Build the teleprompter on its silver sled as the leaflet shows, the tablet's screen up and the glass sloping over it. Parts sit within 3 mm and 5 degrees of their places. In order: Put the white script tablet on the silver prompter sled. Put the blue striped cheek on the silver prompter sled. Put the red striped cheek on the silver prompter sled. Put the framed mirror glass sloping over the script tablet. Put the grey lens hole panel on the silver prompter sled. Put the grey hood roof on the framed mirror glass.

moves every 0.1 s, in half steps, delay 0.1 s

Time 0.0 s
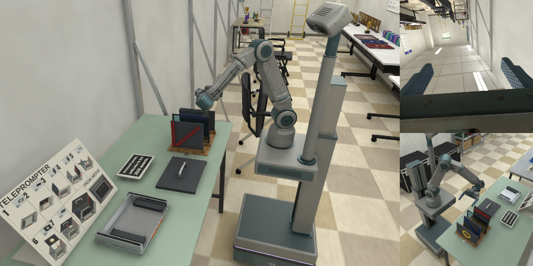C530 R513637599515512598401500515110e569578572

hold
R500496500
R500486500e500486500
R500472500e500470500
R500458500e500458500
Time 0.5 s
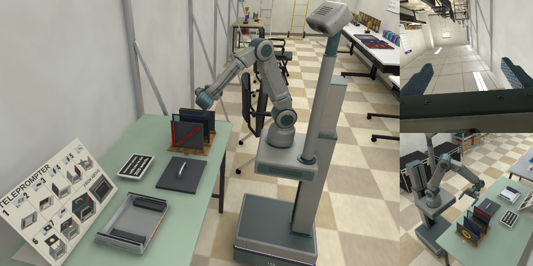C530 R513634599515512598401500515110e569577572

R500450500e504454501
R500446500e506454500
R501452501e503456500
R500458500e500458500
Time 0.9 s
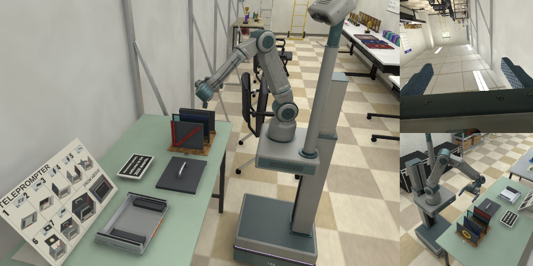C530 R513624599515512598401500515110e570568572

R500460500e500458500
R500460500e500458500
R500458500e500458500
R500458500e500458500
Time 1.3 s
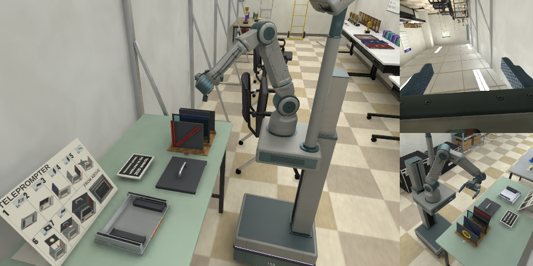C530 R513615599515512598401500515110e570559572

R500460500e499458501
R500458500e500458500
R499462501e497460500
R500472500e493462499
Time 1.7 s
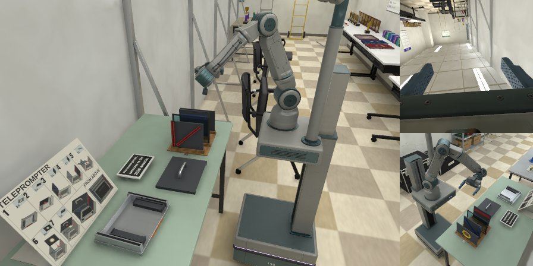C530 R513606599515512598401500515110e570550572

R501486501e494478500
hold
R500500500
hold
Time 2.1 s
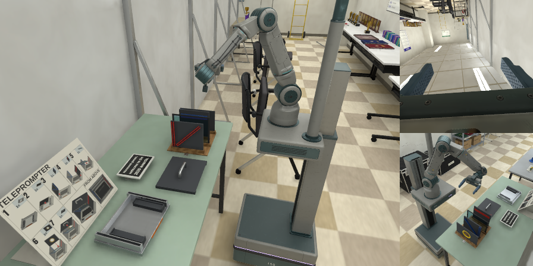C530 R513604599515512598401500515110e569545572

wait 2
B500500496
B500500489
B500500478
R500500503 B500500468
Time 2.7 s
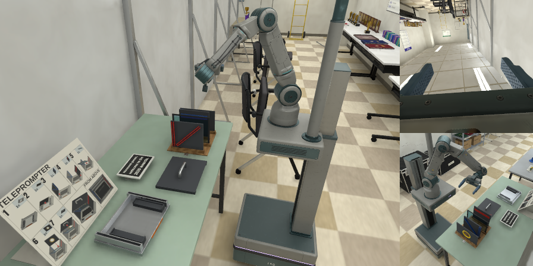C530 R513603600516512598401500516110e569545573

B500500458
B500500450
R501498501 B500500443
B500500437
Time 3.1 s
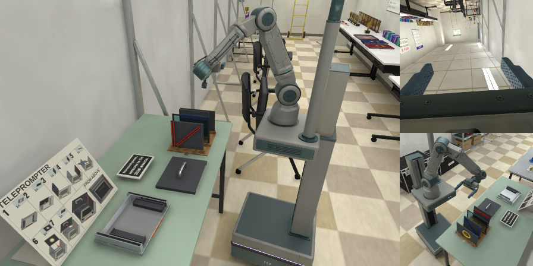C530 R517603613527512595404500527110e569545579

R501500501 B500500431
B500500425
R500500503 B500500421
B500500418
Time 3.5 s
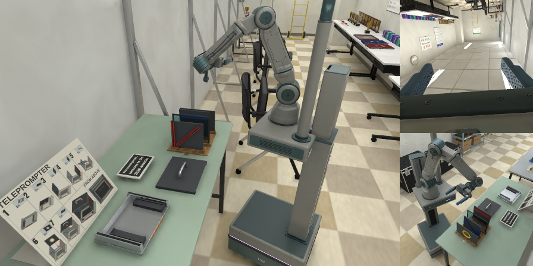C530 R528603633545512588411500546110e572545590

B500500417
B500500416
B500500417
B500500418
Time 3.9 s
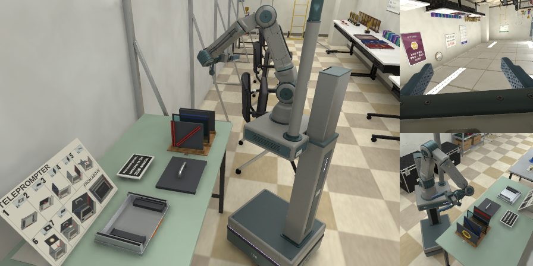C530 R545603655565512575425500566110e578545601

B500500421
B500500426
B500500431
B500500438
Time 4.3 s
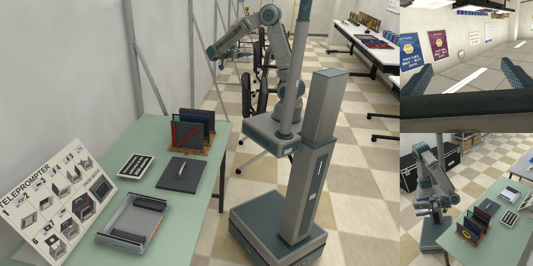C530 R567603671581512558442500581110e586545611

B500500445
B500500453
R499500499 B500500461
B500500471
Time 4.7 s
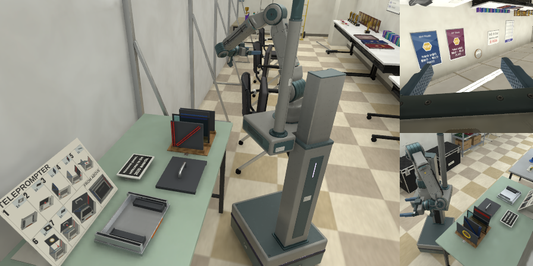C530 R584603679589512543456500590110e593545617

R499500499 B500500481
B500500490
R499500499 B498500495
B492500493
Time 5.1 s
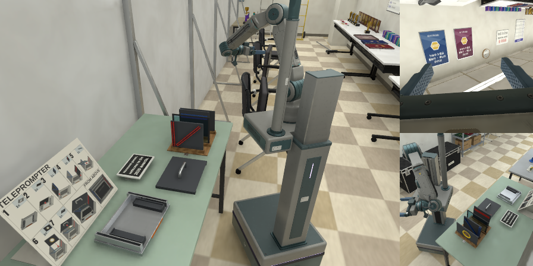C530 R591603681592512537462500593110e596545619

B483500486
B473500478
R503498497 B465501471
B458501463
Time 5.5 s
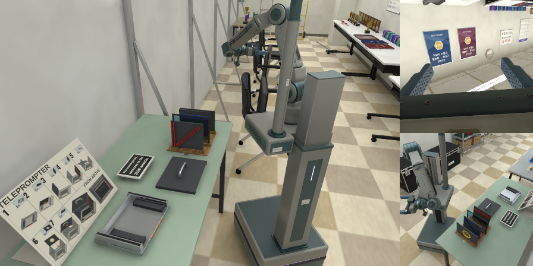C530 R596604676593512534466501594110e599545614

B451502458
R501498499 B445502454
B439503449
B435503445
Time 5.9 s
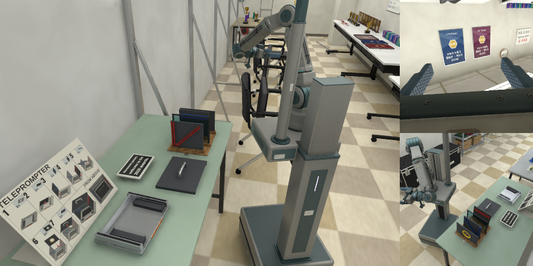C530 R613603658597512523477500597110e608545596

R501500499 B432504442
B429504442
B428504441
B428504441
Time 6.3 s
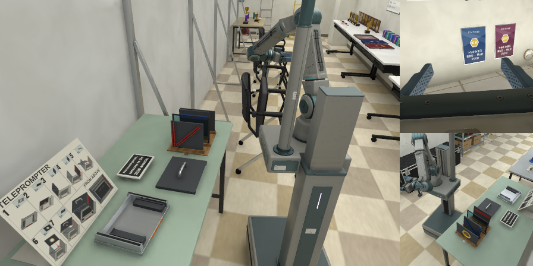C530 R633603630599512506494500600110e618545570

B429504441
B431504443
B434504446
B438503449
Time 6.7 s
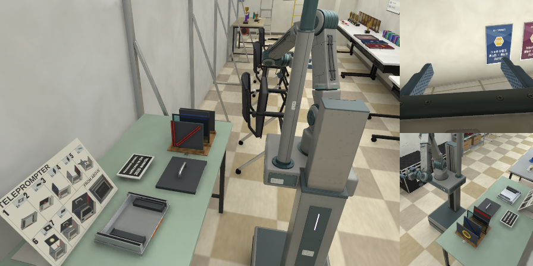C530 R648603598599512489511500599110e622545541

B443503454
B450502459
B457502464
B464502471
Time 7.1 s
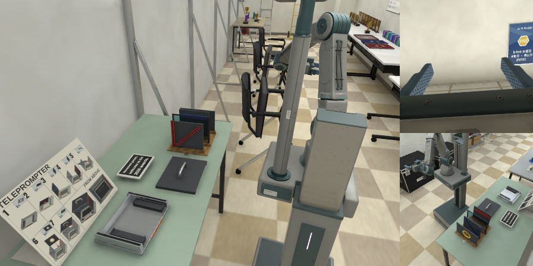C530 R656603570596512475526500597110e622545517

B472501477
R500500503 B480501486
R499500504 B489501493
B496501498
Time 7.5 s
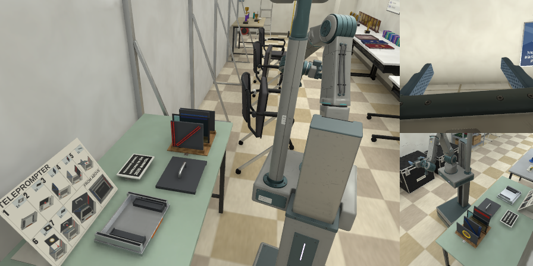C530 R658603555594512468532500595110e621545505

B500501506
B501501516
B501501526
R497500500 B500501536
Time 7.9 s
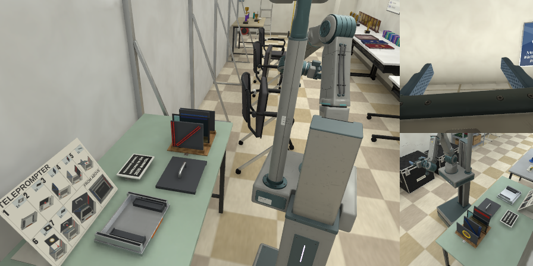C530 R656603555594512469531500595110e619545505

B500501544
B500501553
B500501560
B499501566
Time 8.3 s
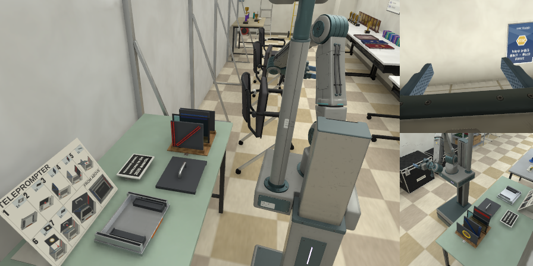C530 R642603560597512481519500598110e613545506

R499500499 B499501571
B500501577
B500501581
R499500501 B500501583
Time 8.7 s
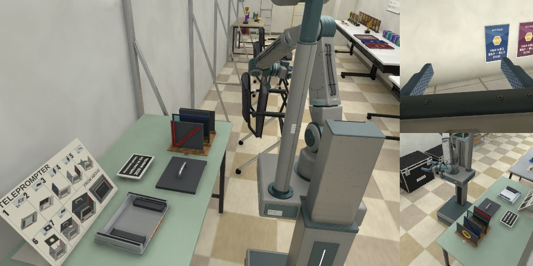C530 R619603564599512502498500600110e601545505

B499501584
B499501584
B499501583
B499501582
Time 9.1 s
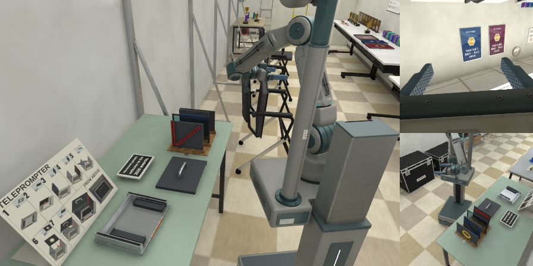C530 R591603563596512526474500597110e588545502

B499501579
B499501574
B499501568
R501500501 B499501562
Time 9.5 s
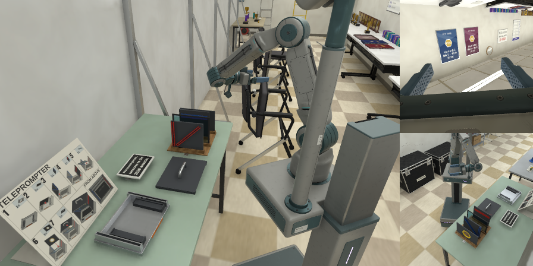C530 R565603556587512547452500588110e577545495

B499501555
B499501547
R503500500 B499501539
B500501530
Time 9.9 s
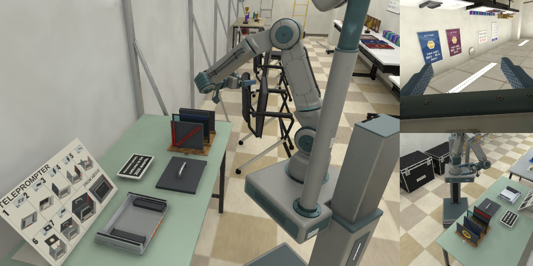C530 R548603547578512561438500579110e571545489

R501500501 B500501521
B499501510
R503500503
hold
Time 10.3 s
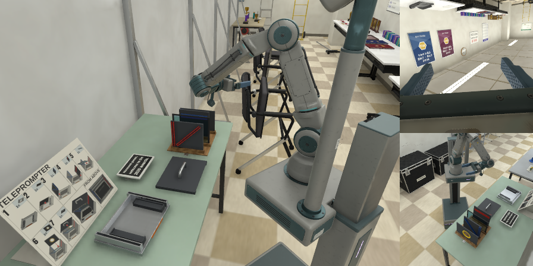C530 R542603543574512566433500574110e568545487

hold
hold
B500500500
R499506501497500500500
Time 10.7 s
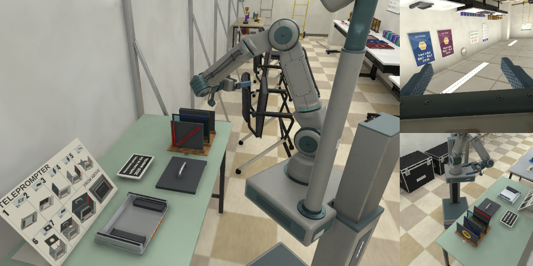C530 R543603543574512566433500574110e569545486

R490522504490498502500
R479544508480496506500
R466568509469494509500e478512512
R454590508459492514500e469518515
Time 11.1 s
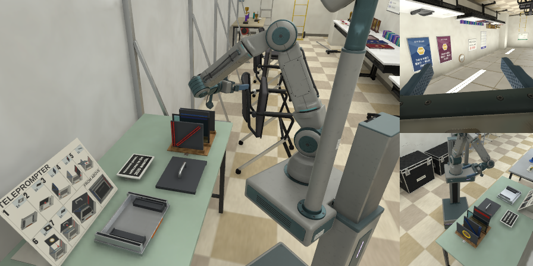C530 R540610544572521566432506573110e567546488

R436612503452488518500e465522519
R422628495448484523500e460528522
R408640487443482528500e455534524
R390648476440480534500e451538525
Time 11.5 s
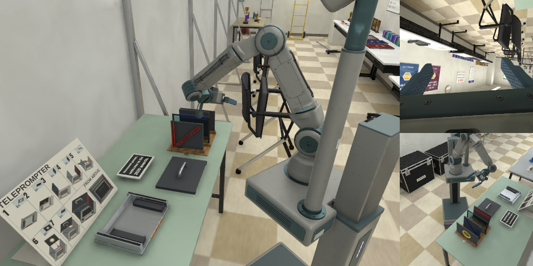C530 R525635544562553559424521561110e559551492

R373648468442478538500e447542524
R359644460445476544500e447548524
R347634454449476551500e448552523
R340618453456478555500e448554520
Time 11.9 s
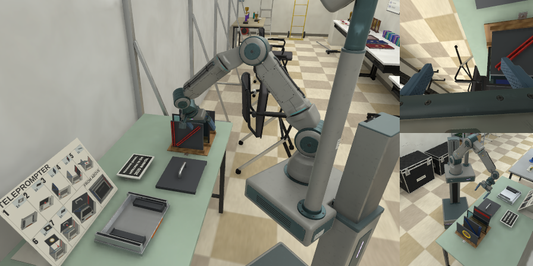C530 R498666536534587537410519539110e548561497

R336600457465480557500e451554517
R339584466473482557500e452556515
R345566477480484556500e458556512
R358550487487488554500e461554509
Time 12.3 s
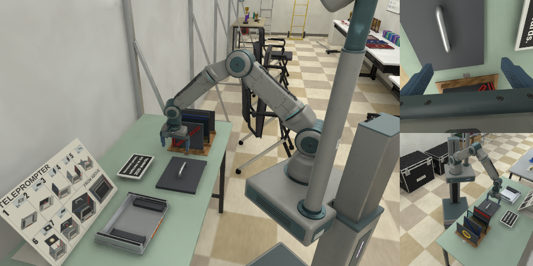C530 R464686528493599516404489525110e536573501

R375536495494492550500e468548508
R393524503498494545500e473544505
R412516508502496538500e477538503
R431510509504500531500e482532502
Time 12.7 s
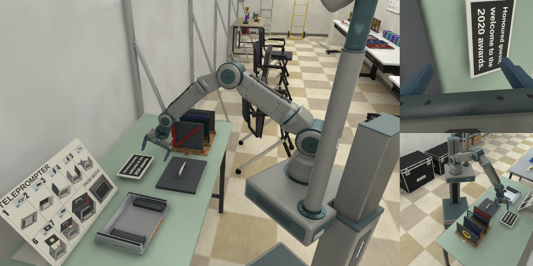C530 R439694528460591510411459521110e528584502

R451504508503500523500e487524502
R470504508503500514500
R486500503503500508500
hold
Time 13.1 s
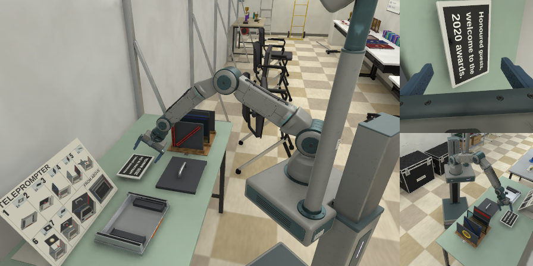C530 R429695529448584513418446520110e525590503

hold
hold
R499518501500500500479
R497538500499502501460
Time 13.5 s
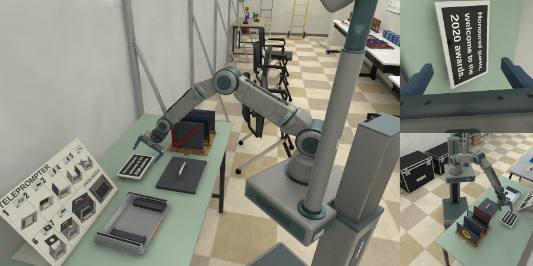C530 R429695529447584513418446519110e525590502

R494558500499502501460
R493564499500500500474
R492560500500500500500
R489548500
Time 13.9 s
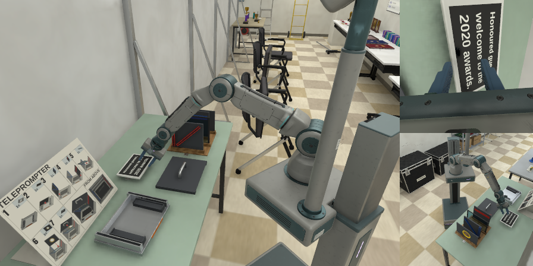C530 R428707529447584513419446520045e522598503

R482532505
R476520505
R470510508
R466504509
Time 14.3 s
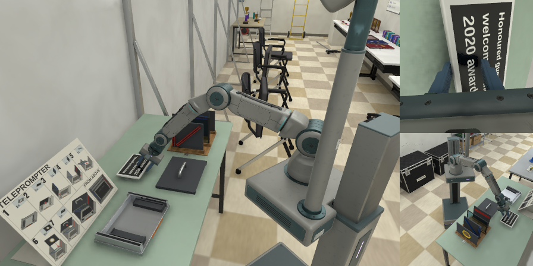C530 R423714530447584513419446520045e519607504

R469502509
R472502506
R482500505
hold
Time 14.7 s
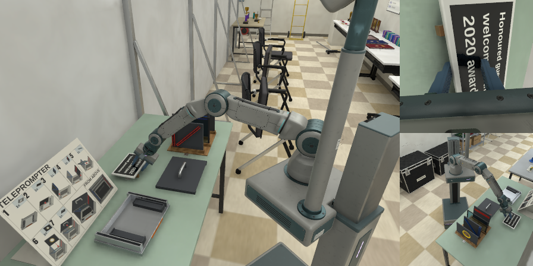C530 R417714531447584513419446520046e517614504

hold
R500500500500500500460
R500500500500500500460
R500500500500500500460
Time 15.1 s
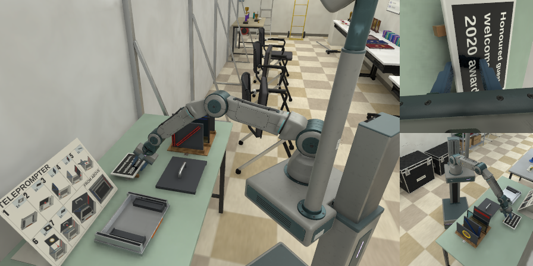C530 R416713532446583513419445520037e517615504

hold
R503514500
R496510502
R492504503
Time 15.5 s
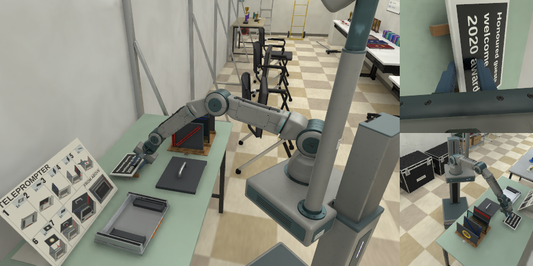C530 R416712532445582513420443520031e517613504

R494498500
R501492499
R500486500
R494476500
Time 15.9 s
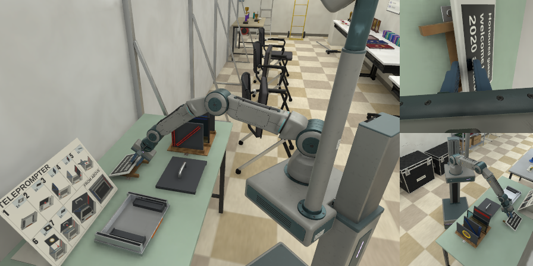C530 R414709532444582514421442520022e517613503

R480460503
R469450506
R461448509
R461452509
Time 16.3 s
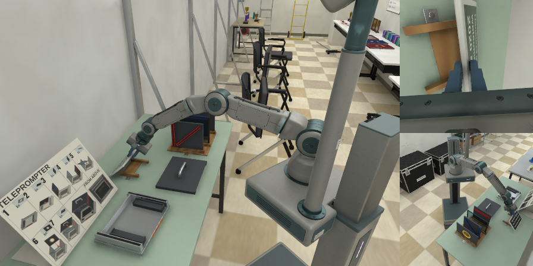C530 R409699534446583513420444520011e517612503

R476470505
hold
R499494501
hold
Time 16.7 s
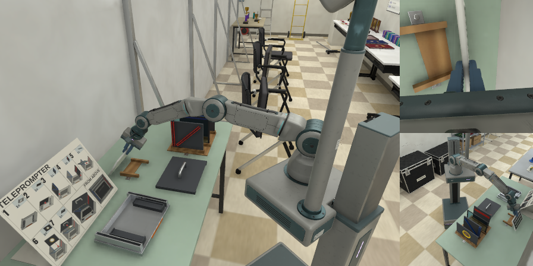C530 R404694535447584513418446520009e515619501

hold
R500476500
R501456501
R500434503
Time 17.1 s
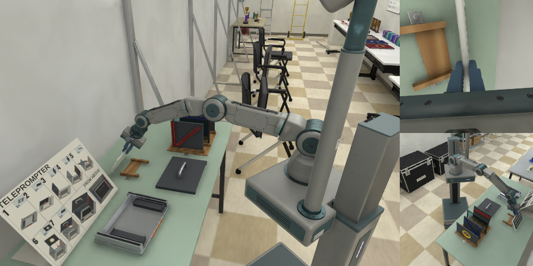C530 R404691535448584513418446520009e515618501

R501424499
R507416484500502500500
R515418467
R527428443e520396461
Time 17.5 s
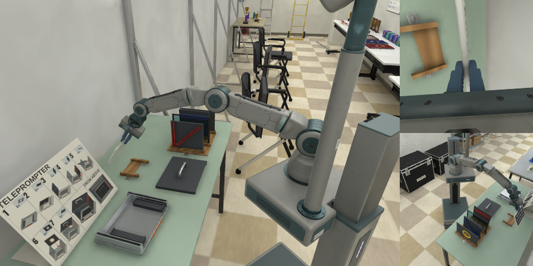C530 R405676533448584513418446521009e517608500

R536442424501502501500e524390448
R542456413
R543466408501502499500
R544474407
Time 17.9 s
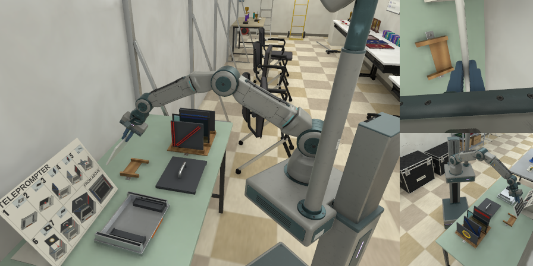C530 R413665517448584514419446522009e522586491

R544480404501502499500
R546486403
R546488403500502500500
R544494404500502500500
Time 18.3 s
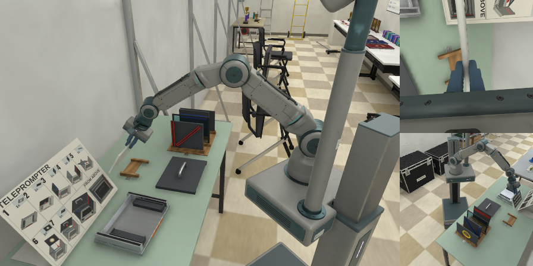C530 R422661496449584516419446522009e528572477

R544498404501502499500
R546506403501502499500
R546510403
R546518405501502501500
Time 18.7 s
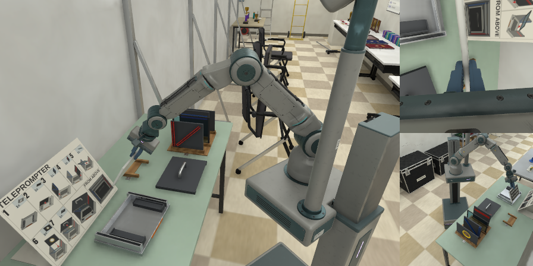C530 R432662476450585517419447524009e534565461

R543524408
R542532413501502499500
R538534423e512510423
R528530441
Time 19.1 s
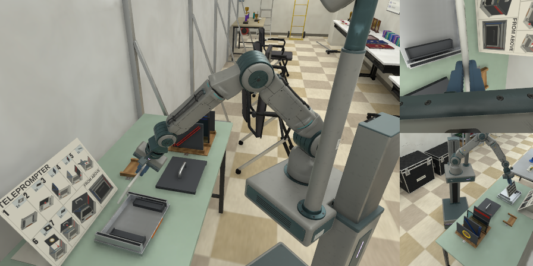C530 R441668457450585518419447525009e538563445

R519522460
R509510481
hold
R501498501501500501500
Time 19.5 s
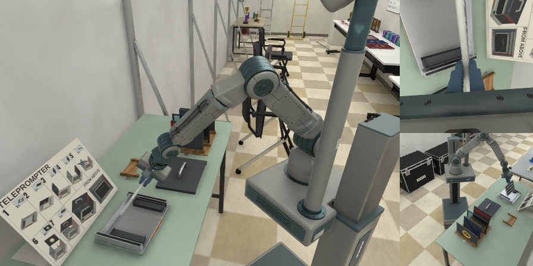C530 R444672450450585519419447525009e540565436

hold
hold
R497506486500500503500
R492516473502498504500
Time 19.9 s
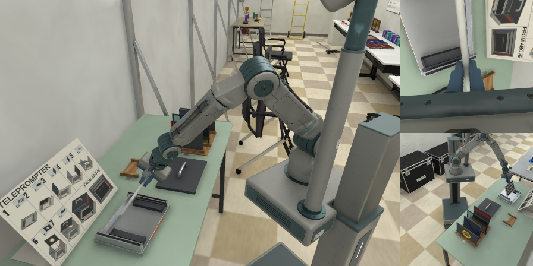C530 R444673450450585519419447525009e540565435

R485524461
R479528461500500503500
R482538469500500506500
R487544485502500507500
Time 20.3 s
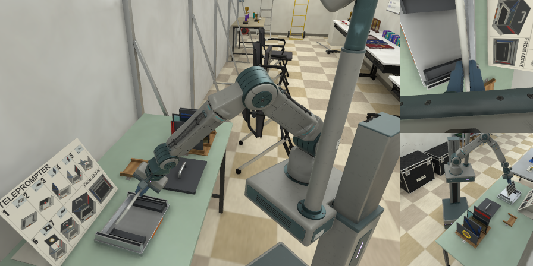C530 R441679442448584519420445524009e537571429

R494538494503500506500
R497526500
R499512499
R498504496499500501500
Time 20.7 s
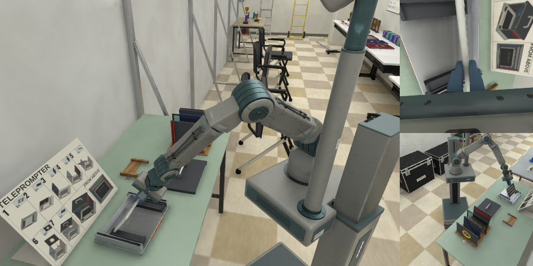C530 R439686441446582520421443523009e534578423

R498500493
hold
R500500500496500502500
R502502504493500504500
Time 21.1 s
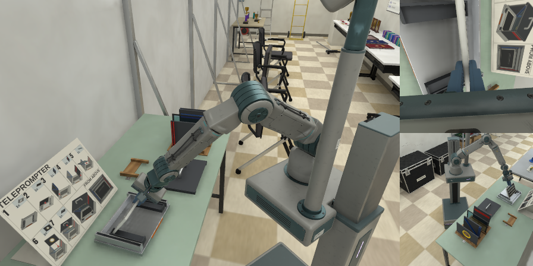C530 R439687440446582520422443524009e534579423

R502502504
R502502504499500501535
hold
hold
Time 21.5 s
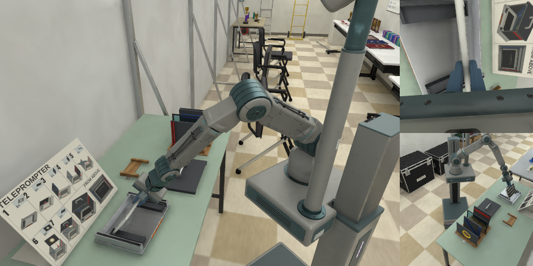C530 R439688441445582517422442525026e533578425

hold
hold
R501506501
R506516500
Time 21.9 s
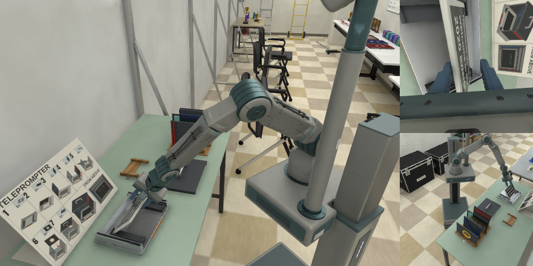C530 R439688441445582517422442525044e533578425

R517530497
R528540491
R529548489
R525552491
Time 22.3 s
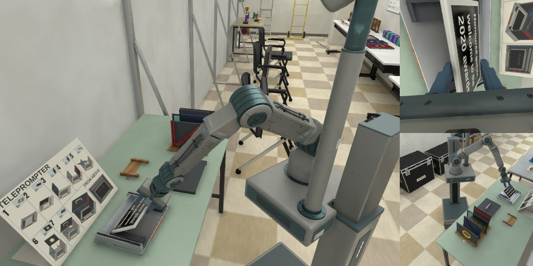C530 R443695440445582517422442525044e533581422

R518552495
R511548497
R507540498
R504532498
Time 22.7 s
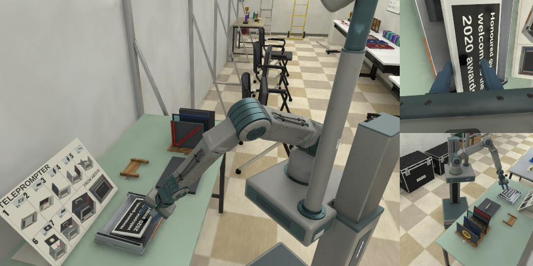C530 R446706439445582517422442525044e532588416

R504518498
R507506498
R514498497
R518492495499500499506
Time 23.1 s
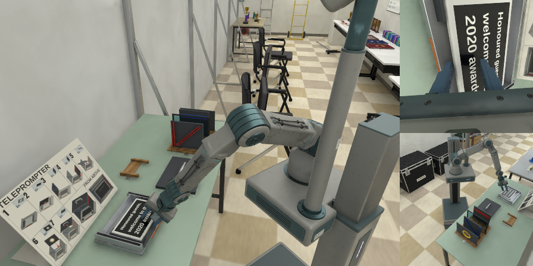C530 R448709438445582517422442525044e531592414

R521474495
R518454495
R511436497
R504426498
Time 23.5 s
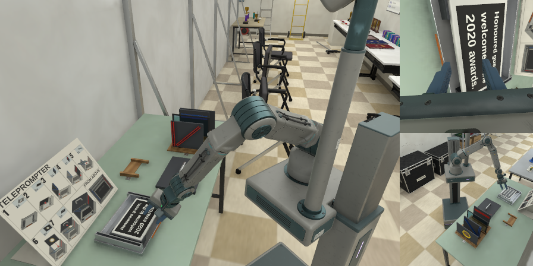C530 R451702437445582517422443526050e534586414

R496432502
R494448503
R494472503
hold
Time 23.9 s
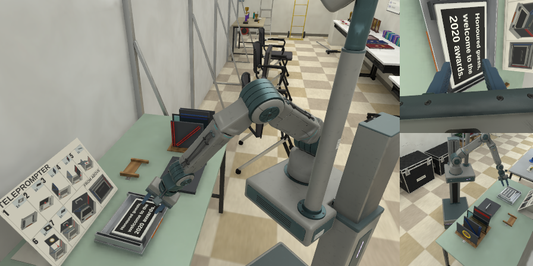C530 R451690437445582517422443526050e539576418

hold
hold
R506492522497506497500
R514486549491512495500
R522478579486520492500
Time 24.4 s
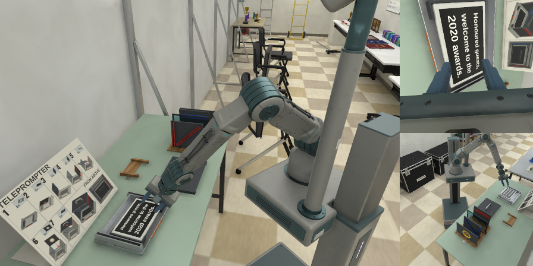C530 R451689439446583517422444527050e539574420

R528474595483524489500
R531472604483526486500
R531472607483526486500
R531470610483528489500
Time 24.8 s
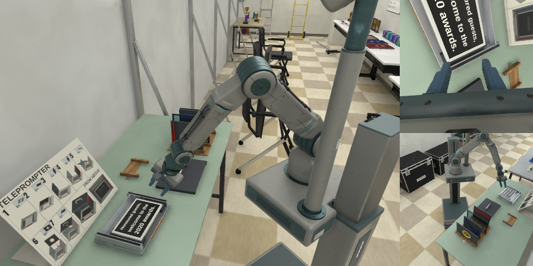C530 R456684455454587516424452543050e538564441

R532470608481528491500
R531470607483526492500
R530470608484526493500
R528468607484526496500e527484576
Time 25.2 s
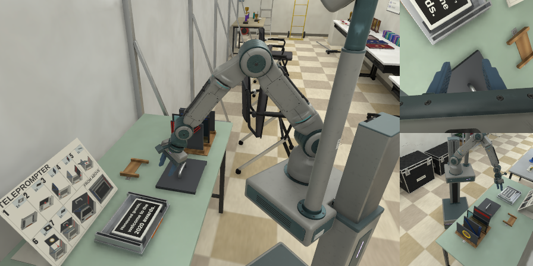C530 R463677480464593512433466565050e542558464

R530468605486528498500e530486567
R530468605487528499500e531488566
R528470607486526500500e531492563
R527470608486526503500
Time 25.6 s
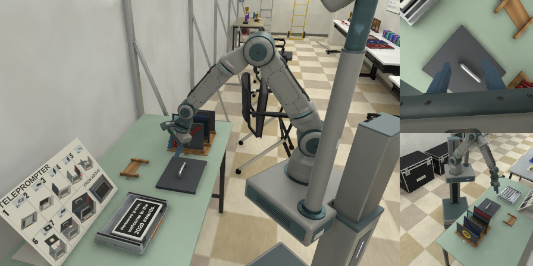C530 R468671500468594509445474579050e548554479

R527468608489526506500
R528468607492526506500
R527468608492526509500
R525468610492528512500
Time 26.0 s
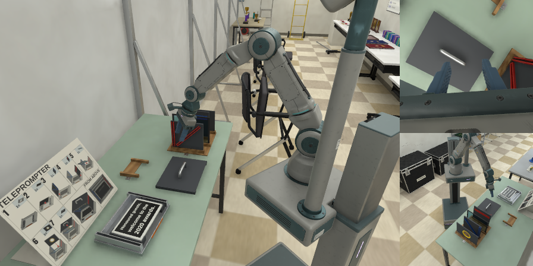C530 R475664526467594507464481591050e555553491

R527468611493528513500
R528476610495526511500
R527484611495526511500
R525494613495526511500
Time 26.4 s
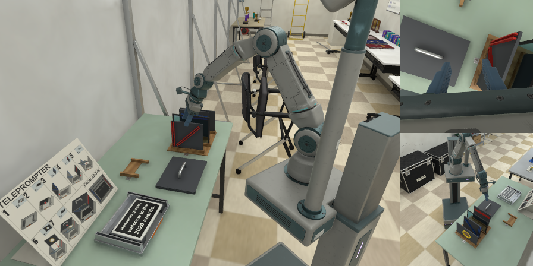C530 R480658549460591509484484597050e561554501

R528500612493524510500
R528508610493522507500
R527516611492522506500
R527524608490520504500
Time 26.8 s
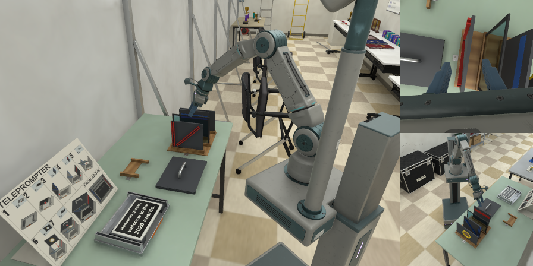C530 R486657573456589512503488599050e564559513

R530528608490518504500
R528532604492518503500e492558558
R525532596490518502500
R519526573493512502500
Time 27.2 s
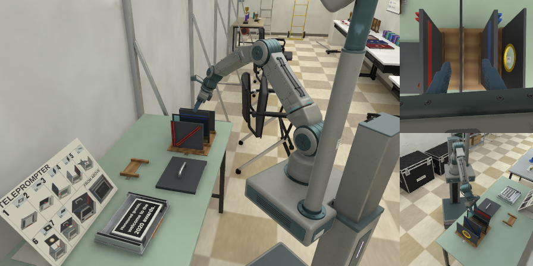C530 R492663596455589512518496598050e563570526

R515518551496508502500
R508508524
R502502507500502500500
hold
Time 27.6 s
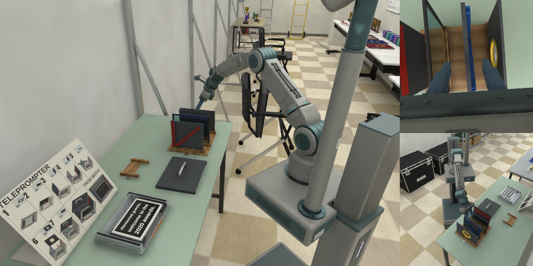C530 R495667607455589511524500597050e563579533

hold
R492518503500500500495
R480536506500500500489
R470552508
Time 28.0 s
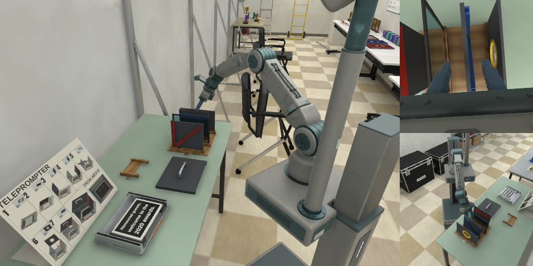C530 R494668608456589511524500597050e562580534

R470554508500500500496
R473550505
R479538505
R489520503
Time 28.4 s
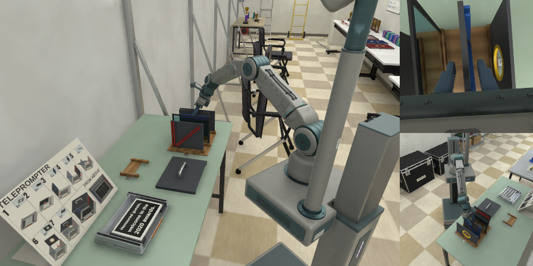C530 R488679609456589511524501597035e558589537

hold
hold
R501500499500500500465
R500500500
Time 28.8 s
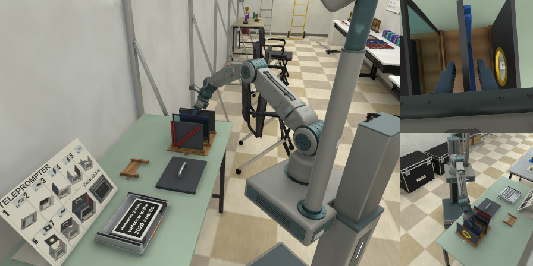C530 R487682610456589511524500597035e557592538

hold
hold
hold
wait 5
R500476500
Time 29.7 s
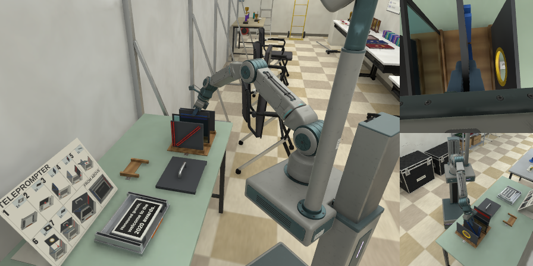C530 R487682610456589511524501597008e557592538

R500454500
R500436500
R501428501
R501414501
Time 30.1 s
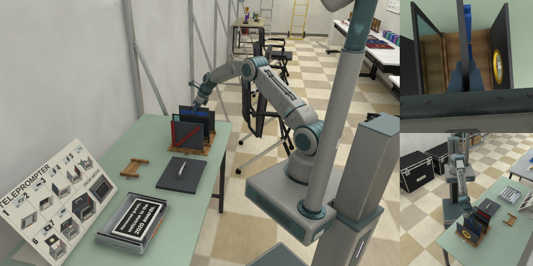C530 R487674610456589511524501597008e557588536

R501402499
R498392493500502500500
R495390487
R491392475501500499500
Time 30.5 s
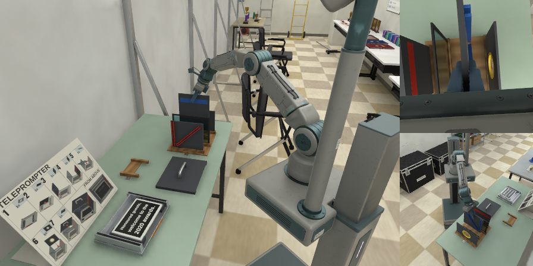C530 R487654609456589511525501597008e559580532

R488398461500500497500
R481412438
R475430419500500497500
R472454405e494442428
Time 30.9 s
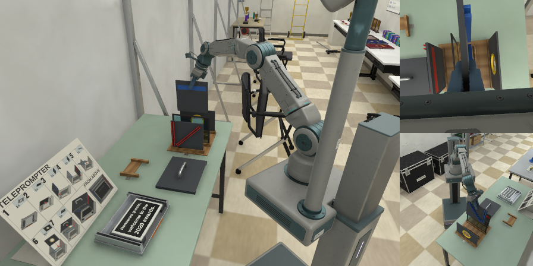C530 R484634601457590511525500597008e559570523

R469476396500502497500
R468498395
R469508396
R470516395500500497500
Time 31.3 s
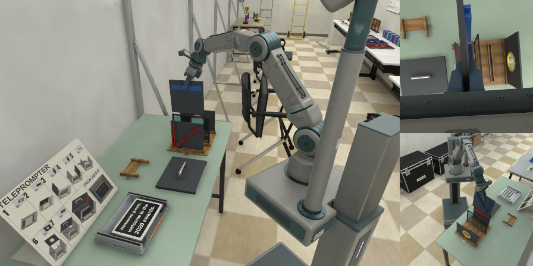C530 R478628580459591512526499596008e558559508

R469520393
R466522393
R469522396499500499500
R470522395
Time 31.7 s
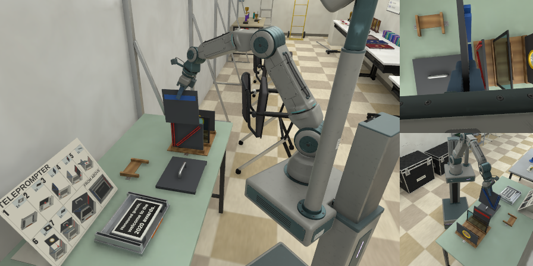C530 R471632557460591512527499596008e558553496

R469522393500500497500
R469522393500500497500
R469520396500502497500
R469522396
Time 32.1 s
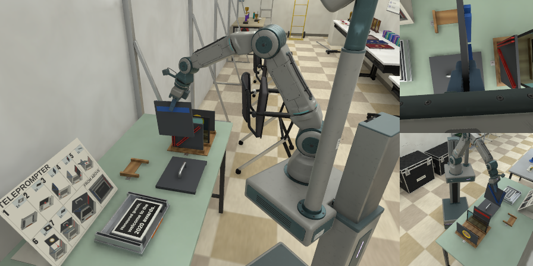C530 R465637537462592512527499596008e556551486

R468522395499500499500
R469524393497500497500
R470522395500500497500
R470522395500500497500
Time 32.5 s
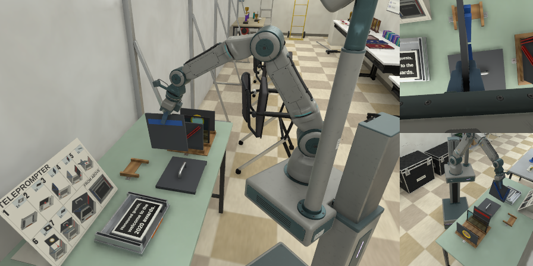C530 R458643512464592512528499596008e553551477

R470522395
R469522396
R469522396500502497500
R469520393
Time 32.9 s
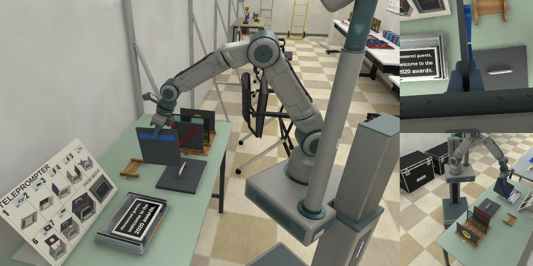C530 R451648490465593512528498596008e548553467

R469522393
R470522395500500500500e473526441
R470522395500500497500e472532440
R470522395
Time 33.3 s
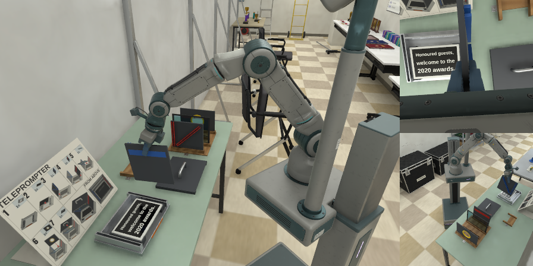C530 R445653468467593512529498596008e542558455

R469524396
R471522397500500500500
R471522397499500499500
R471522397499500499500
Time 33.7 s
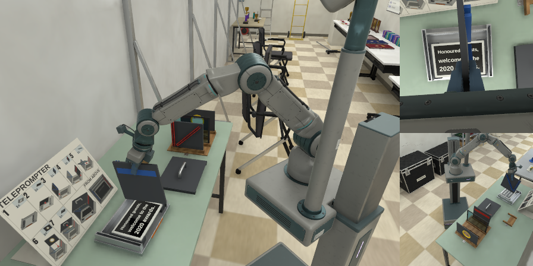C530 R438658445468594513529497596008e536566443

R474520406
R480514426501500499500
R486508451
R494504478
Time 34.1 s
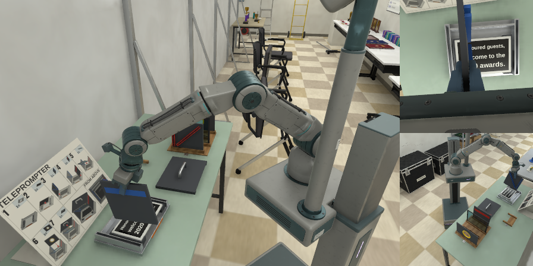C530 R432663426470594513529497595008e531576433

R500500494
hold
hold
R500498500
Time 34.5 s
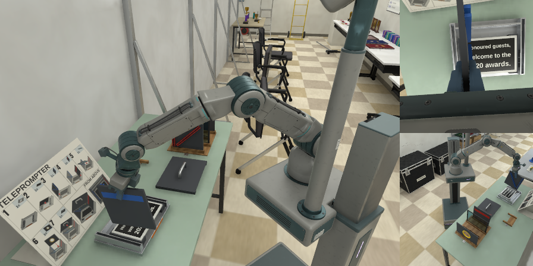C530 R431663423470594513529496596008e530578432

hold
R490502493501500501500
R471512481507500504500
R457524467511500505500
R449530460511500505500
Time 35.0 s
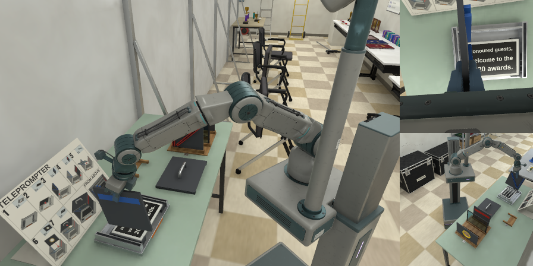C530 R427665420468593516530494595008e528581430

R458530469510500507500
R476526482
R490518490500498503500
R496506493
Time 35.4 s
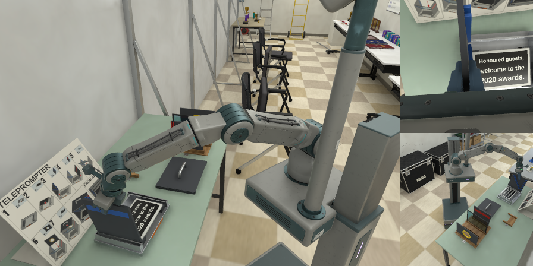C530 R420672414465591521530489595008e522596425

R497502494499500501500
R497502494
R497502503496500502500
R499504513489500503500
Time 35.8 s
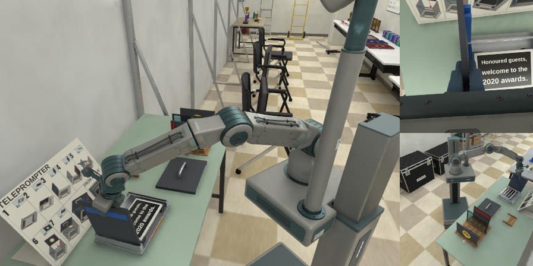C530 R419673413465591521530490595008e522598424

R499506518485500505500
R502508518486500506500
R507516513493500510500
R513522504500500514500
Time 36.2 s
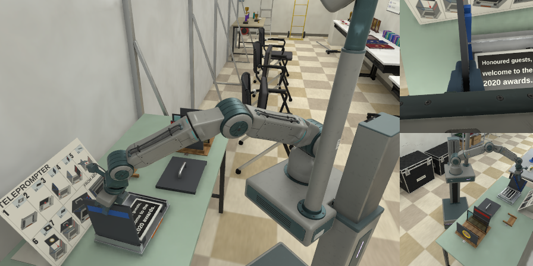C530 R419675417462592512530500595008e522593429

R513522498503500511500
R506516497503500506500
R503510500
hold
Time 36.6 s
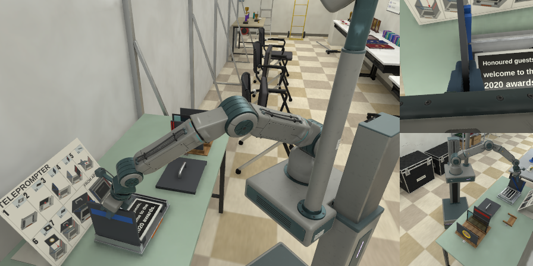C530 R421679417457589514530500595008e525590426

R500502500
hold
hold
R500500500500500500518
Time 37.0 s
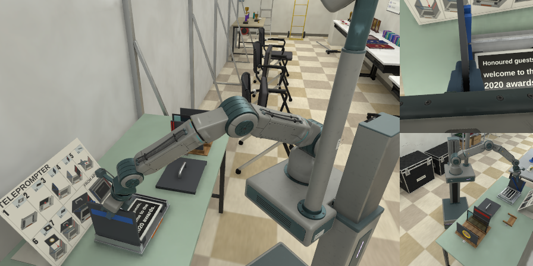C530 R421679417456589514530500595008e525590425

R501496501500500500524
R510478498
R518458495500500500508
R527438492
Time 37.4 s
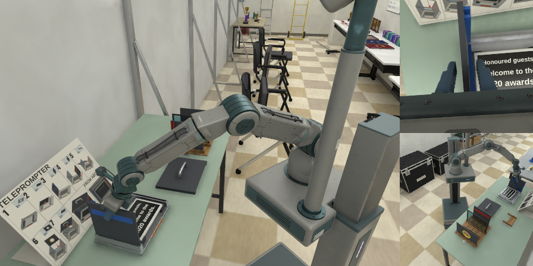C530 R423676416456589514530500595040e526589425

R528430494
R523438499
R516454512
R515470539
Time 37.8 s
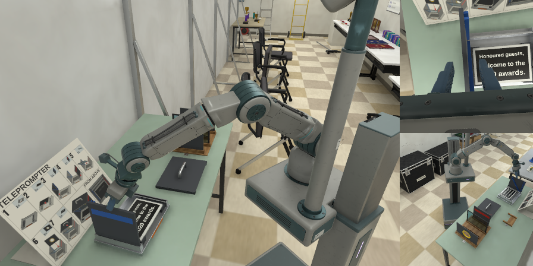C530 R428663416456589514530500595040e532579426

R524478567
R533482590
R536484601500498500503
R538488605
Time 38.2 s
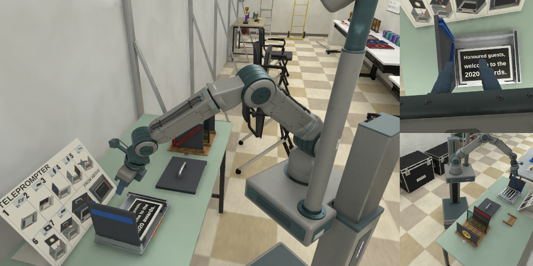C530 R433659431456589514530500595041e536570432

R538490605
R539490604
R539492604500498500500
R539492607
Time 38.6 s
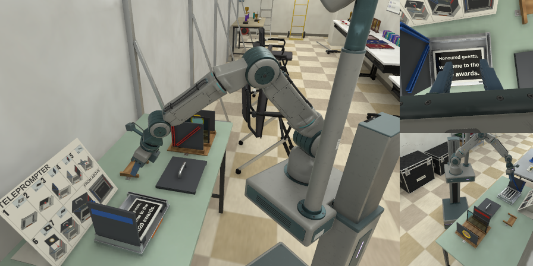C530 R441657453456589513529500596043e542560444

R539492607
R541492605
R539494604500498497503
R538494605
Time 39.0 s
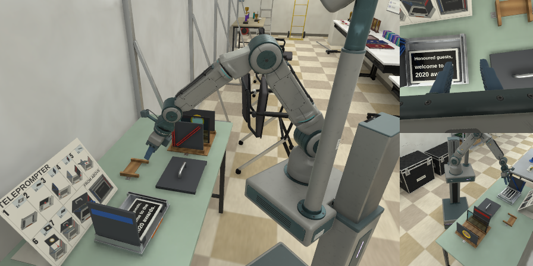C530 R450655475455589513528500596043e547554458

R538492605
R541494605
R541494605500498500500
R539498607
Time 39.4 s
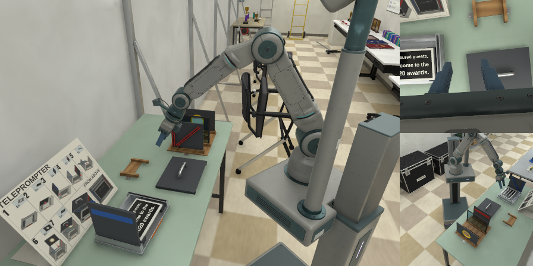C530 R458654497456589512527500596046e552551471

R539500607500500500503e521498556
R539504604500500500500e518500556
R539506604500498500500e520504560
R539510607
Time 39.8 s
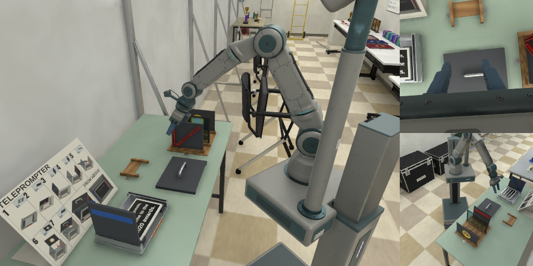C530 R466654519456589512526500597049e557550484

R539514604
R538518602
R538520602
R539526604500498500500
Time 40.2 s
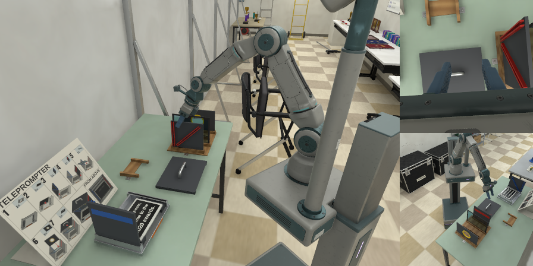C530 R474657542456589512526500597049e561553498

R539528601
R538530597
R535528588
R527524570
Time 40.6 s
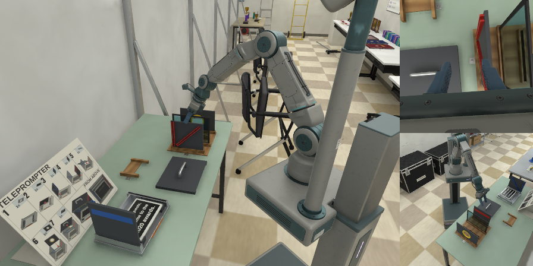C530 R482663563456589511525500597049e564559512

R518518548
R509510522
hold
hold
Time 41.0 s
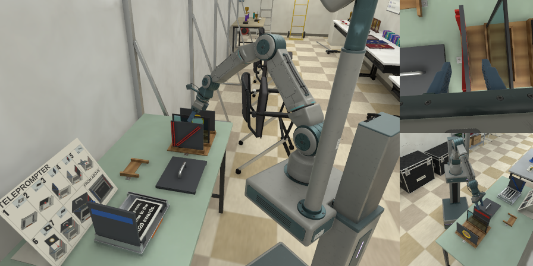C530 R485667571456589511524500597049e566563520

hold
hold
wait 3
R490518502500500500496
R482538505500500500490
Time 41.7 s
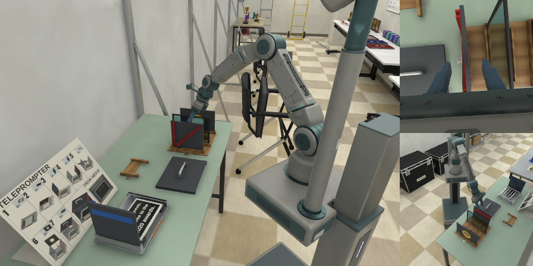C530 R485666571456589511525500597049e566563520

R475554506
R473558508500500500496
R478552506
R482540505
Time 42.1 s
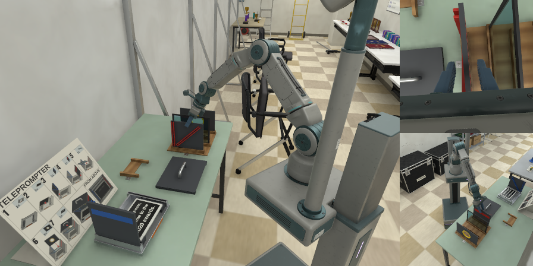C530 R481676572456589511524500597035e561570524

R490522502
hold
R500500500
R500498500500500500465
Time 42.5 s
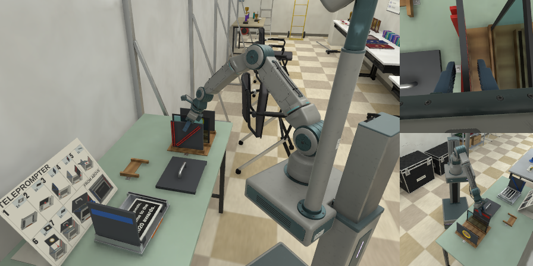C530 R478682573456589511524500597035e558574526

hold
hold
hold
R500500500
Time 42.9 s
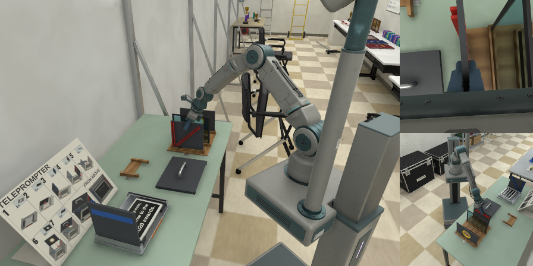C530 R478682573456589511524500597008e558574526

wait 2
R500478500
R499454501
R500436500
R498436496501500501500
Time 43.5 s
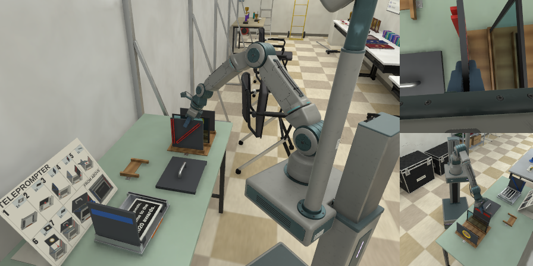C530 R478676573456589511525500597008e559572525

R490442479504502510500
R483450457508502518500
R476454433511500527500
R470458419512500534500
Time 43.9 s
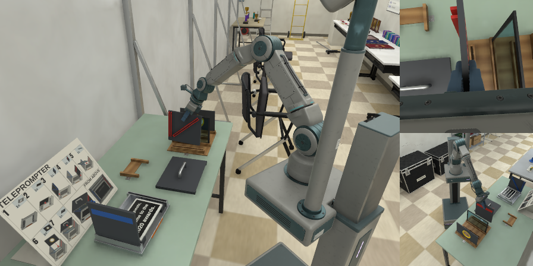C530 R475665567448584515526499597008e563564519

R467460407511502532500
R465460400511502527500
R465462395505500515500
R468468395
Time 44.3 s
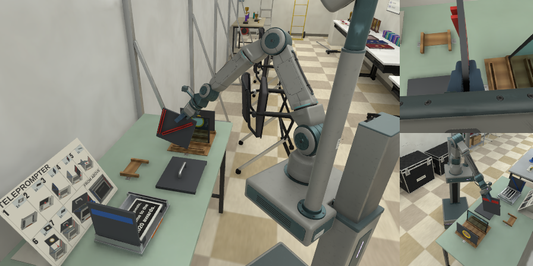C530 R469657550433571522527496596008e571558516

R474476412496500496500
R480482426494502489500
R484482435491502486500
R484480438493500485500
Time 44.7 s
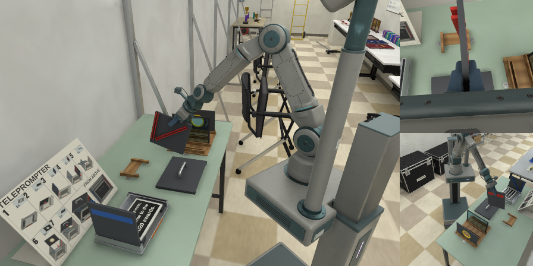C530 R463652529435574520528498596008e564551499

R487482444491500483500
R489484445491500480500
R487488441489502476500e473502441
R484494424485502472500e469510448
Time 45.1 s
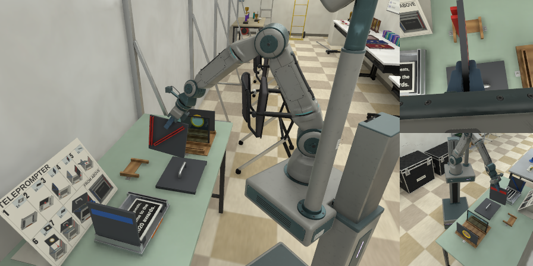C530 R460649517446583514528502596008e557549480

R481508407485502472500e462516450
R475522393488500475500e458522454
R475534393491502480500e457524459
R475542402491502486500e459526461
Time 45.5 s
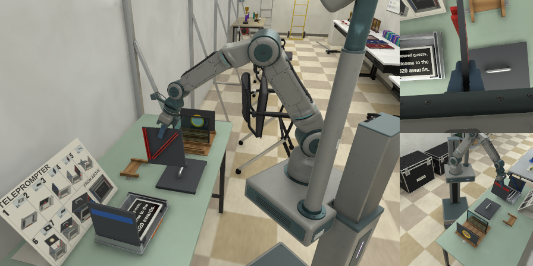C530 R456652497464593506530505595008e550552470

R477542414494500492500
R484534435496500496500
R491520461
R497508483
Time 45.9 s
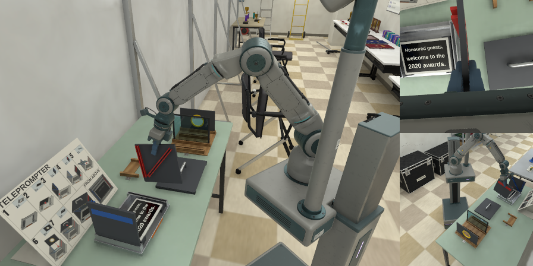C530 R452660480470595503531507595008e542557462

hold
hold
hold
hold
R487504488506500500500
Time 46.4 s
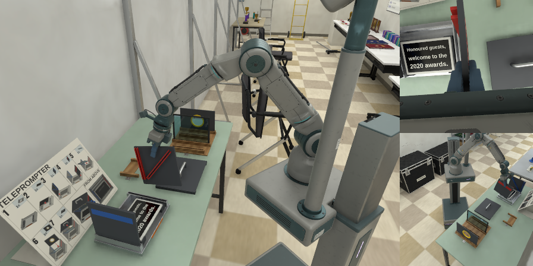C530 R451661479470595503531507595008e541558462

R470512477511498503500
R455522463517498505500
R451530462521498507500
R452532466520498505500
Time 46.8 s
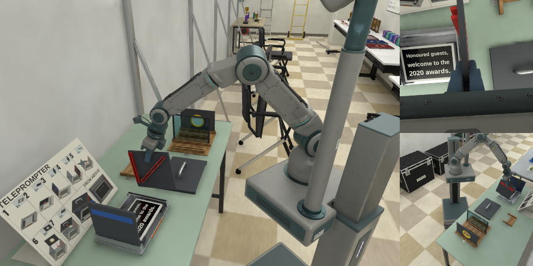C530 R446663475468594509531501595008e537562456

R460530470517498505500
R471526481
R486520489503500503500
R494512494501500501500
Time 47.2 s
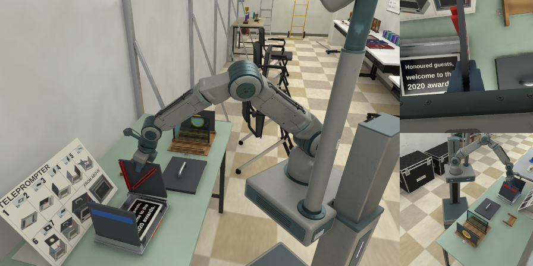C530 R437671468465591520530490595008e531570445

R497504494
R498500493
R497500497497500500500
R497502506492500503500
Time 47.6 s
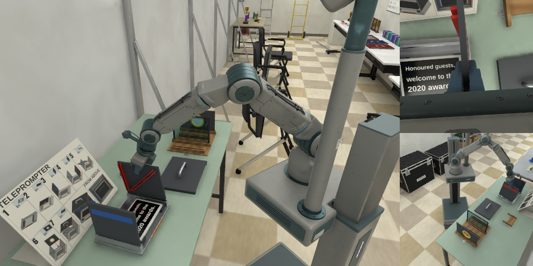C530 R436672468465591521530490595008e530572443

R499506516487500505500
R500510520486500506500
R503518517487500507500
R509524508495500511500
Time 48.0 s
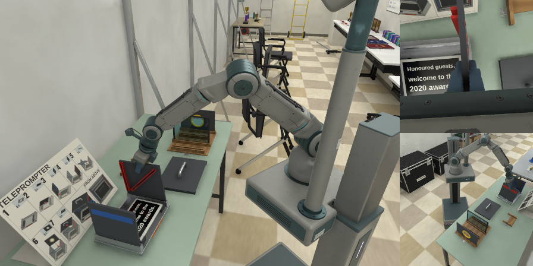C530 R436674471463592514530498595008e530571450

R514520500502500516500
R510518496
R501514499
R500508500
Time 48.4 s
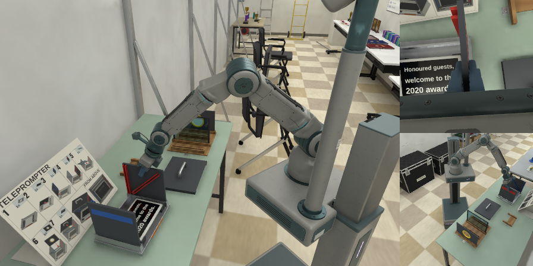C530 R438678471457589514530500595008e530570451

hold
hold
hold
R499500501500500500518
R500496500500500500524
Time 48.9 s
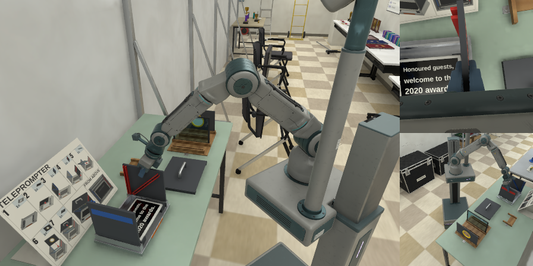C530 R438679471456589514530500595008e530570451

R510480498
R520460494500500500508
R527440492
R528432494
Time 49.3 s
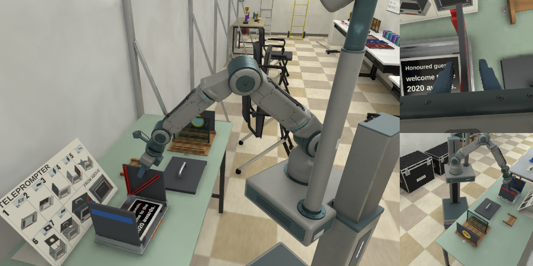C530 R440675470456589514530500595040e533567450

R520440500
R514456511
R515474536498500496500
R523484563
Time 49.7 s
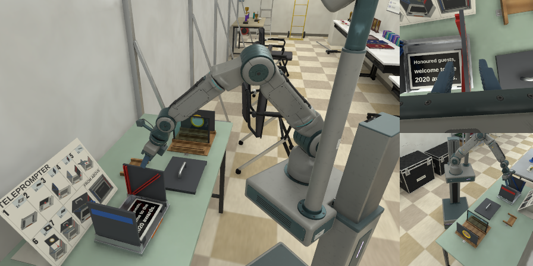C530 R445663470456589514530500595040e541560450

R529492588497498494500
R535496600497498494503
R538500605498498493500
R538502602498498493500
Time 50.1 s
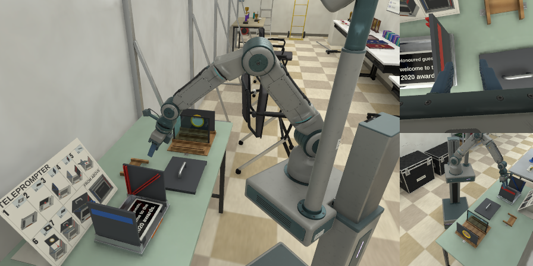C530 R450660487459591512529501596043e543556463

R538504602497498494500e509498561
R538504605497500494500
R538504605497500494500
R537506604498498493503
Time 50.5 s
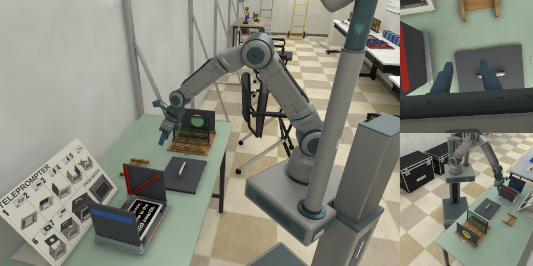C530 R458661509463593510528501596043e545555476

R537506604498498493500
R537504604497498494500
R537504604497498494500
R539504604497498494500
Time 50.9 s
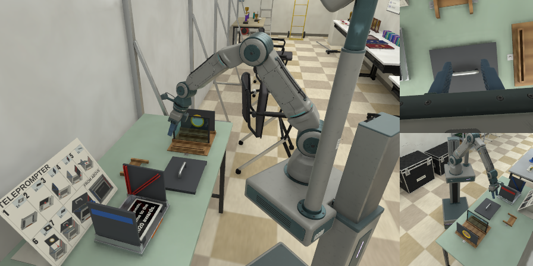C530 R466662531467594508527501596046e547558489

R538504602498500493500
R538504602498500493500
R537506604498498496503
R537506604498498496500
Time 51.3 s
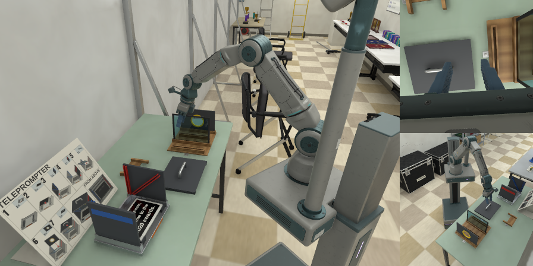C530 R474663553472596506526502596046e548562502

R539504604498498493500
R538504602498498493500
R535506600497500494500
R533504593498500496500
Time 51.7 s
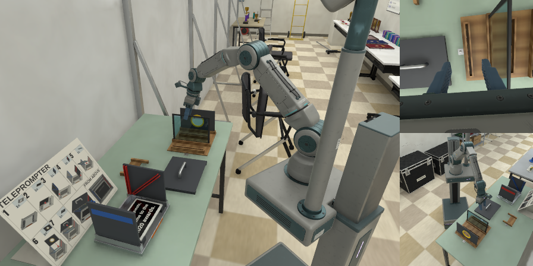C530 R482664575476597504524502597049e550570515

R526502571500498497500
R518502548500500497500
R508502524
R502500507
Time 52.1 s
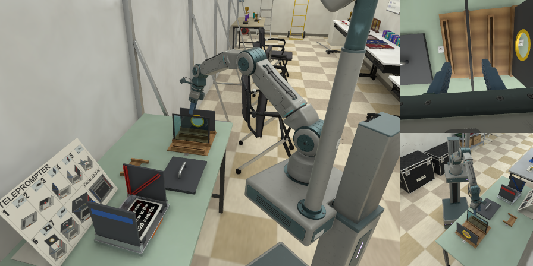C530 R487665591479598502524503597049e550578524

hold
hold
R496520502500500500495
R490540502500500500488
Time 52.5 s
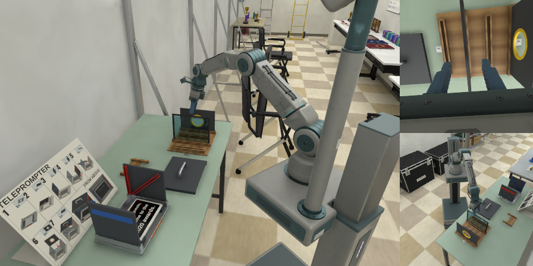C530 R487665591479598502525503597049e550579524

R486558503e480532509
R484560502501500501495e479534508
R489556500
R493542499
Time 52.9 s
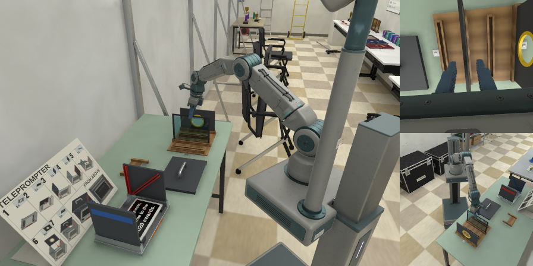C530 R485675592479598502525503597032e547585526

R497522500
R497508500
hold
R500500500500500500468
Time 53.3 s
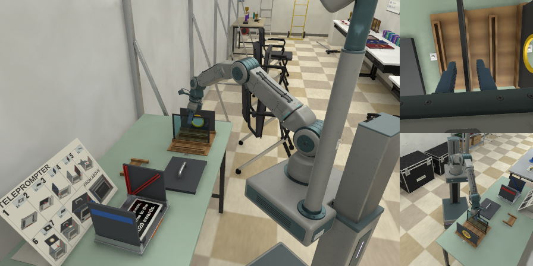C530 R484681592479598503525503597032e546588527

hold
hold
hold
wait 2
R500478497
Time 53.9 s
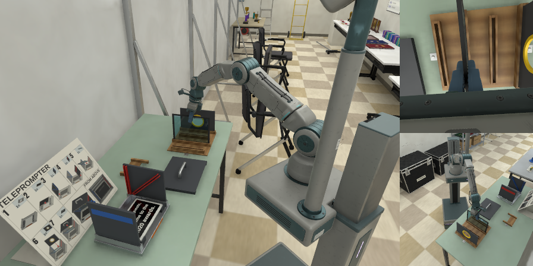C530 R484681592479598503524503597005e546588527

R498458490501498501500
R497444475503496503500
R496444458501494501500
R496444438504490501500
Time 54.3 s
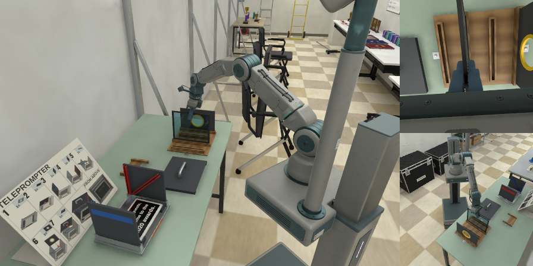C530 R483675590478597504523502597005e547583524

R495442421506486503500
R496442408507484504500
R498446404507484504500
R496452402509482503500
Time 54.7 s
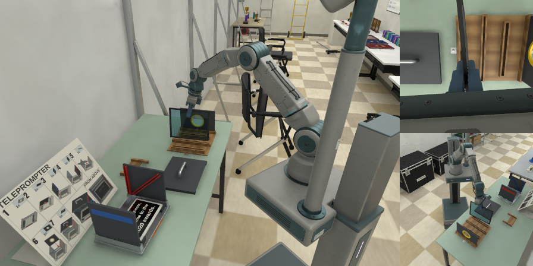C530 R482663574475597506514498599005e551568513

R495452401509480503500
R493452400510478504500
R495454401511476505500
R493458400511474505500
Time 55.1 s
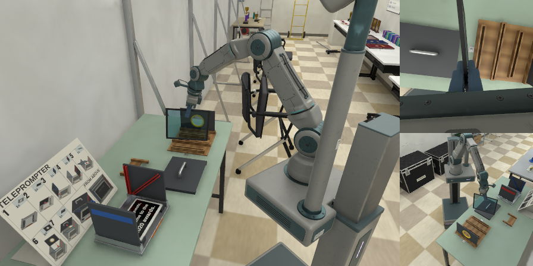C530 R481653553472596509500491600005e557555499

R493462397511474505500
R493464397513472507500
R493466397513470507500
R495468395513468507500
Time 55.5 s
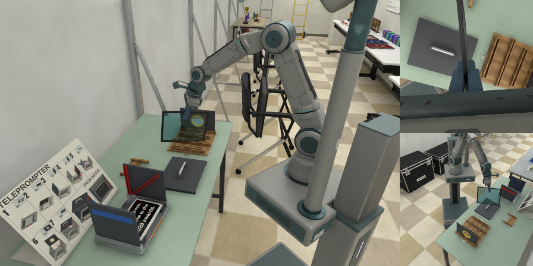C530 R480645531465593512481481596005e566546486

R493470394514468508500
R493470394516468507500
R492470393516466507500
R493472394514466508500
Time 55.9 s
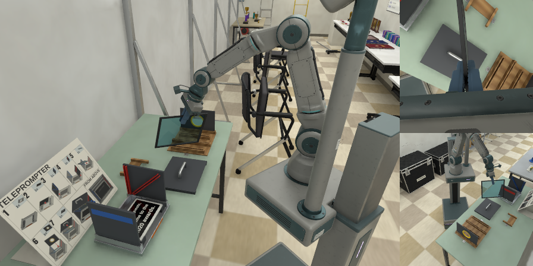C530 R479639509458590513461469587005e574541476

R493474394514468508500
R494476393516470507500
R492480390514468508500
R493486388513470507500
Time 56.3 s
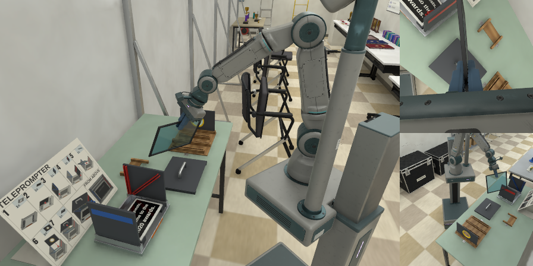C530 R477634486450586512443458571005e581539469

R494490390513472507500
R494496390513472507500
R494500390513472507500
R494504390513472507500
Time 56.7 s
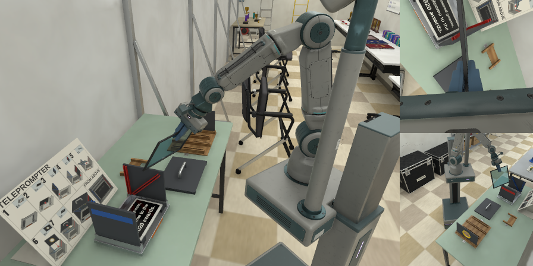C530 R476632463444582508432448552005e583538464

R494508390512474508500
R495512395510476507500
R498512404509480505500
R498510426507484504500
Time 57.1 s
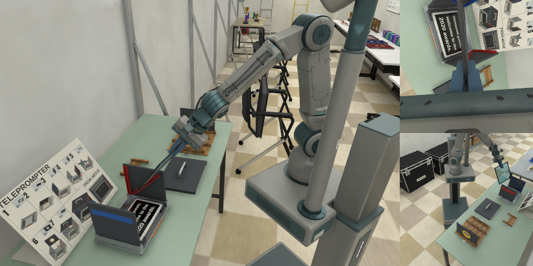C530 R475634440439579504427441534005e580539460

R499506449506488503500
R499502475
hold
hold
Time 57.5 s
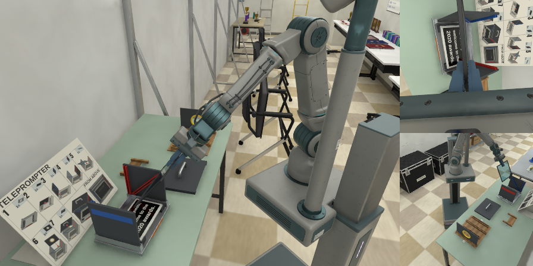C530 R474636428437578502425439525005e576540457

hold
hold
R501498501501500501500
R501496501
R501496501
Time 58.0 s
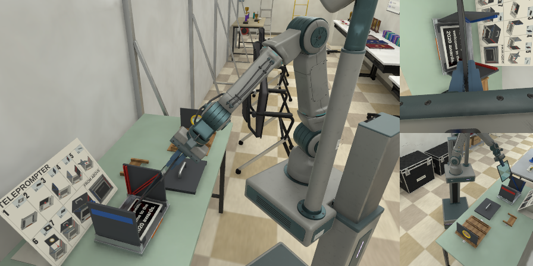C530 R474636428437578502425439525005e576540456

hold
hold
R496514504
R490528504
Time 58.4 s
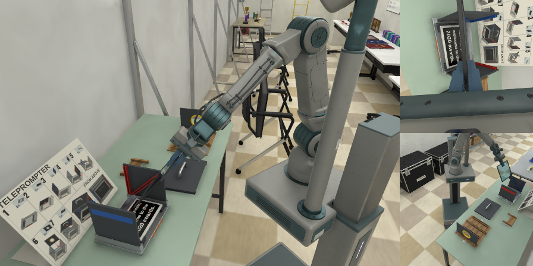C530 R474636428437578502425439525005e576540457

R491526497e480506484
R496512490e490504485
R497510500497496503500
R495518514494492503500
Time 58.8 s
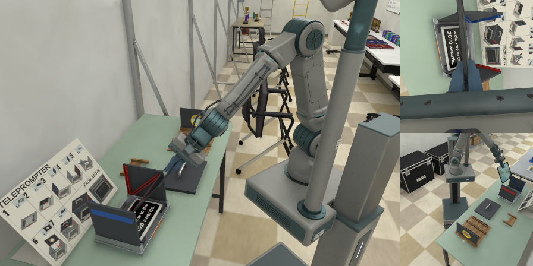C530 R472641427437578502425439525005e572541454

R492520520496494502500
R490514513499498501500
R492504506
R492496506
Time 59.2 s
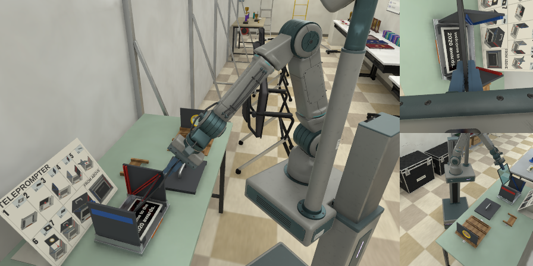C530 R471645430436577498425439523005e570542454

R489492506
R486492506500500503500
R490500504503500508500
R501508499506500514500
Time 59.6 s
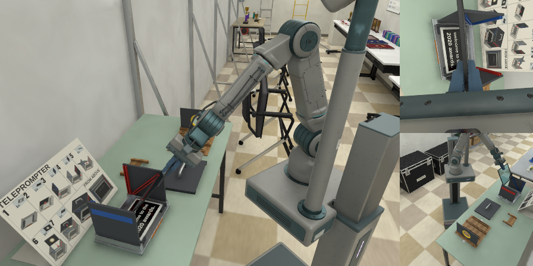C530 R469645431437577497424439524005e570542455

R513510493506500517500
R514514494505502515500
R507510501502502510500
R501502501
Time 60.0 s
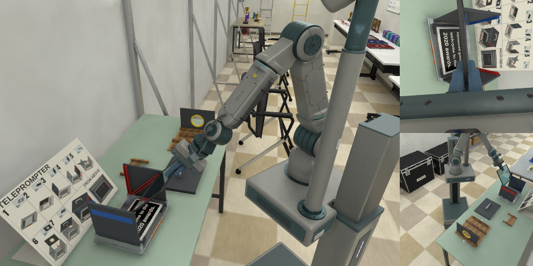C530 R471648430429571500431431522005e570543449

hold
hold
hold
hold
R486514503500500503500
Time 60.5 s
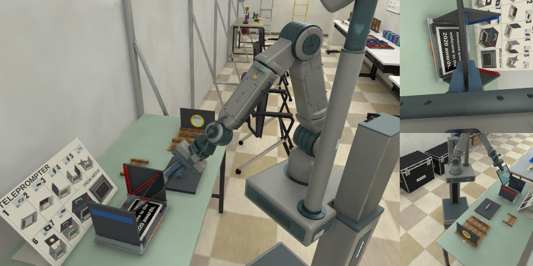C530 R472649430429571500431431522005e570543450

R470530508
R455548515
R448554520
R445558520500500503500
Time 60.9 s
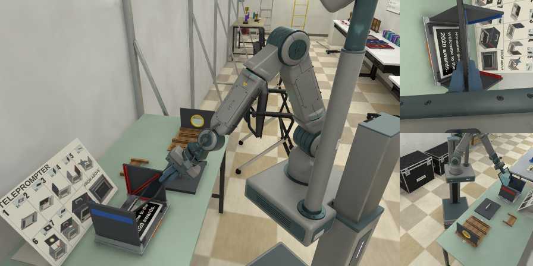C530 R464656432429570500432430522005e561546450

R444560518
R444562518
R445560520501500501500
R451554517
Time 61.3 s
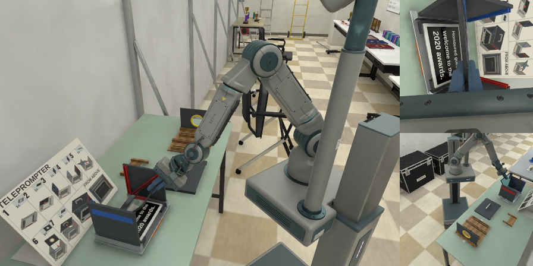C530 R454668435428569500432430521005e544556453

R458546515500500503500
R469534512e465534502
R479522508e477522495
R492510503e489512495
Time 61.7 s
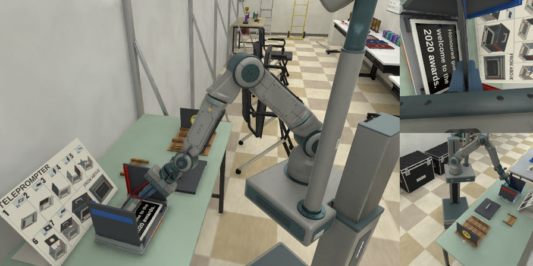C530 R443679439427569500433429521005e533566456

R499502501e497504500
Re499502501
hold
R499502501500500500518
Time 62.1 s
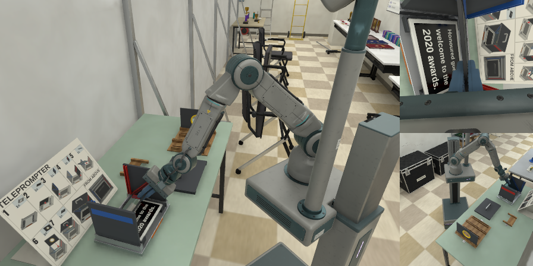C530 R443679439427569500433429521005e532567455

R499500501
R503494500499500501507
R518480501
R534466505500500500509
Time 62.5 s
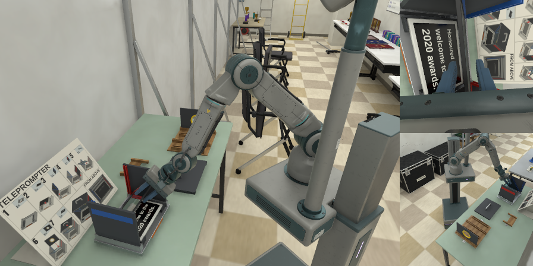C530 R443679439427569500433429522030e532567456

R546452516500502500500
R550444534497504500500
R545444560494506500500
R537446580493510499500
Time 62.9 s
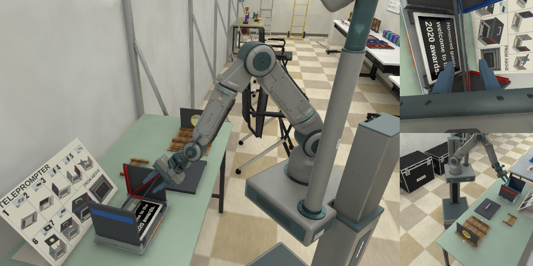C530 R453668444427568500434429524039e541558459

R528450593491512497500e556466569
R525452598490514499503e554472582
R525456604490516502500e556476578
R525456604490518502500e557480562
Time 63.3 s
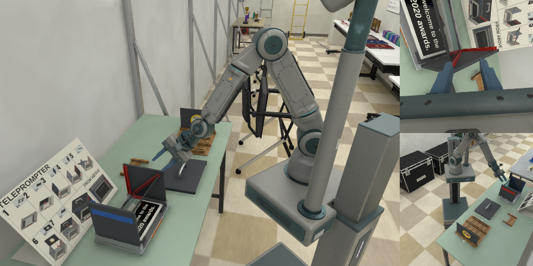C530 R459658464428569503436431535042e554550473

R527460603489522500500e555482547
R525462604489528500500e550482528
R525470601487532502500e541486515
R522476596487534502500
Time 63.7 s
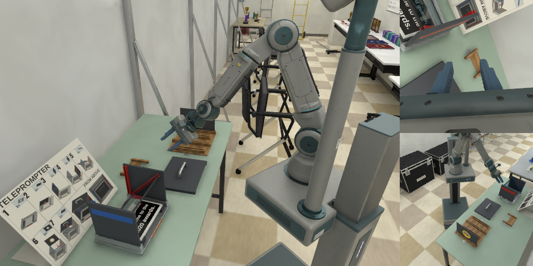C530 R464650486428569510444434551042e565546484

R521484586489536503500
R519488576489536503500
R519494570490538502500
R517496566490538502500
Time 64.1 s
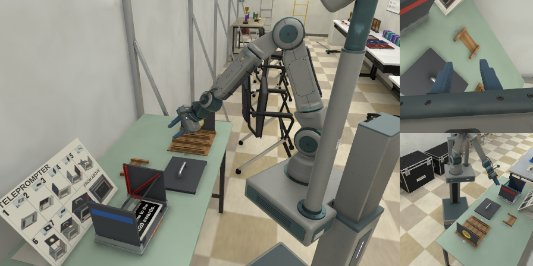C530 R469646504431569523461439569042e570544484

R517498566490536502500
R519498573489536503500
R523498580489536503500
R525498584487536502503
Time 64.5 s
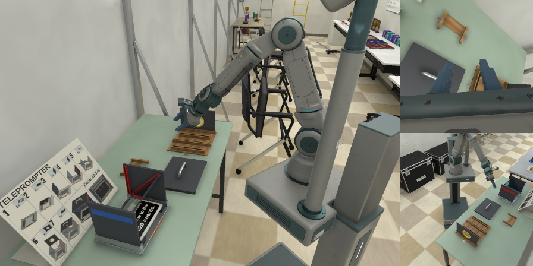C530 R473646518438570535483445582042e570544482

R523498580487530502500
R520498574487522502500
R520498572487518502500
R517496569489514503500e505506532
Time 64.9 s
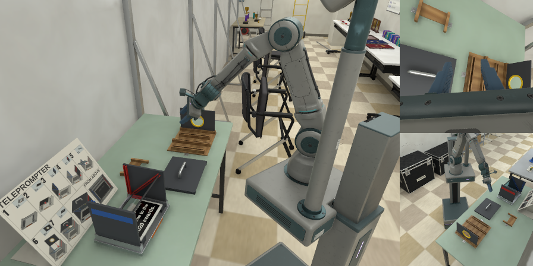C530 R477646533444573540499452588045e569544483

R519498567490510502500e521508559
R520498569490508502500e532510574
R519498565487502502500e542514581
R516496562489498503500e549520588
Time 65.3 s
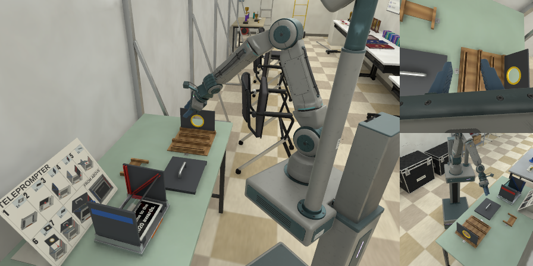C530 R481645549446575538508460591045e572546493

R516496562489496503500e555526588
R519498570489494503500e558536593
R520504583486490503500e569556610
R525512598485488505503e577576623
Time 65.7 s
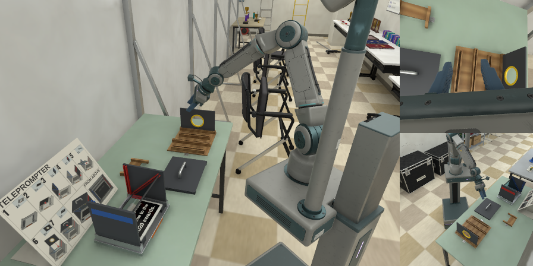C530 R484645563444577529505468595045e583551512

R530520605483492506500
R529530603485498505500
R525540598484504502500
R524546597484508502500
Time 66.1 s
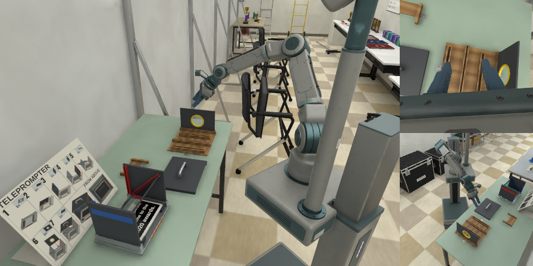C530 R490650585440578517502480598048e597569535

R525552596486512500500
R526556594487514502500
R524558591489516500500
R525560590487518499500
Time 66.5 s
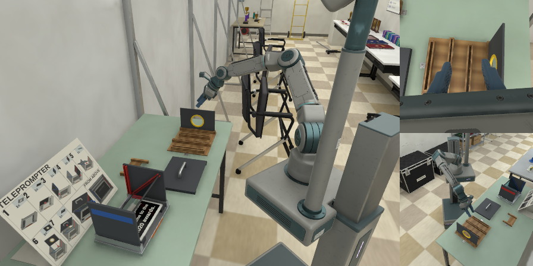C530 R495661605441580514511491599048e598586548

R523556586487518499500
R522550576490516499500
R517538558493512499500
R508524535496508499500
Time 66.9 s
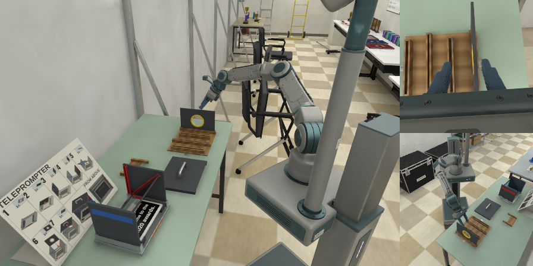C530 R499671621443581513521499598048e594601554

R503510517
R502502504
hold
hold
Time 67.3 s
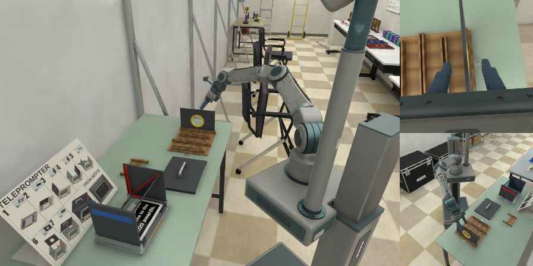C530 R500674626444582513524501597048e591606555

R487516502500500500495
R475532506500500500489
R465548508
R462550508501498501496
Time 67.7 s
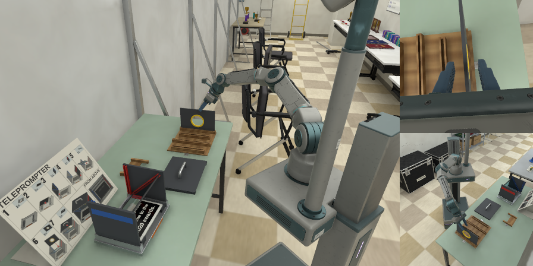C530 R497678627444582513524501597037e589609556

R466546507
R473536505
R487520502501500499500
R497506500
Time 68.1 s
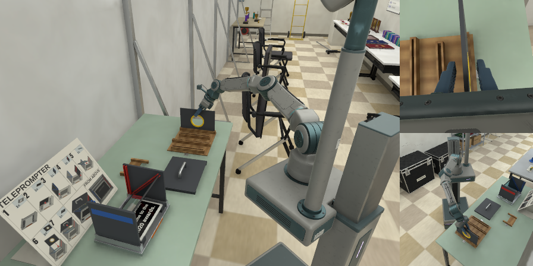C530 R490688628444581513523501597033e581618556

hold
R500498500500500500467
hold
hold
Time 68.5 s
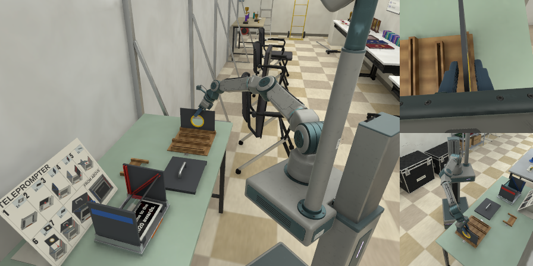C530 R490688628444582513523500597010e580619556

R500500500
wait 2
R497478497
R496458490500498500500
R488446475501492501500
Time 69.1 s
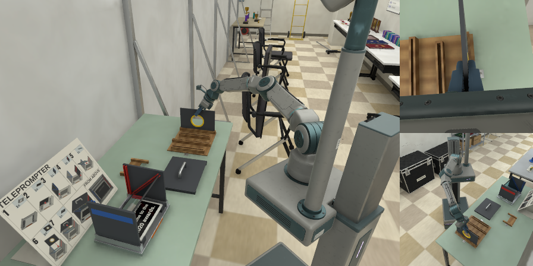C530 R490687628444582513523500597006e580618556

R479450452501486501500
R470454433499482501500e517460494
R465456417501480501500
R461458408503476500500
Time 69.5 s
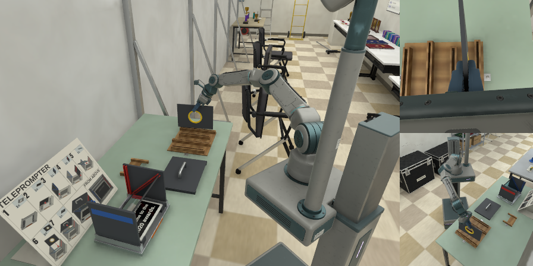C530 R486676619443582509515499599006e582609554

R458458399503474500500
R456460398501474501500
R456460401501474501500
R456460401500474500500
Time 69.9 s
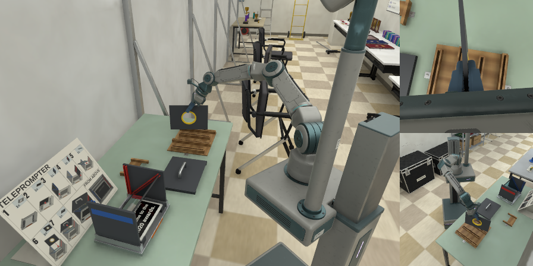C530 R477668598442581501497497600006e584599551

R456460398501474499500
R458460399503474500500e487474485
R459460401501474501500
R459460401501474501500
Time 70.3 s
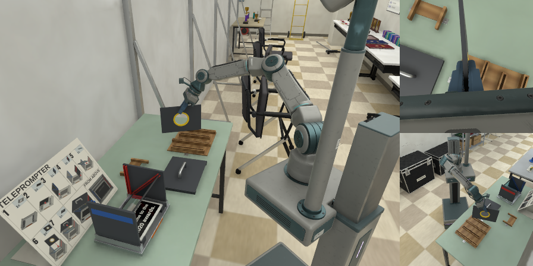C530 R468660577443582491478495598006e581592548

R458460399503474500500
R459458401503474500500
R459460401501474501500
R458460402501474501500
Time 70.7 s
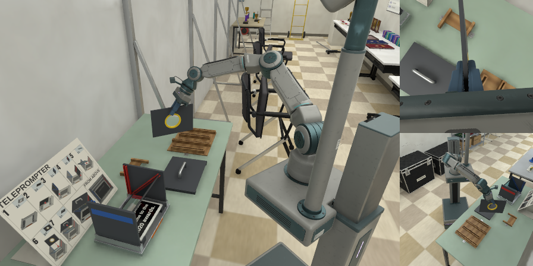C530 R460651555445582482460494592006e575587544

R459460401501474501500
R459460401503474500500
R459460401503474500500
R459460401501474501500e454498476
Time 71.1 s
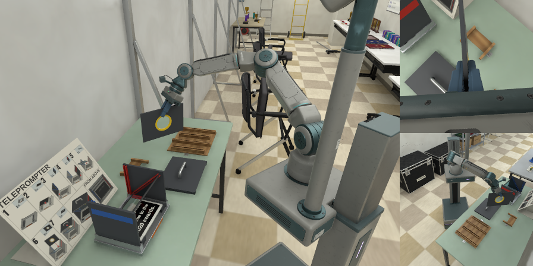C530 R451643534450582473443492582006e567584539

R461462399501474501500e453502474
R459466401501476501500e448502470
R459468398501476501500
R458474396503476500500
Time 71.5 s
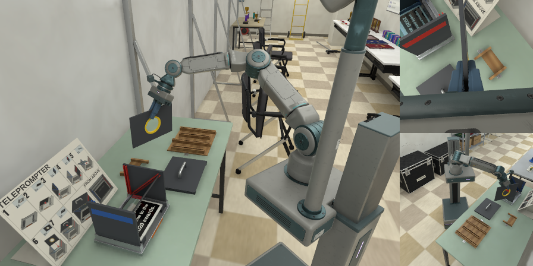C530 R443636513455582465429491570006e557583533

R458478396503476500500
R458484396501478501500
R458490396501478501500
R458496396501478501500
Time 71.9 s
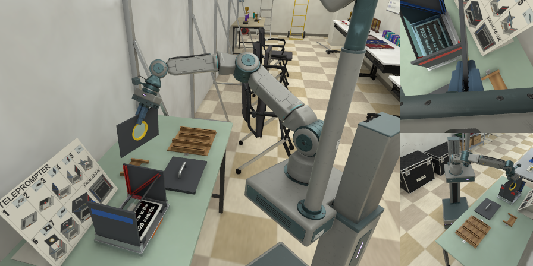C530 R434631491462583459418490556006e544584523

R458500396501480501500
R458504396501480501500
R459508398503480500500
R459512401503482500500
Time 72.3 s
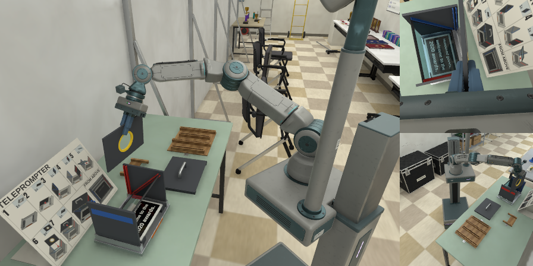C530 R425631468469583454410489542006e530589510

R462514406501484501500
R473510427501488501500
R482508452501492501500
R491502478
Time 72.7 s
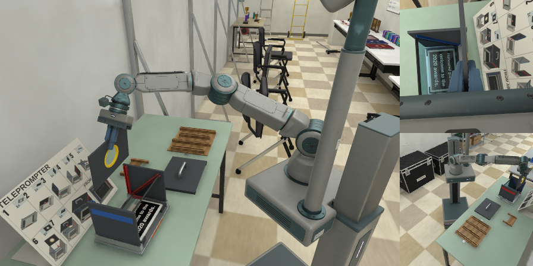C530 R417634449474584452405489531006e518596492

hold
hold
hold
R500510492
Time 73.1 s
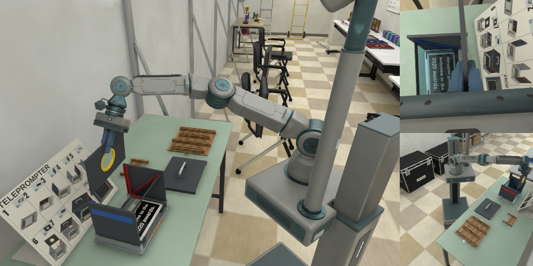C530 R416634446475584452405488529006e516597489

R497522486
R497522489
R498514496e496512504
R500506497499500501500
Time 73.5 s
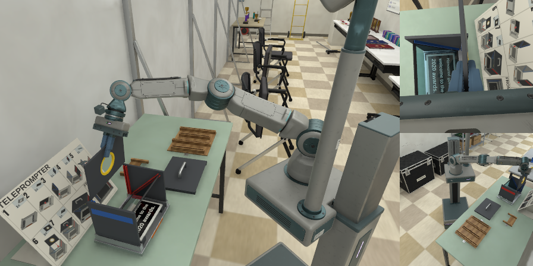C530 R415638444475584452405488529006e516599489

R501504496496500502500
R503506500493500502500
R504508507492500503500
R506506508
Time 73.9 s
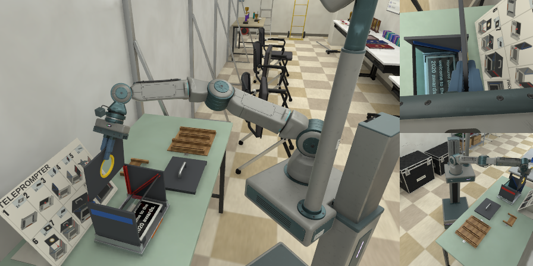C530 R415640443474582450405488529006e516600491

R509502503
R508502497
R510502498
R510502501
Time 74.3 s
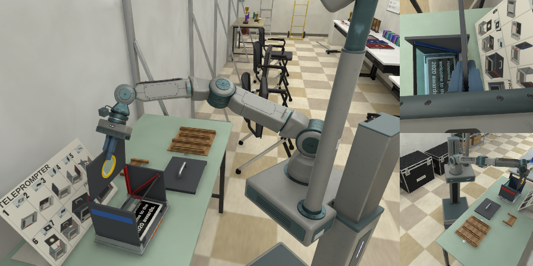C530 R416640444473581448405487530006e518599496

R508500500500500497500
R500500500497500492500
R490502502497500486500
R482504505497500483500
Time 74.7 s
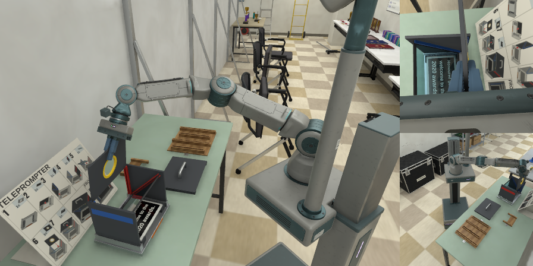C530 R417641445473581447405488529006e518600496

R483506503495500485500
R492504503
hold
R500498503
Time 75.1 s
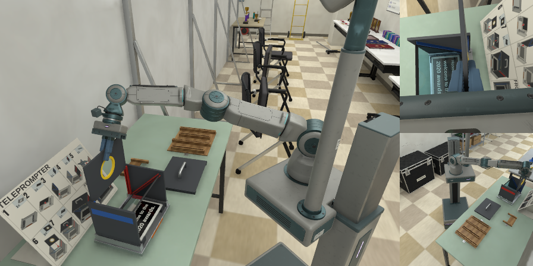C530 R414642445482582445404498529006e511608483

hold
hold
hold
hold
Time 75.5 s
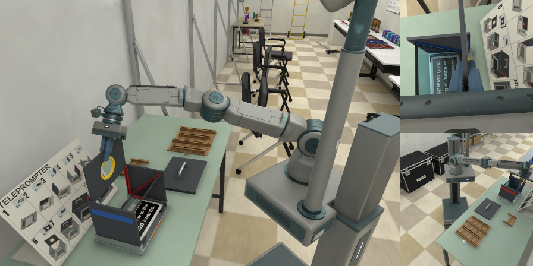C530 R413642445482582445404498529006e511608482

R500520500
R500546500
R500570503500500497500
R499580501
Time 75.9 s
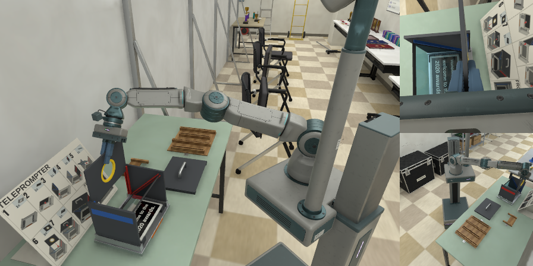C530 R413647445481582445404498529006e512609485

R499588501
R500586503
R500580503499500499500
R500572500
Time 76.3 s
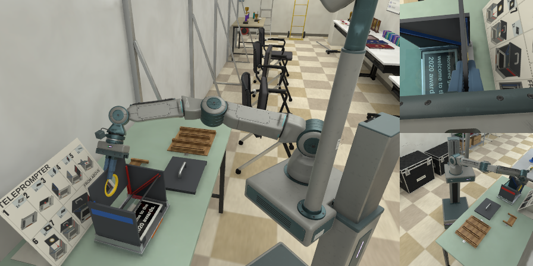C530 R413665446482582445404499529006e511617488

R500554500
R501534501
R501516501
hold
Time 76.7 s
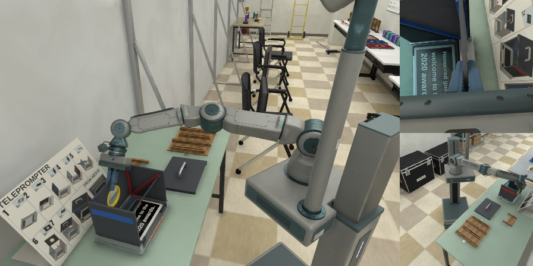C530 R413677446483582445404500529006e510623489

hold
R500500500500500500518
R500496503500500500525
R503480514
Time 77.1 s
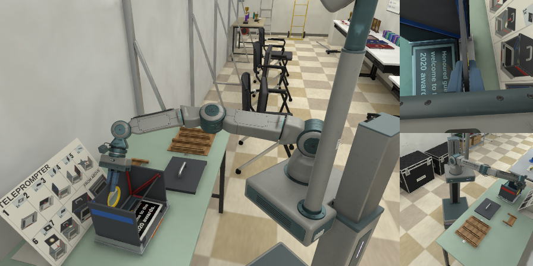C530 R413678446483581445404500529023e510623489

R509460528500500500509
R521444542e524464550
R532434550501500501500
R545434560504500504500
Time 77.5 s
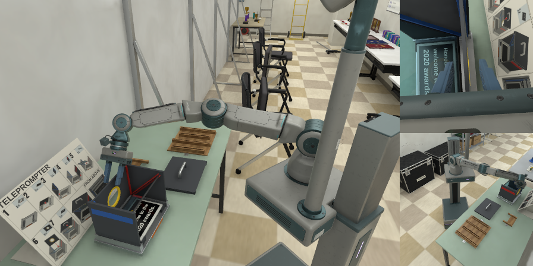C530 R415671451483581445404500529040e512619494

R561440564506500506500
R574460570510502507500
R581482574513502510503
R584504574514500511500e588446584
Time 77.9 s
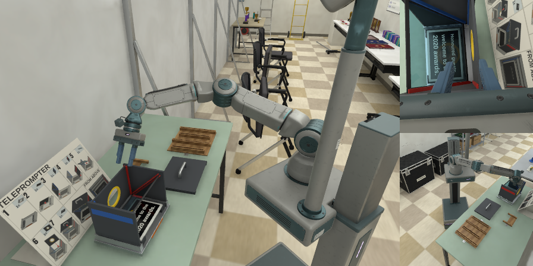C530 R427659464479583449405494530040e525603513

R581520574514500511505e585458573
R580534573516500512500e584462560
R578544572517502511500e579464548
R575550569517502511500e573470539
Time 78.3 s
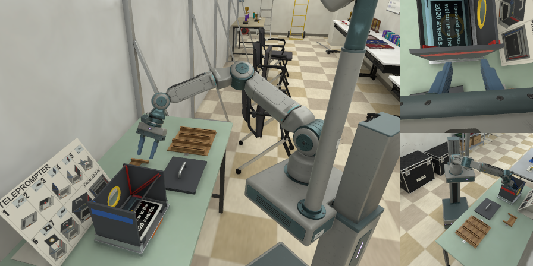C530 R444663481470586459406482530045e544593529

R571554568517500511500
R571556568517500514500
R571556568517502514503
R574556567519502512500
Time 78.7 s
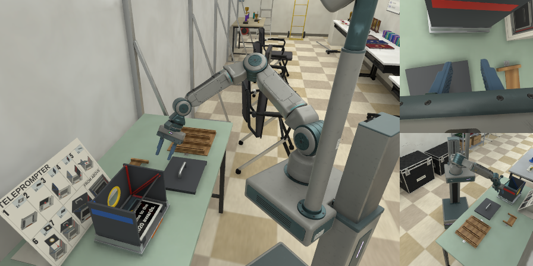C530 R460675495462588471409470528045e559586536

R572556566517502511500
R568556565516502512500
R564552561514502511500
R551540545513500507500
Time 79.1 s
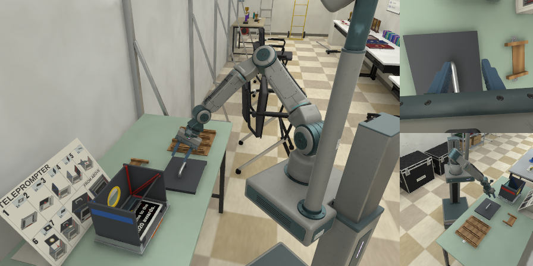C530 R475687509453586482413458525048e567579536

R535526530509500505503
R517512517506500503500
hold
hold
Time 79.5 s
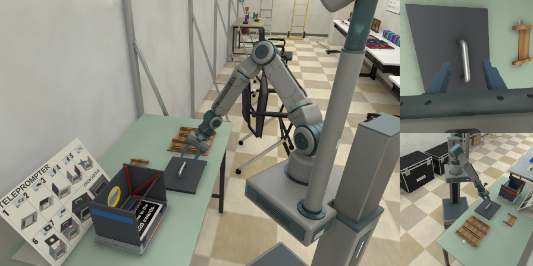C530 R483693517449585488415452522051e565573529

hold
R500500500
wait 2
R490522504504502498500
R480542509507504498500
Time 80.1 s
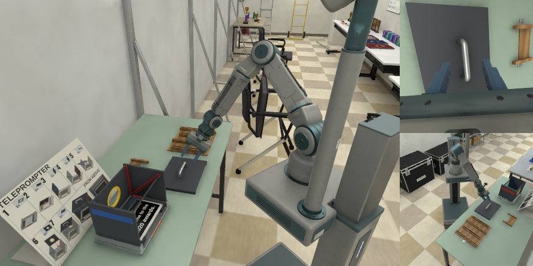C530 R483693517449585488415452522051e565572529

R469556509511504497500
R468560514514506497500
R473554513514506497500
R479542510511504497500
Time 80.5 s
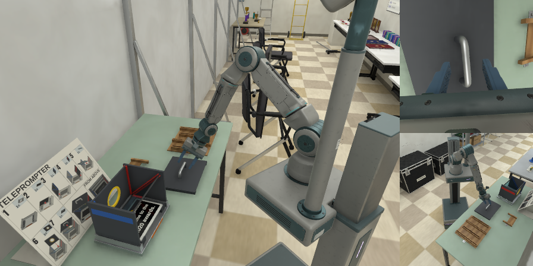C530 R477704519451587495415452521051e545574515

R487522507507504498500
R496508504503502500500
hold
R501500501500500500460
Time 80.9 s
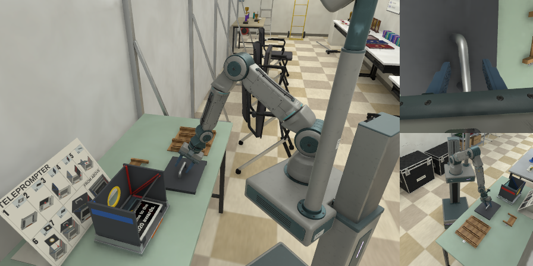C530 R474709520451587501415452521051e536578507

R500498500500500500460
R501498499500500500460
R501500499500500500484
hold
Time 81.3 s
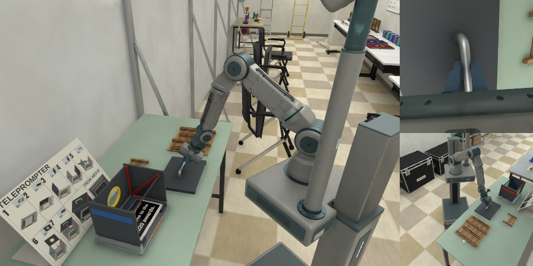C530 R474710520452587501415452521013e536578507

R500498500
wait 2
R500478500
R499454499
R498436493499500501500
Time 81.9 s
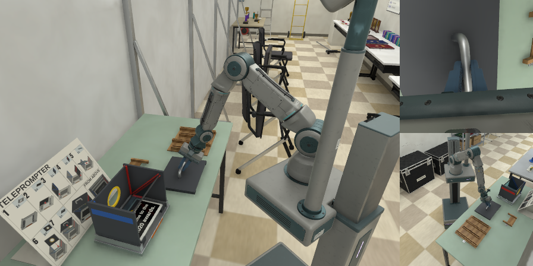C530 R474708521452588501414453521013e537577508

R500428489
R498416482499502501500
R497404475500502503500
R498398468
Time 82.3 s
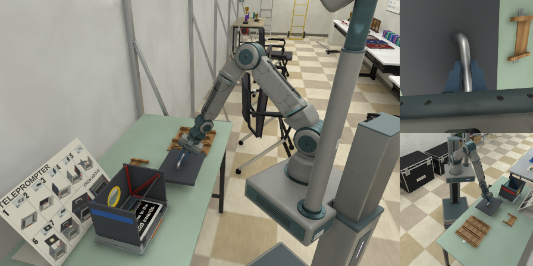C530 R474693518451587501415452522013e548568510

R496396463497500503500
R496396460
R495396456497502503500
R493400446
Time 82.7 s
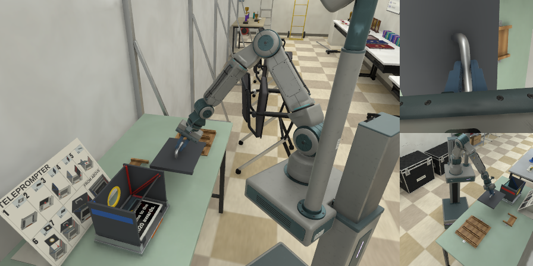C530 R473672511450587501415452523013e564558511

R490406438500502503500
R490416427499502504500
R488430414
R488456403497502503500
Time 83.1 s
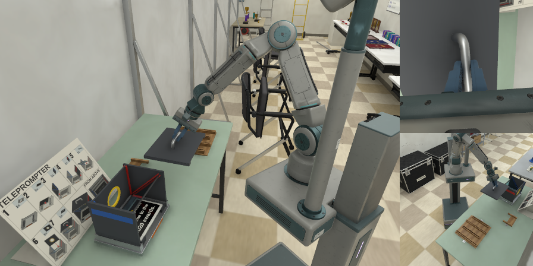C530 R472652498449586502417450525013e572550503

R486480396497502503500
R487498391497502503500
R489508390
R489518396500502503500
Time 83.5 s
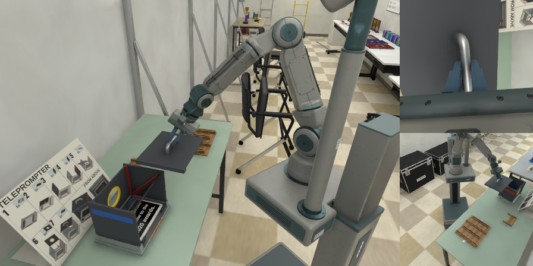C530 R469647476447585501418449527013e570545489

R491524405
R494520425499500501500e471506461
R497514451499500501500e478506479
R499508477e488504489
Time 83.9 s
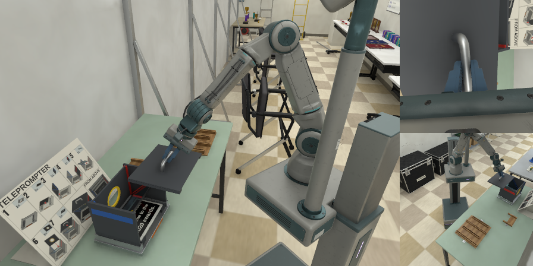C530 R467651456446584502419448528013e563546477

hold
hold
hold
R482500496
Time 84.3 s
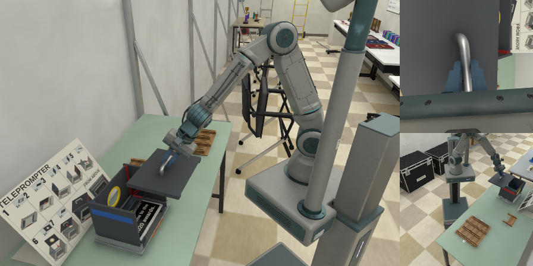C530 R467653454446584502419448528013e561546475

R462502488499502499500
R442504483
R430502483500500500500
R423500479
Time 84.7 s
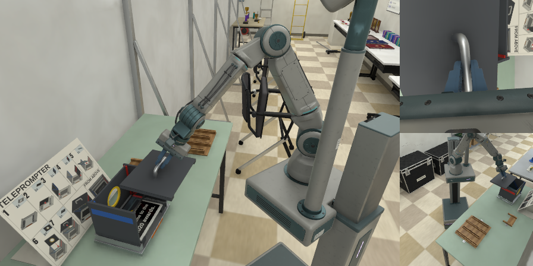C530 R459653452447585502419449529013e555550477

R417500479
R413500478
R416502481
R440514485
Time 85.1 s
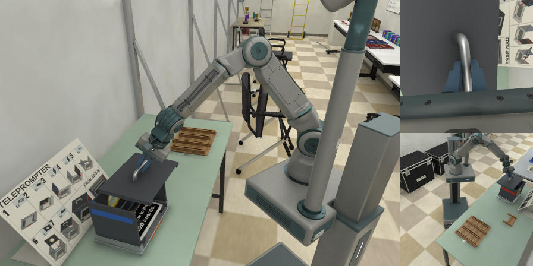C530 R442654447447585502419449529013e541559478

R470524488
R490518490
R496508493
R498504493501500499500
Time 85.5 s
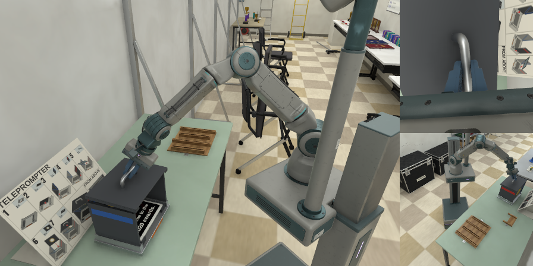C530 R433658444447585502419448528013e534566477

R498504493504500498500
R500504492506500500500
R501506496507500498500
R501504501
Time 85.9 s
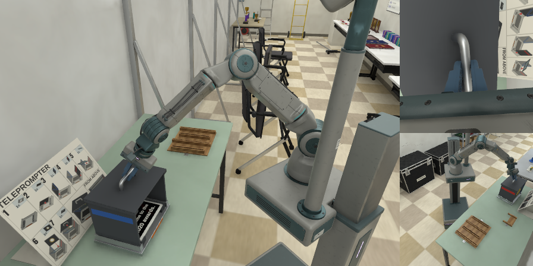C530 R432660443447585504419448527013e532567475

R499500504
R496498507
R493498504499500499500
R493502504497500494500
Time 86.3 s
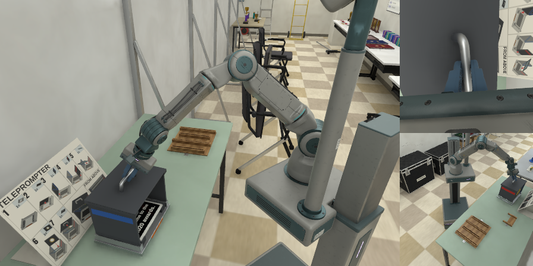C530 R432661443448585505418449526013e531568474

R496508502497500492500
R499510501
R503508500
R504506501500500500500
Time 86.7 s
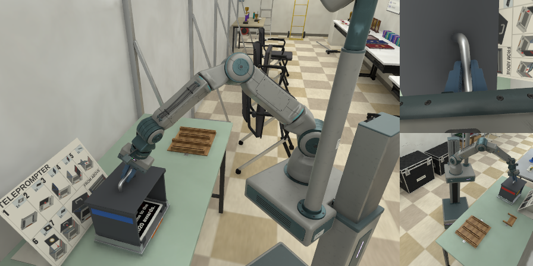C530 R431662444452588504416453527013e529571476

hold
hold
R501502501500500500519
R501494501500500500522
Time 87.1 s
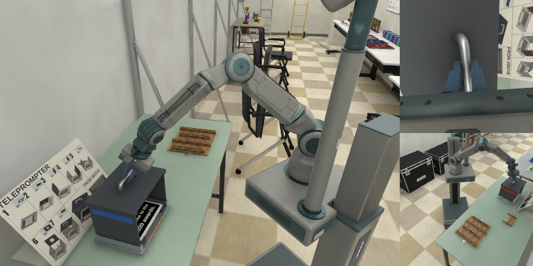C530 R431662444451587504416452527013e529571476

R511476500
R524456498499500501508
R541438500
R554430501500500500519
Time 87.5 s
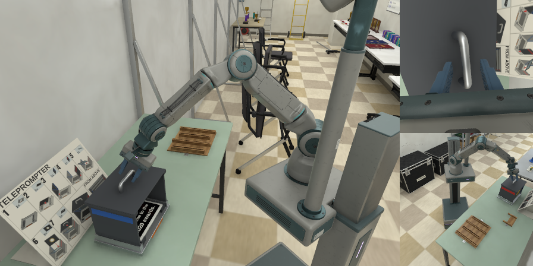C530 R433658444451587504417452527043e532567477

R565428504
R572434505499500499508
R562448507
R545466505
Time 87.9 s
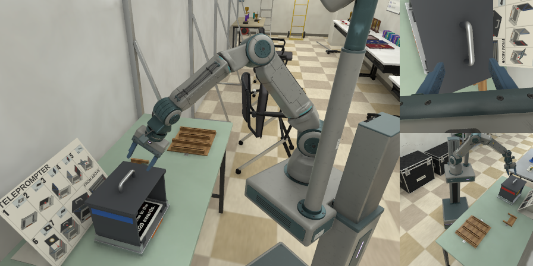C530 R447643444451587504417452527070e547555478

R521484501501500499500
hold
hold
R500500503
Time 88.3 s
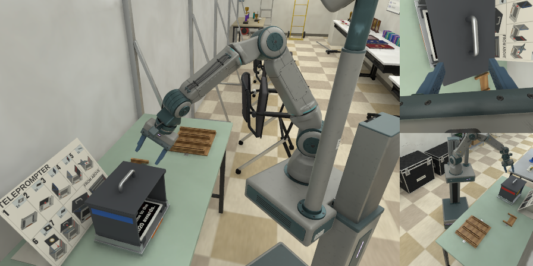C530 R453639445451587504417452527070e553551478

hold
hold
hold
hold
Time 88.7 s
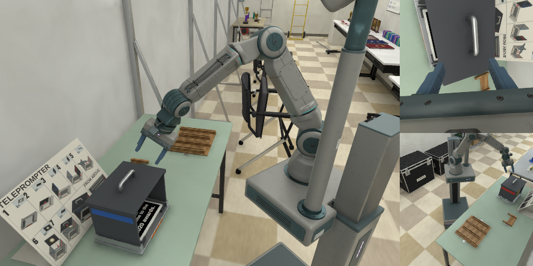C530 R453639445451587504417452527070e553551478

hold
hold
hold
hold
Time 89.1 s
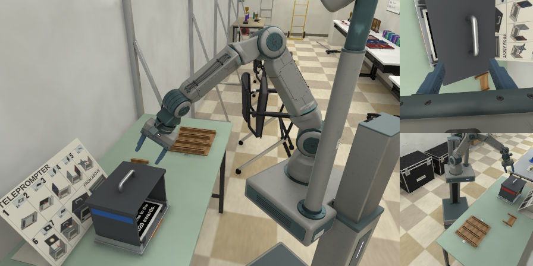C530 R453639445451587504417452527070e553551478

hold
hold
hold
hold
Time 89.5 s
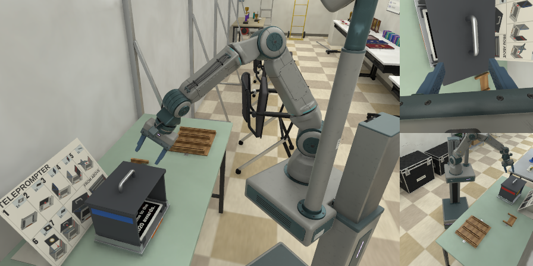C530 R453639445451587504417452527070e553551478

done
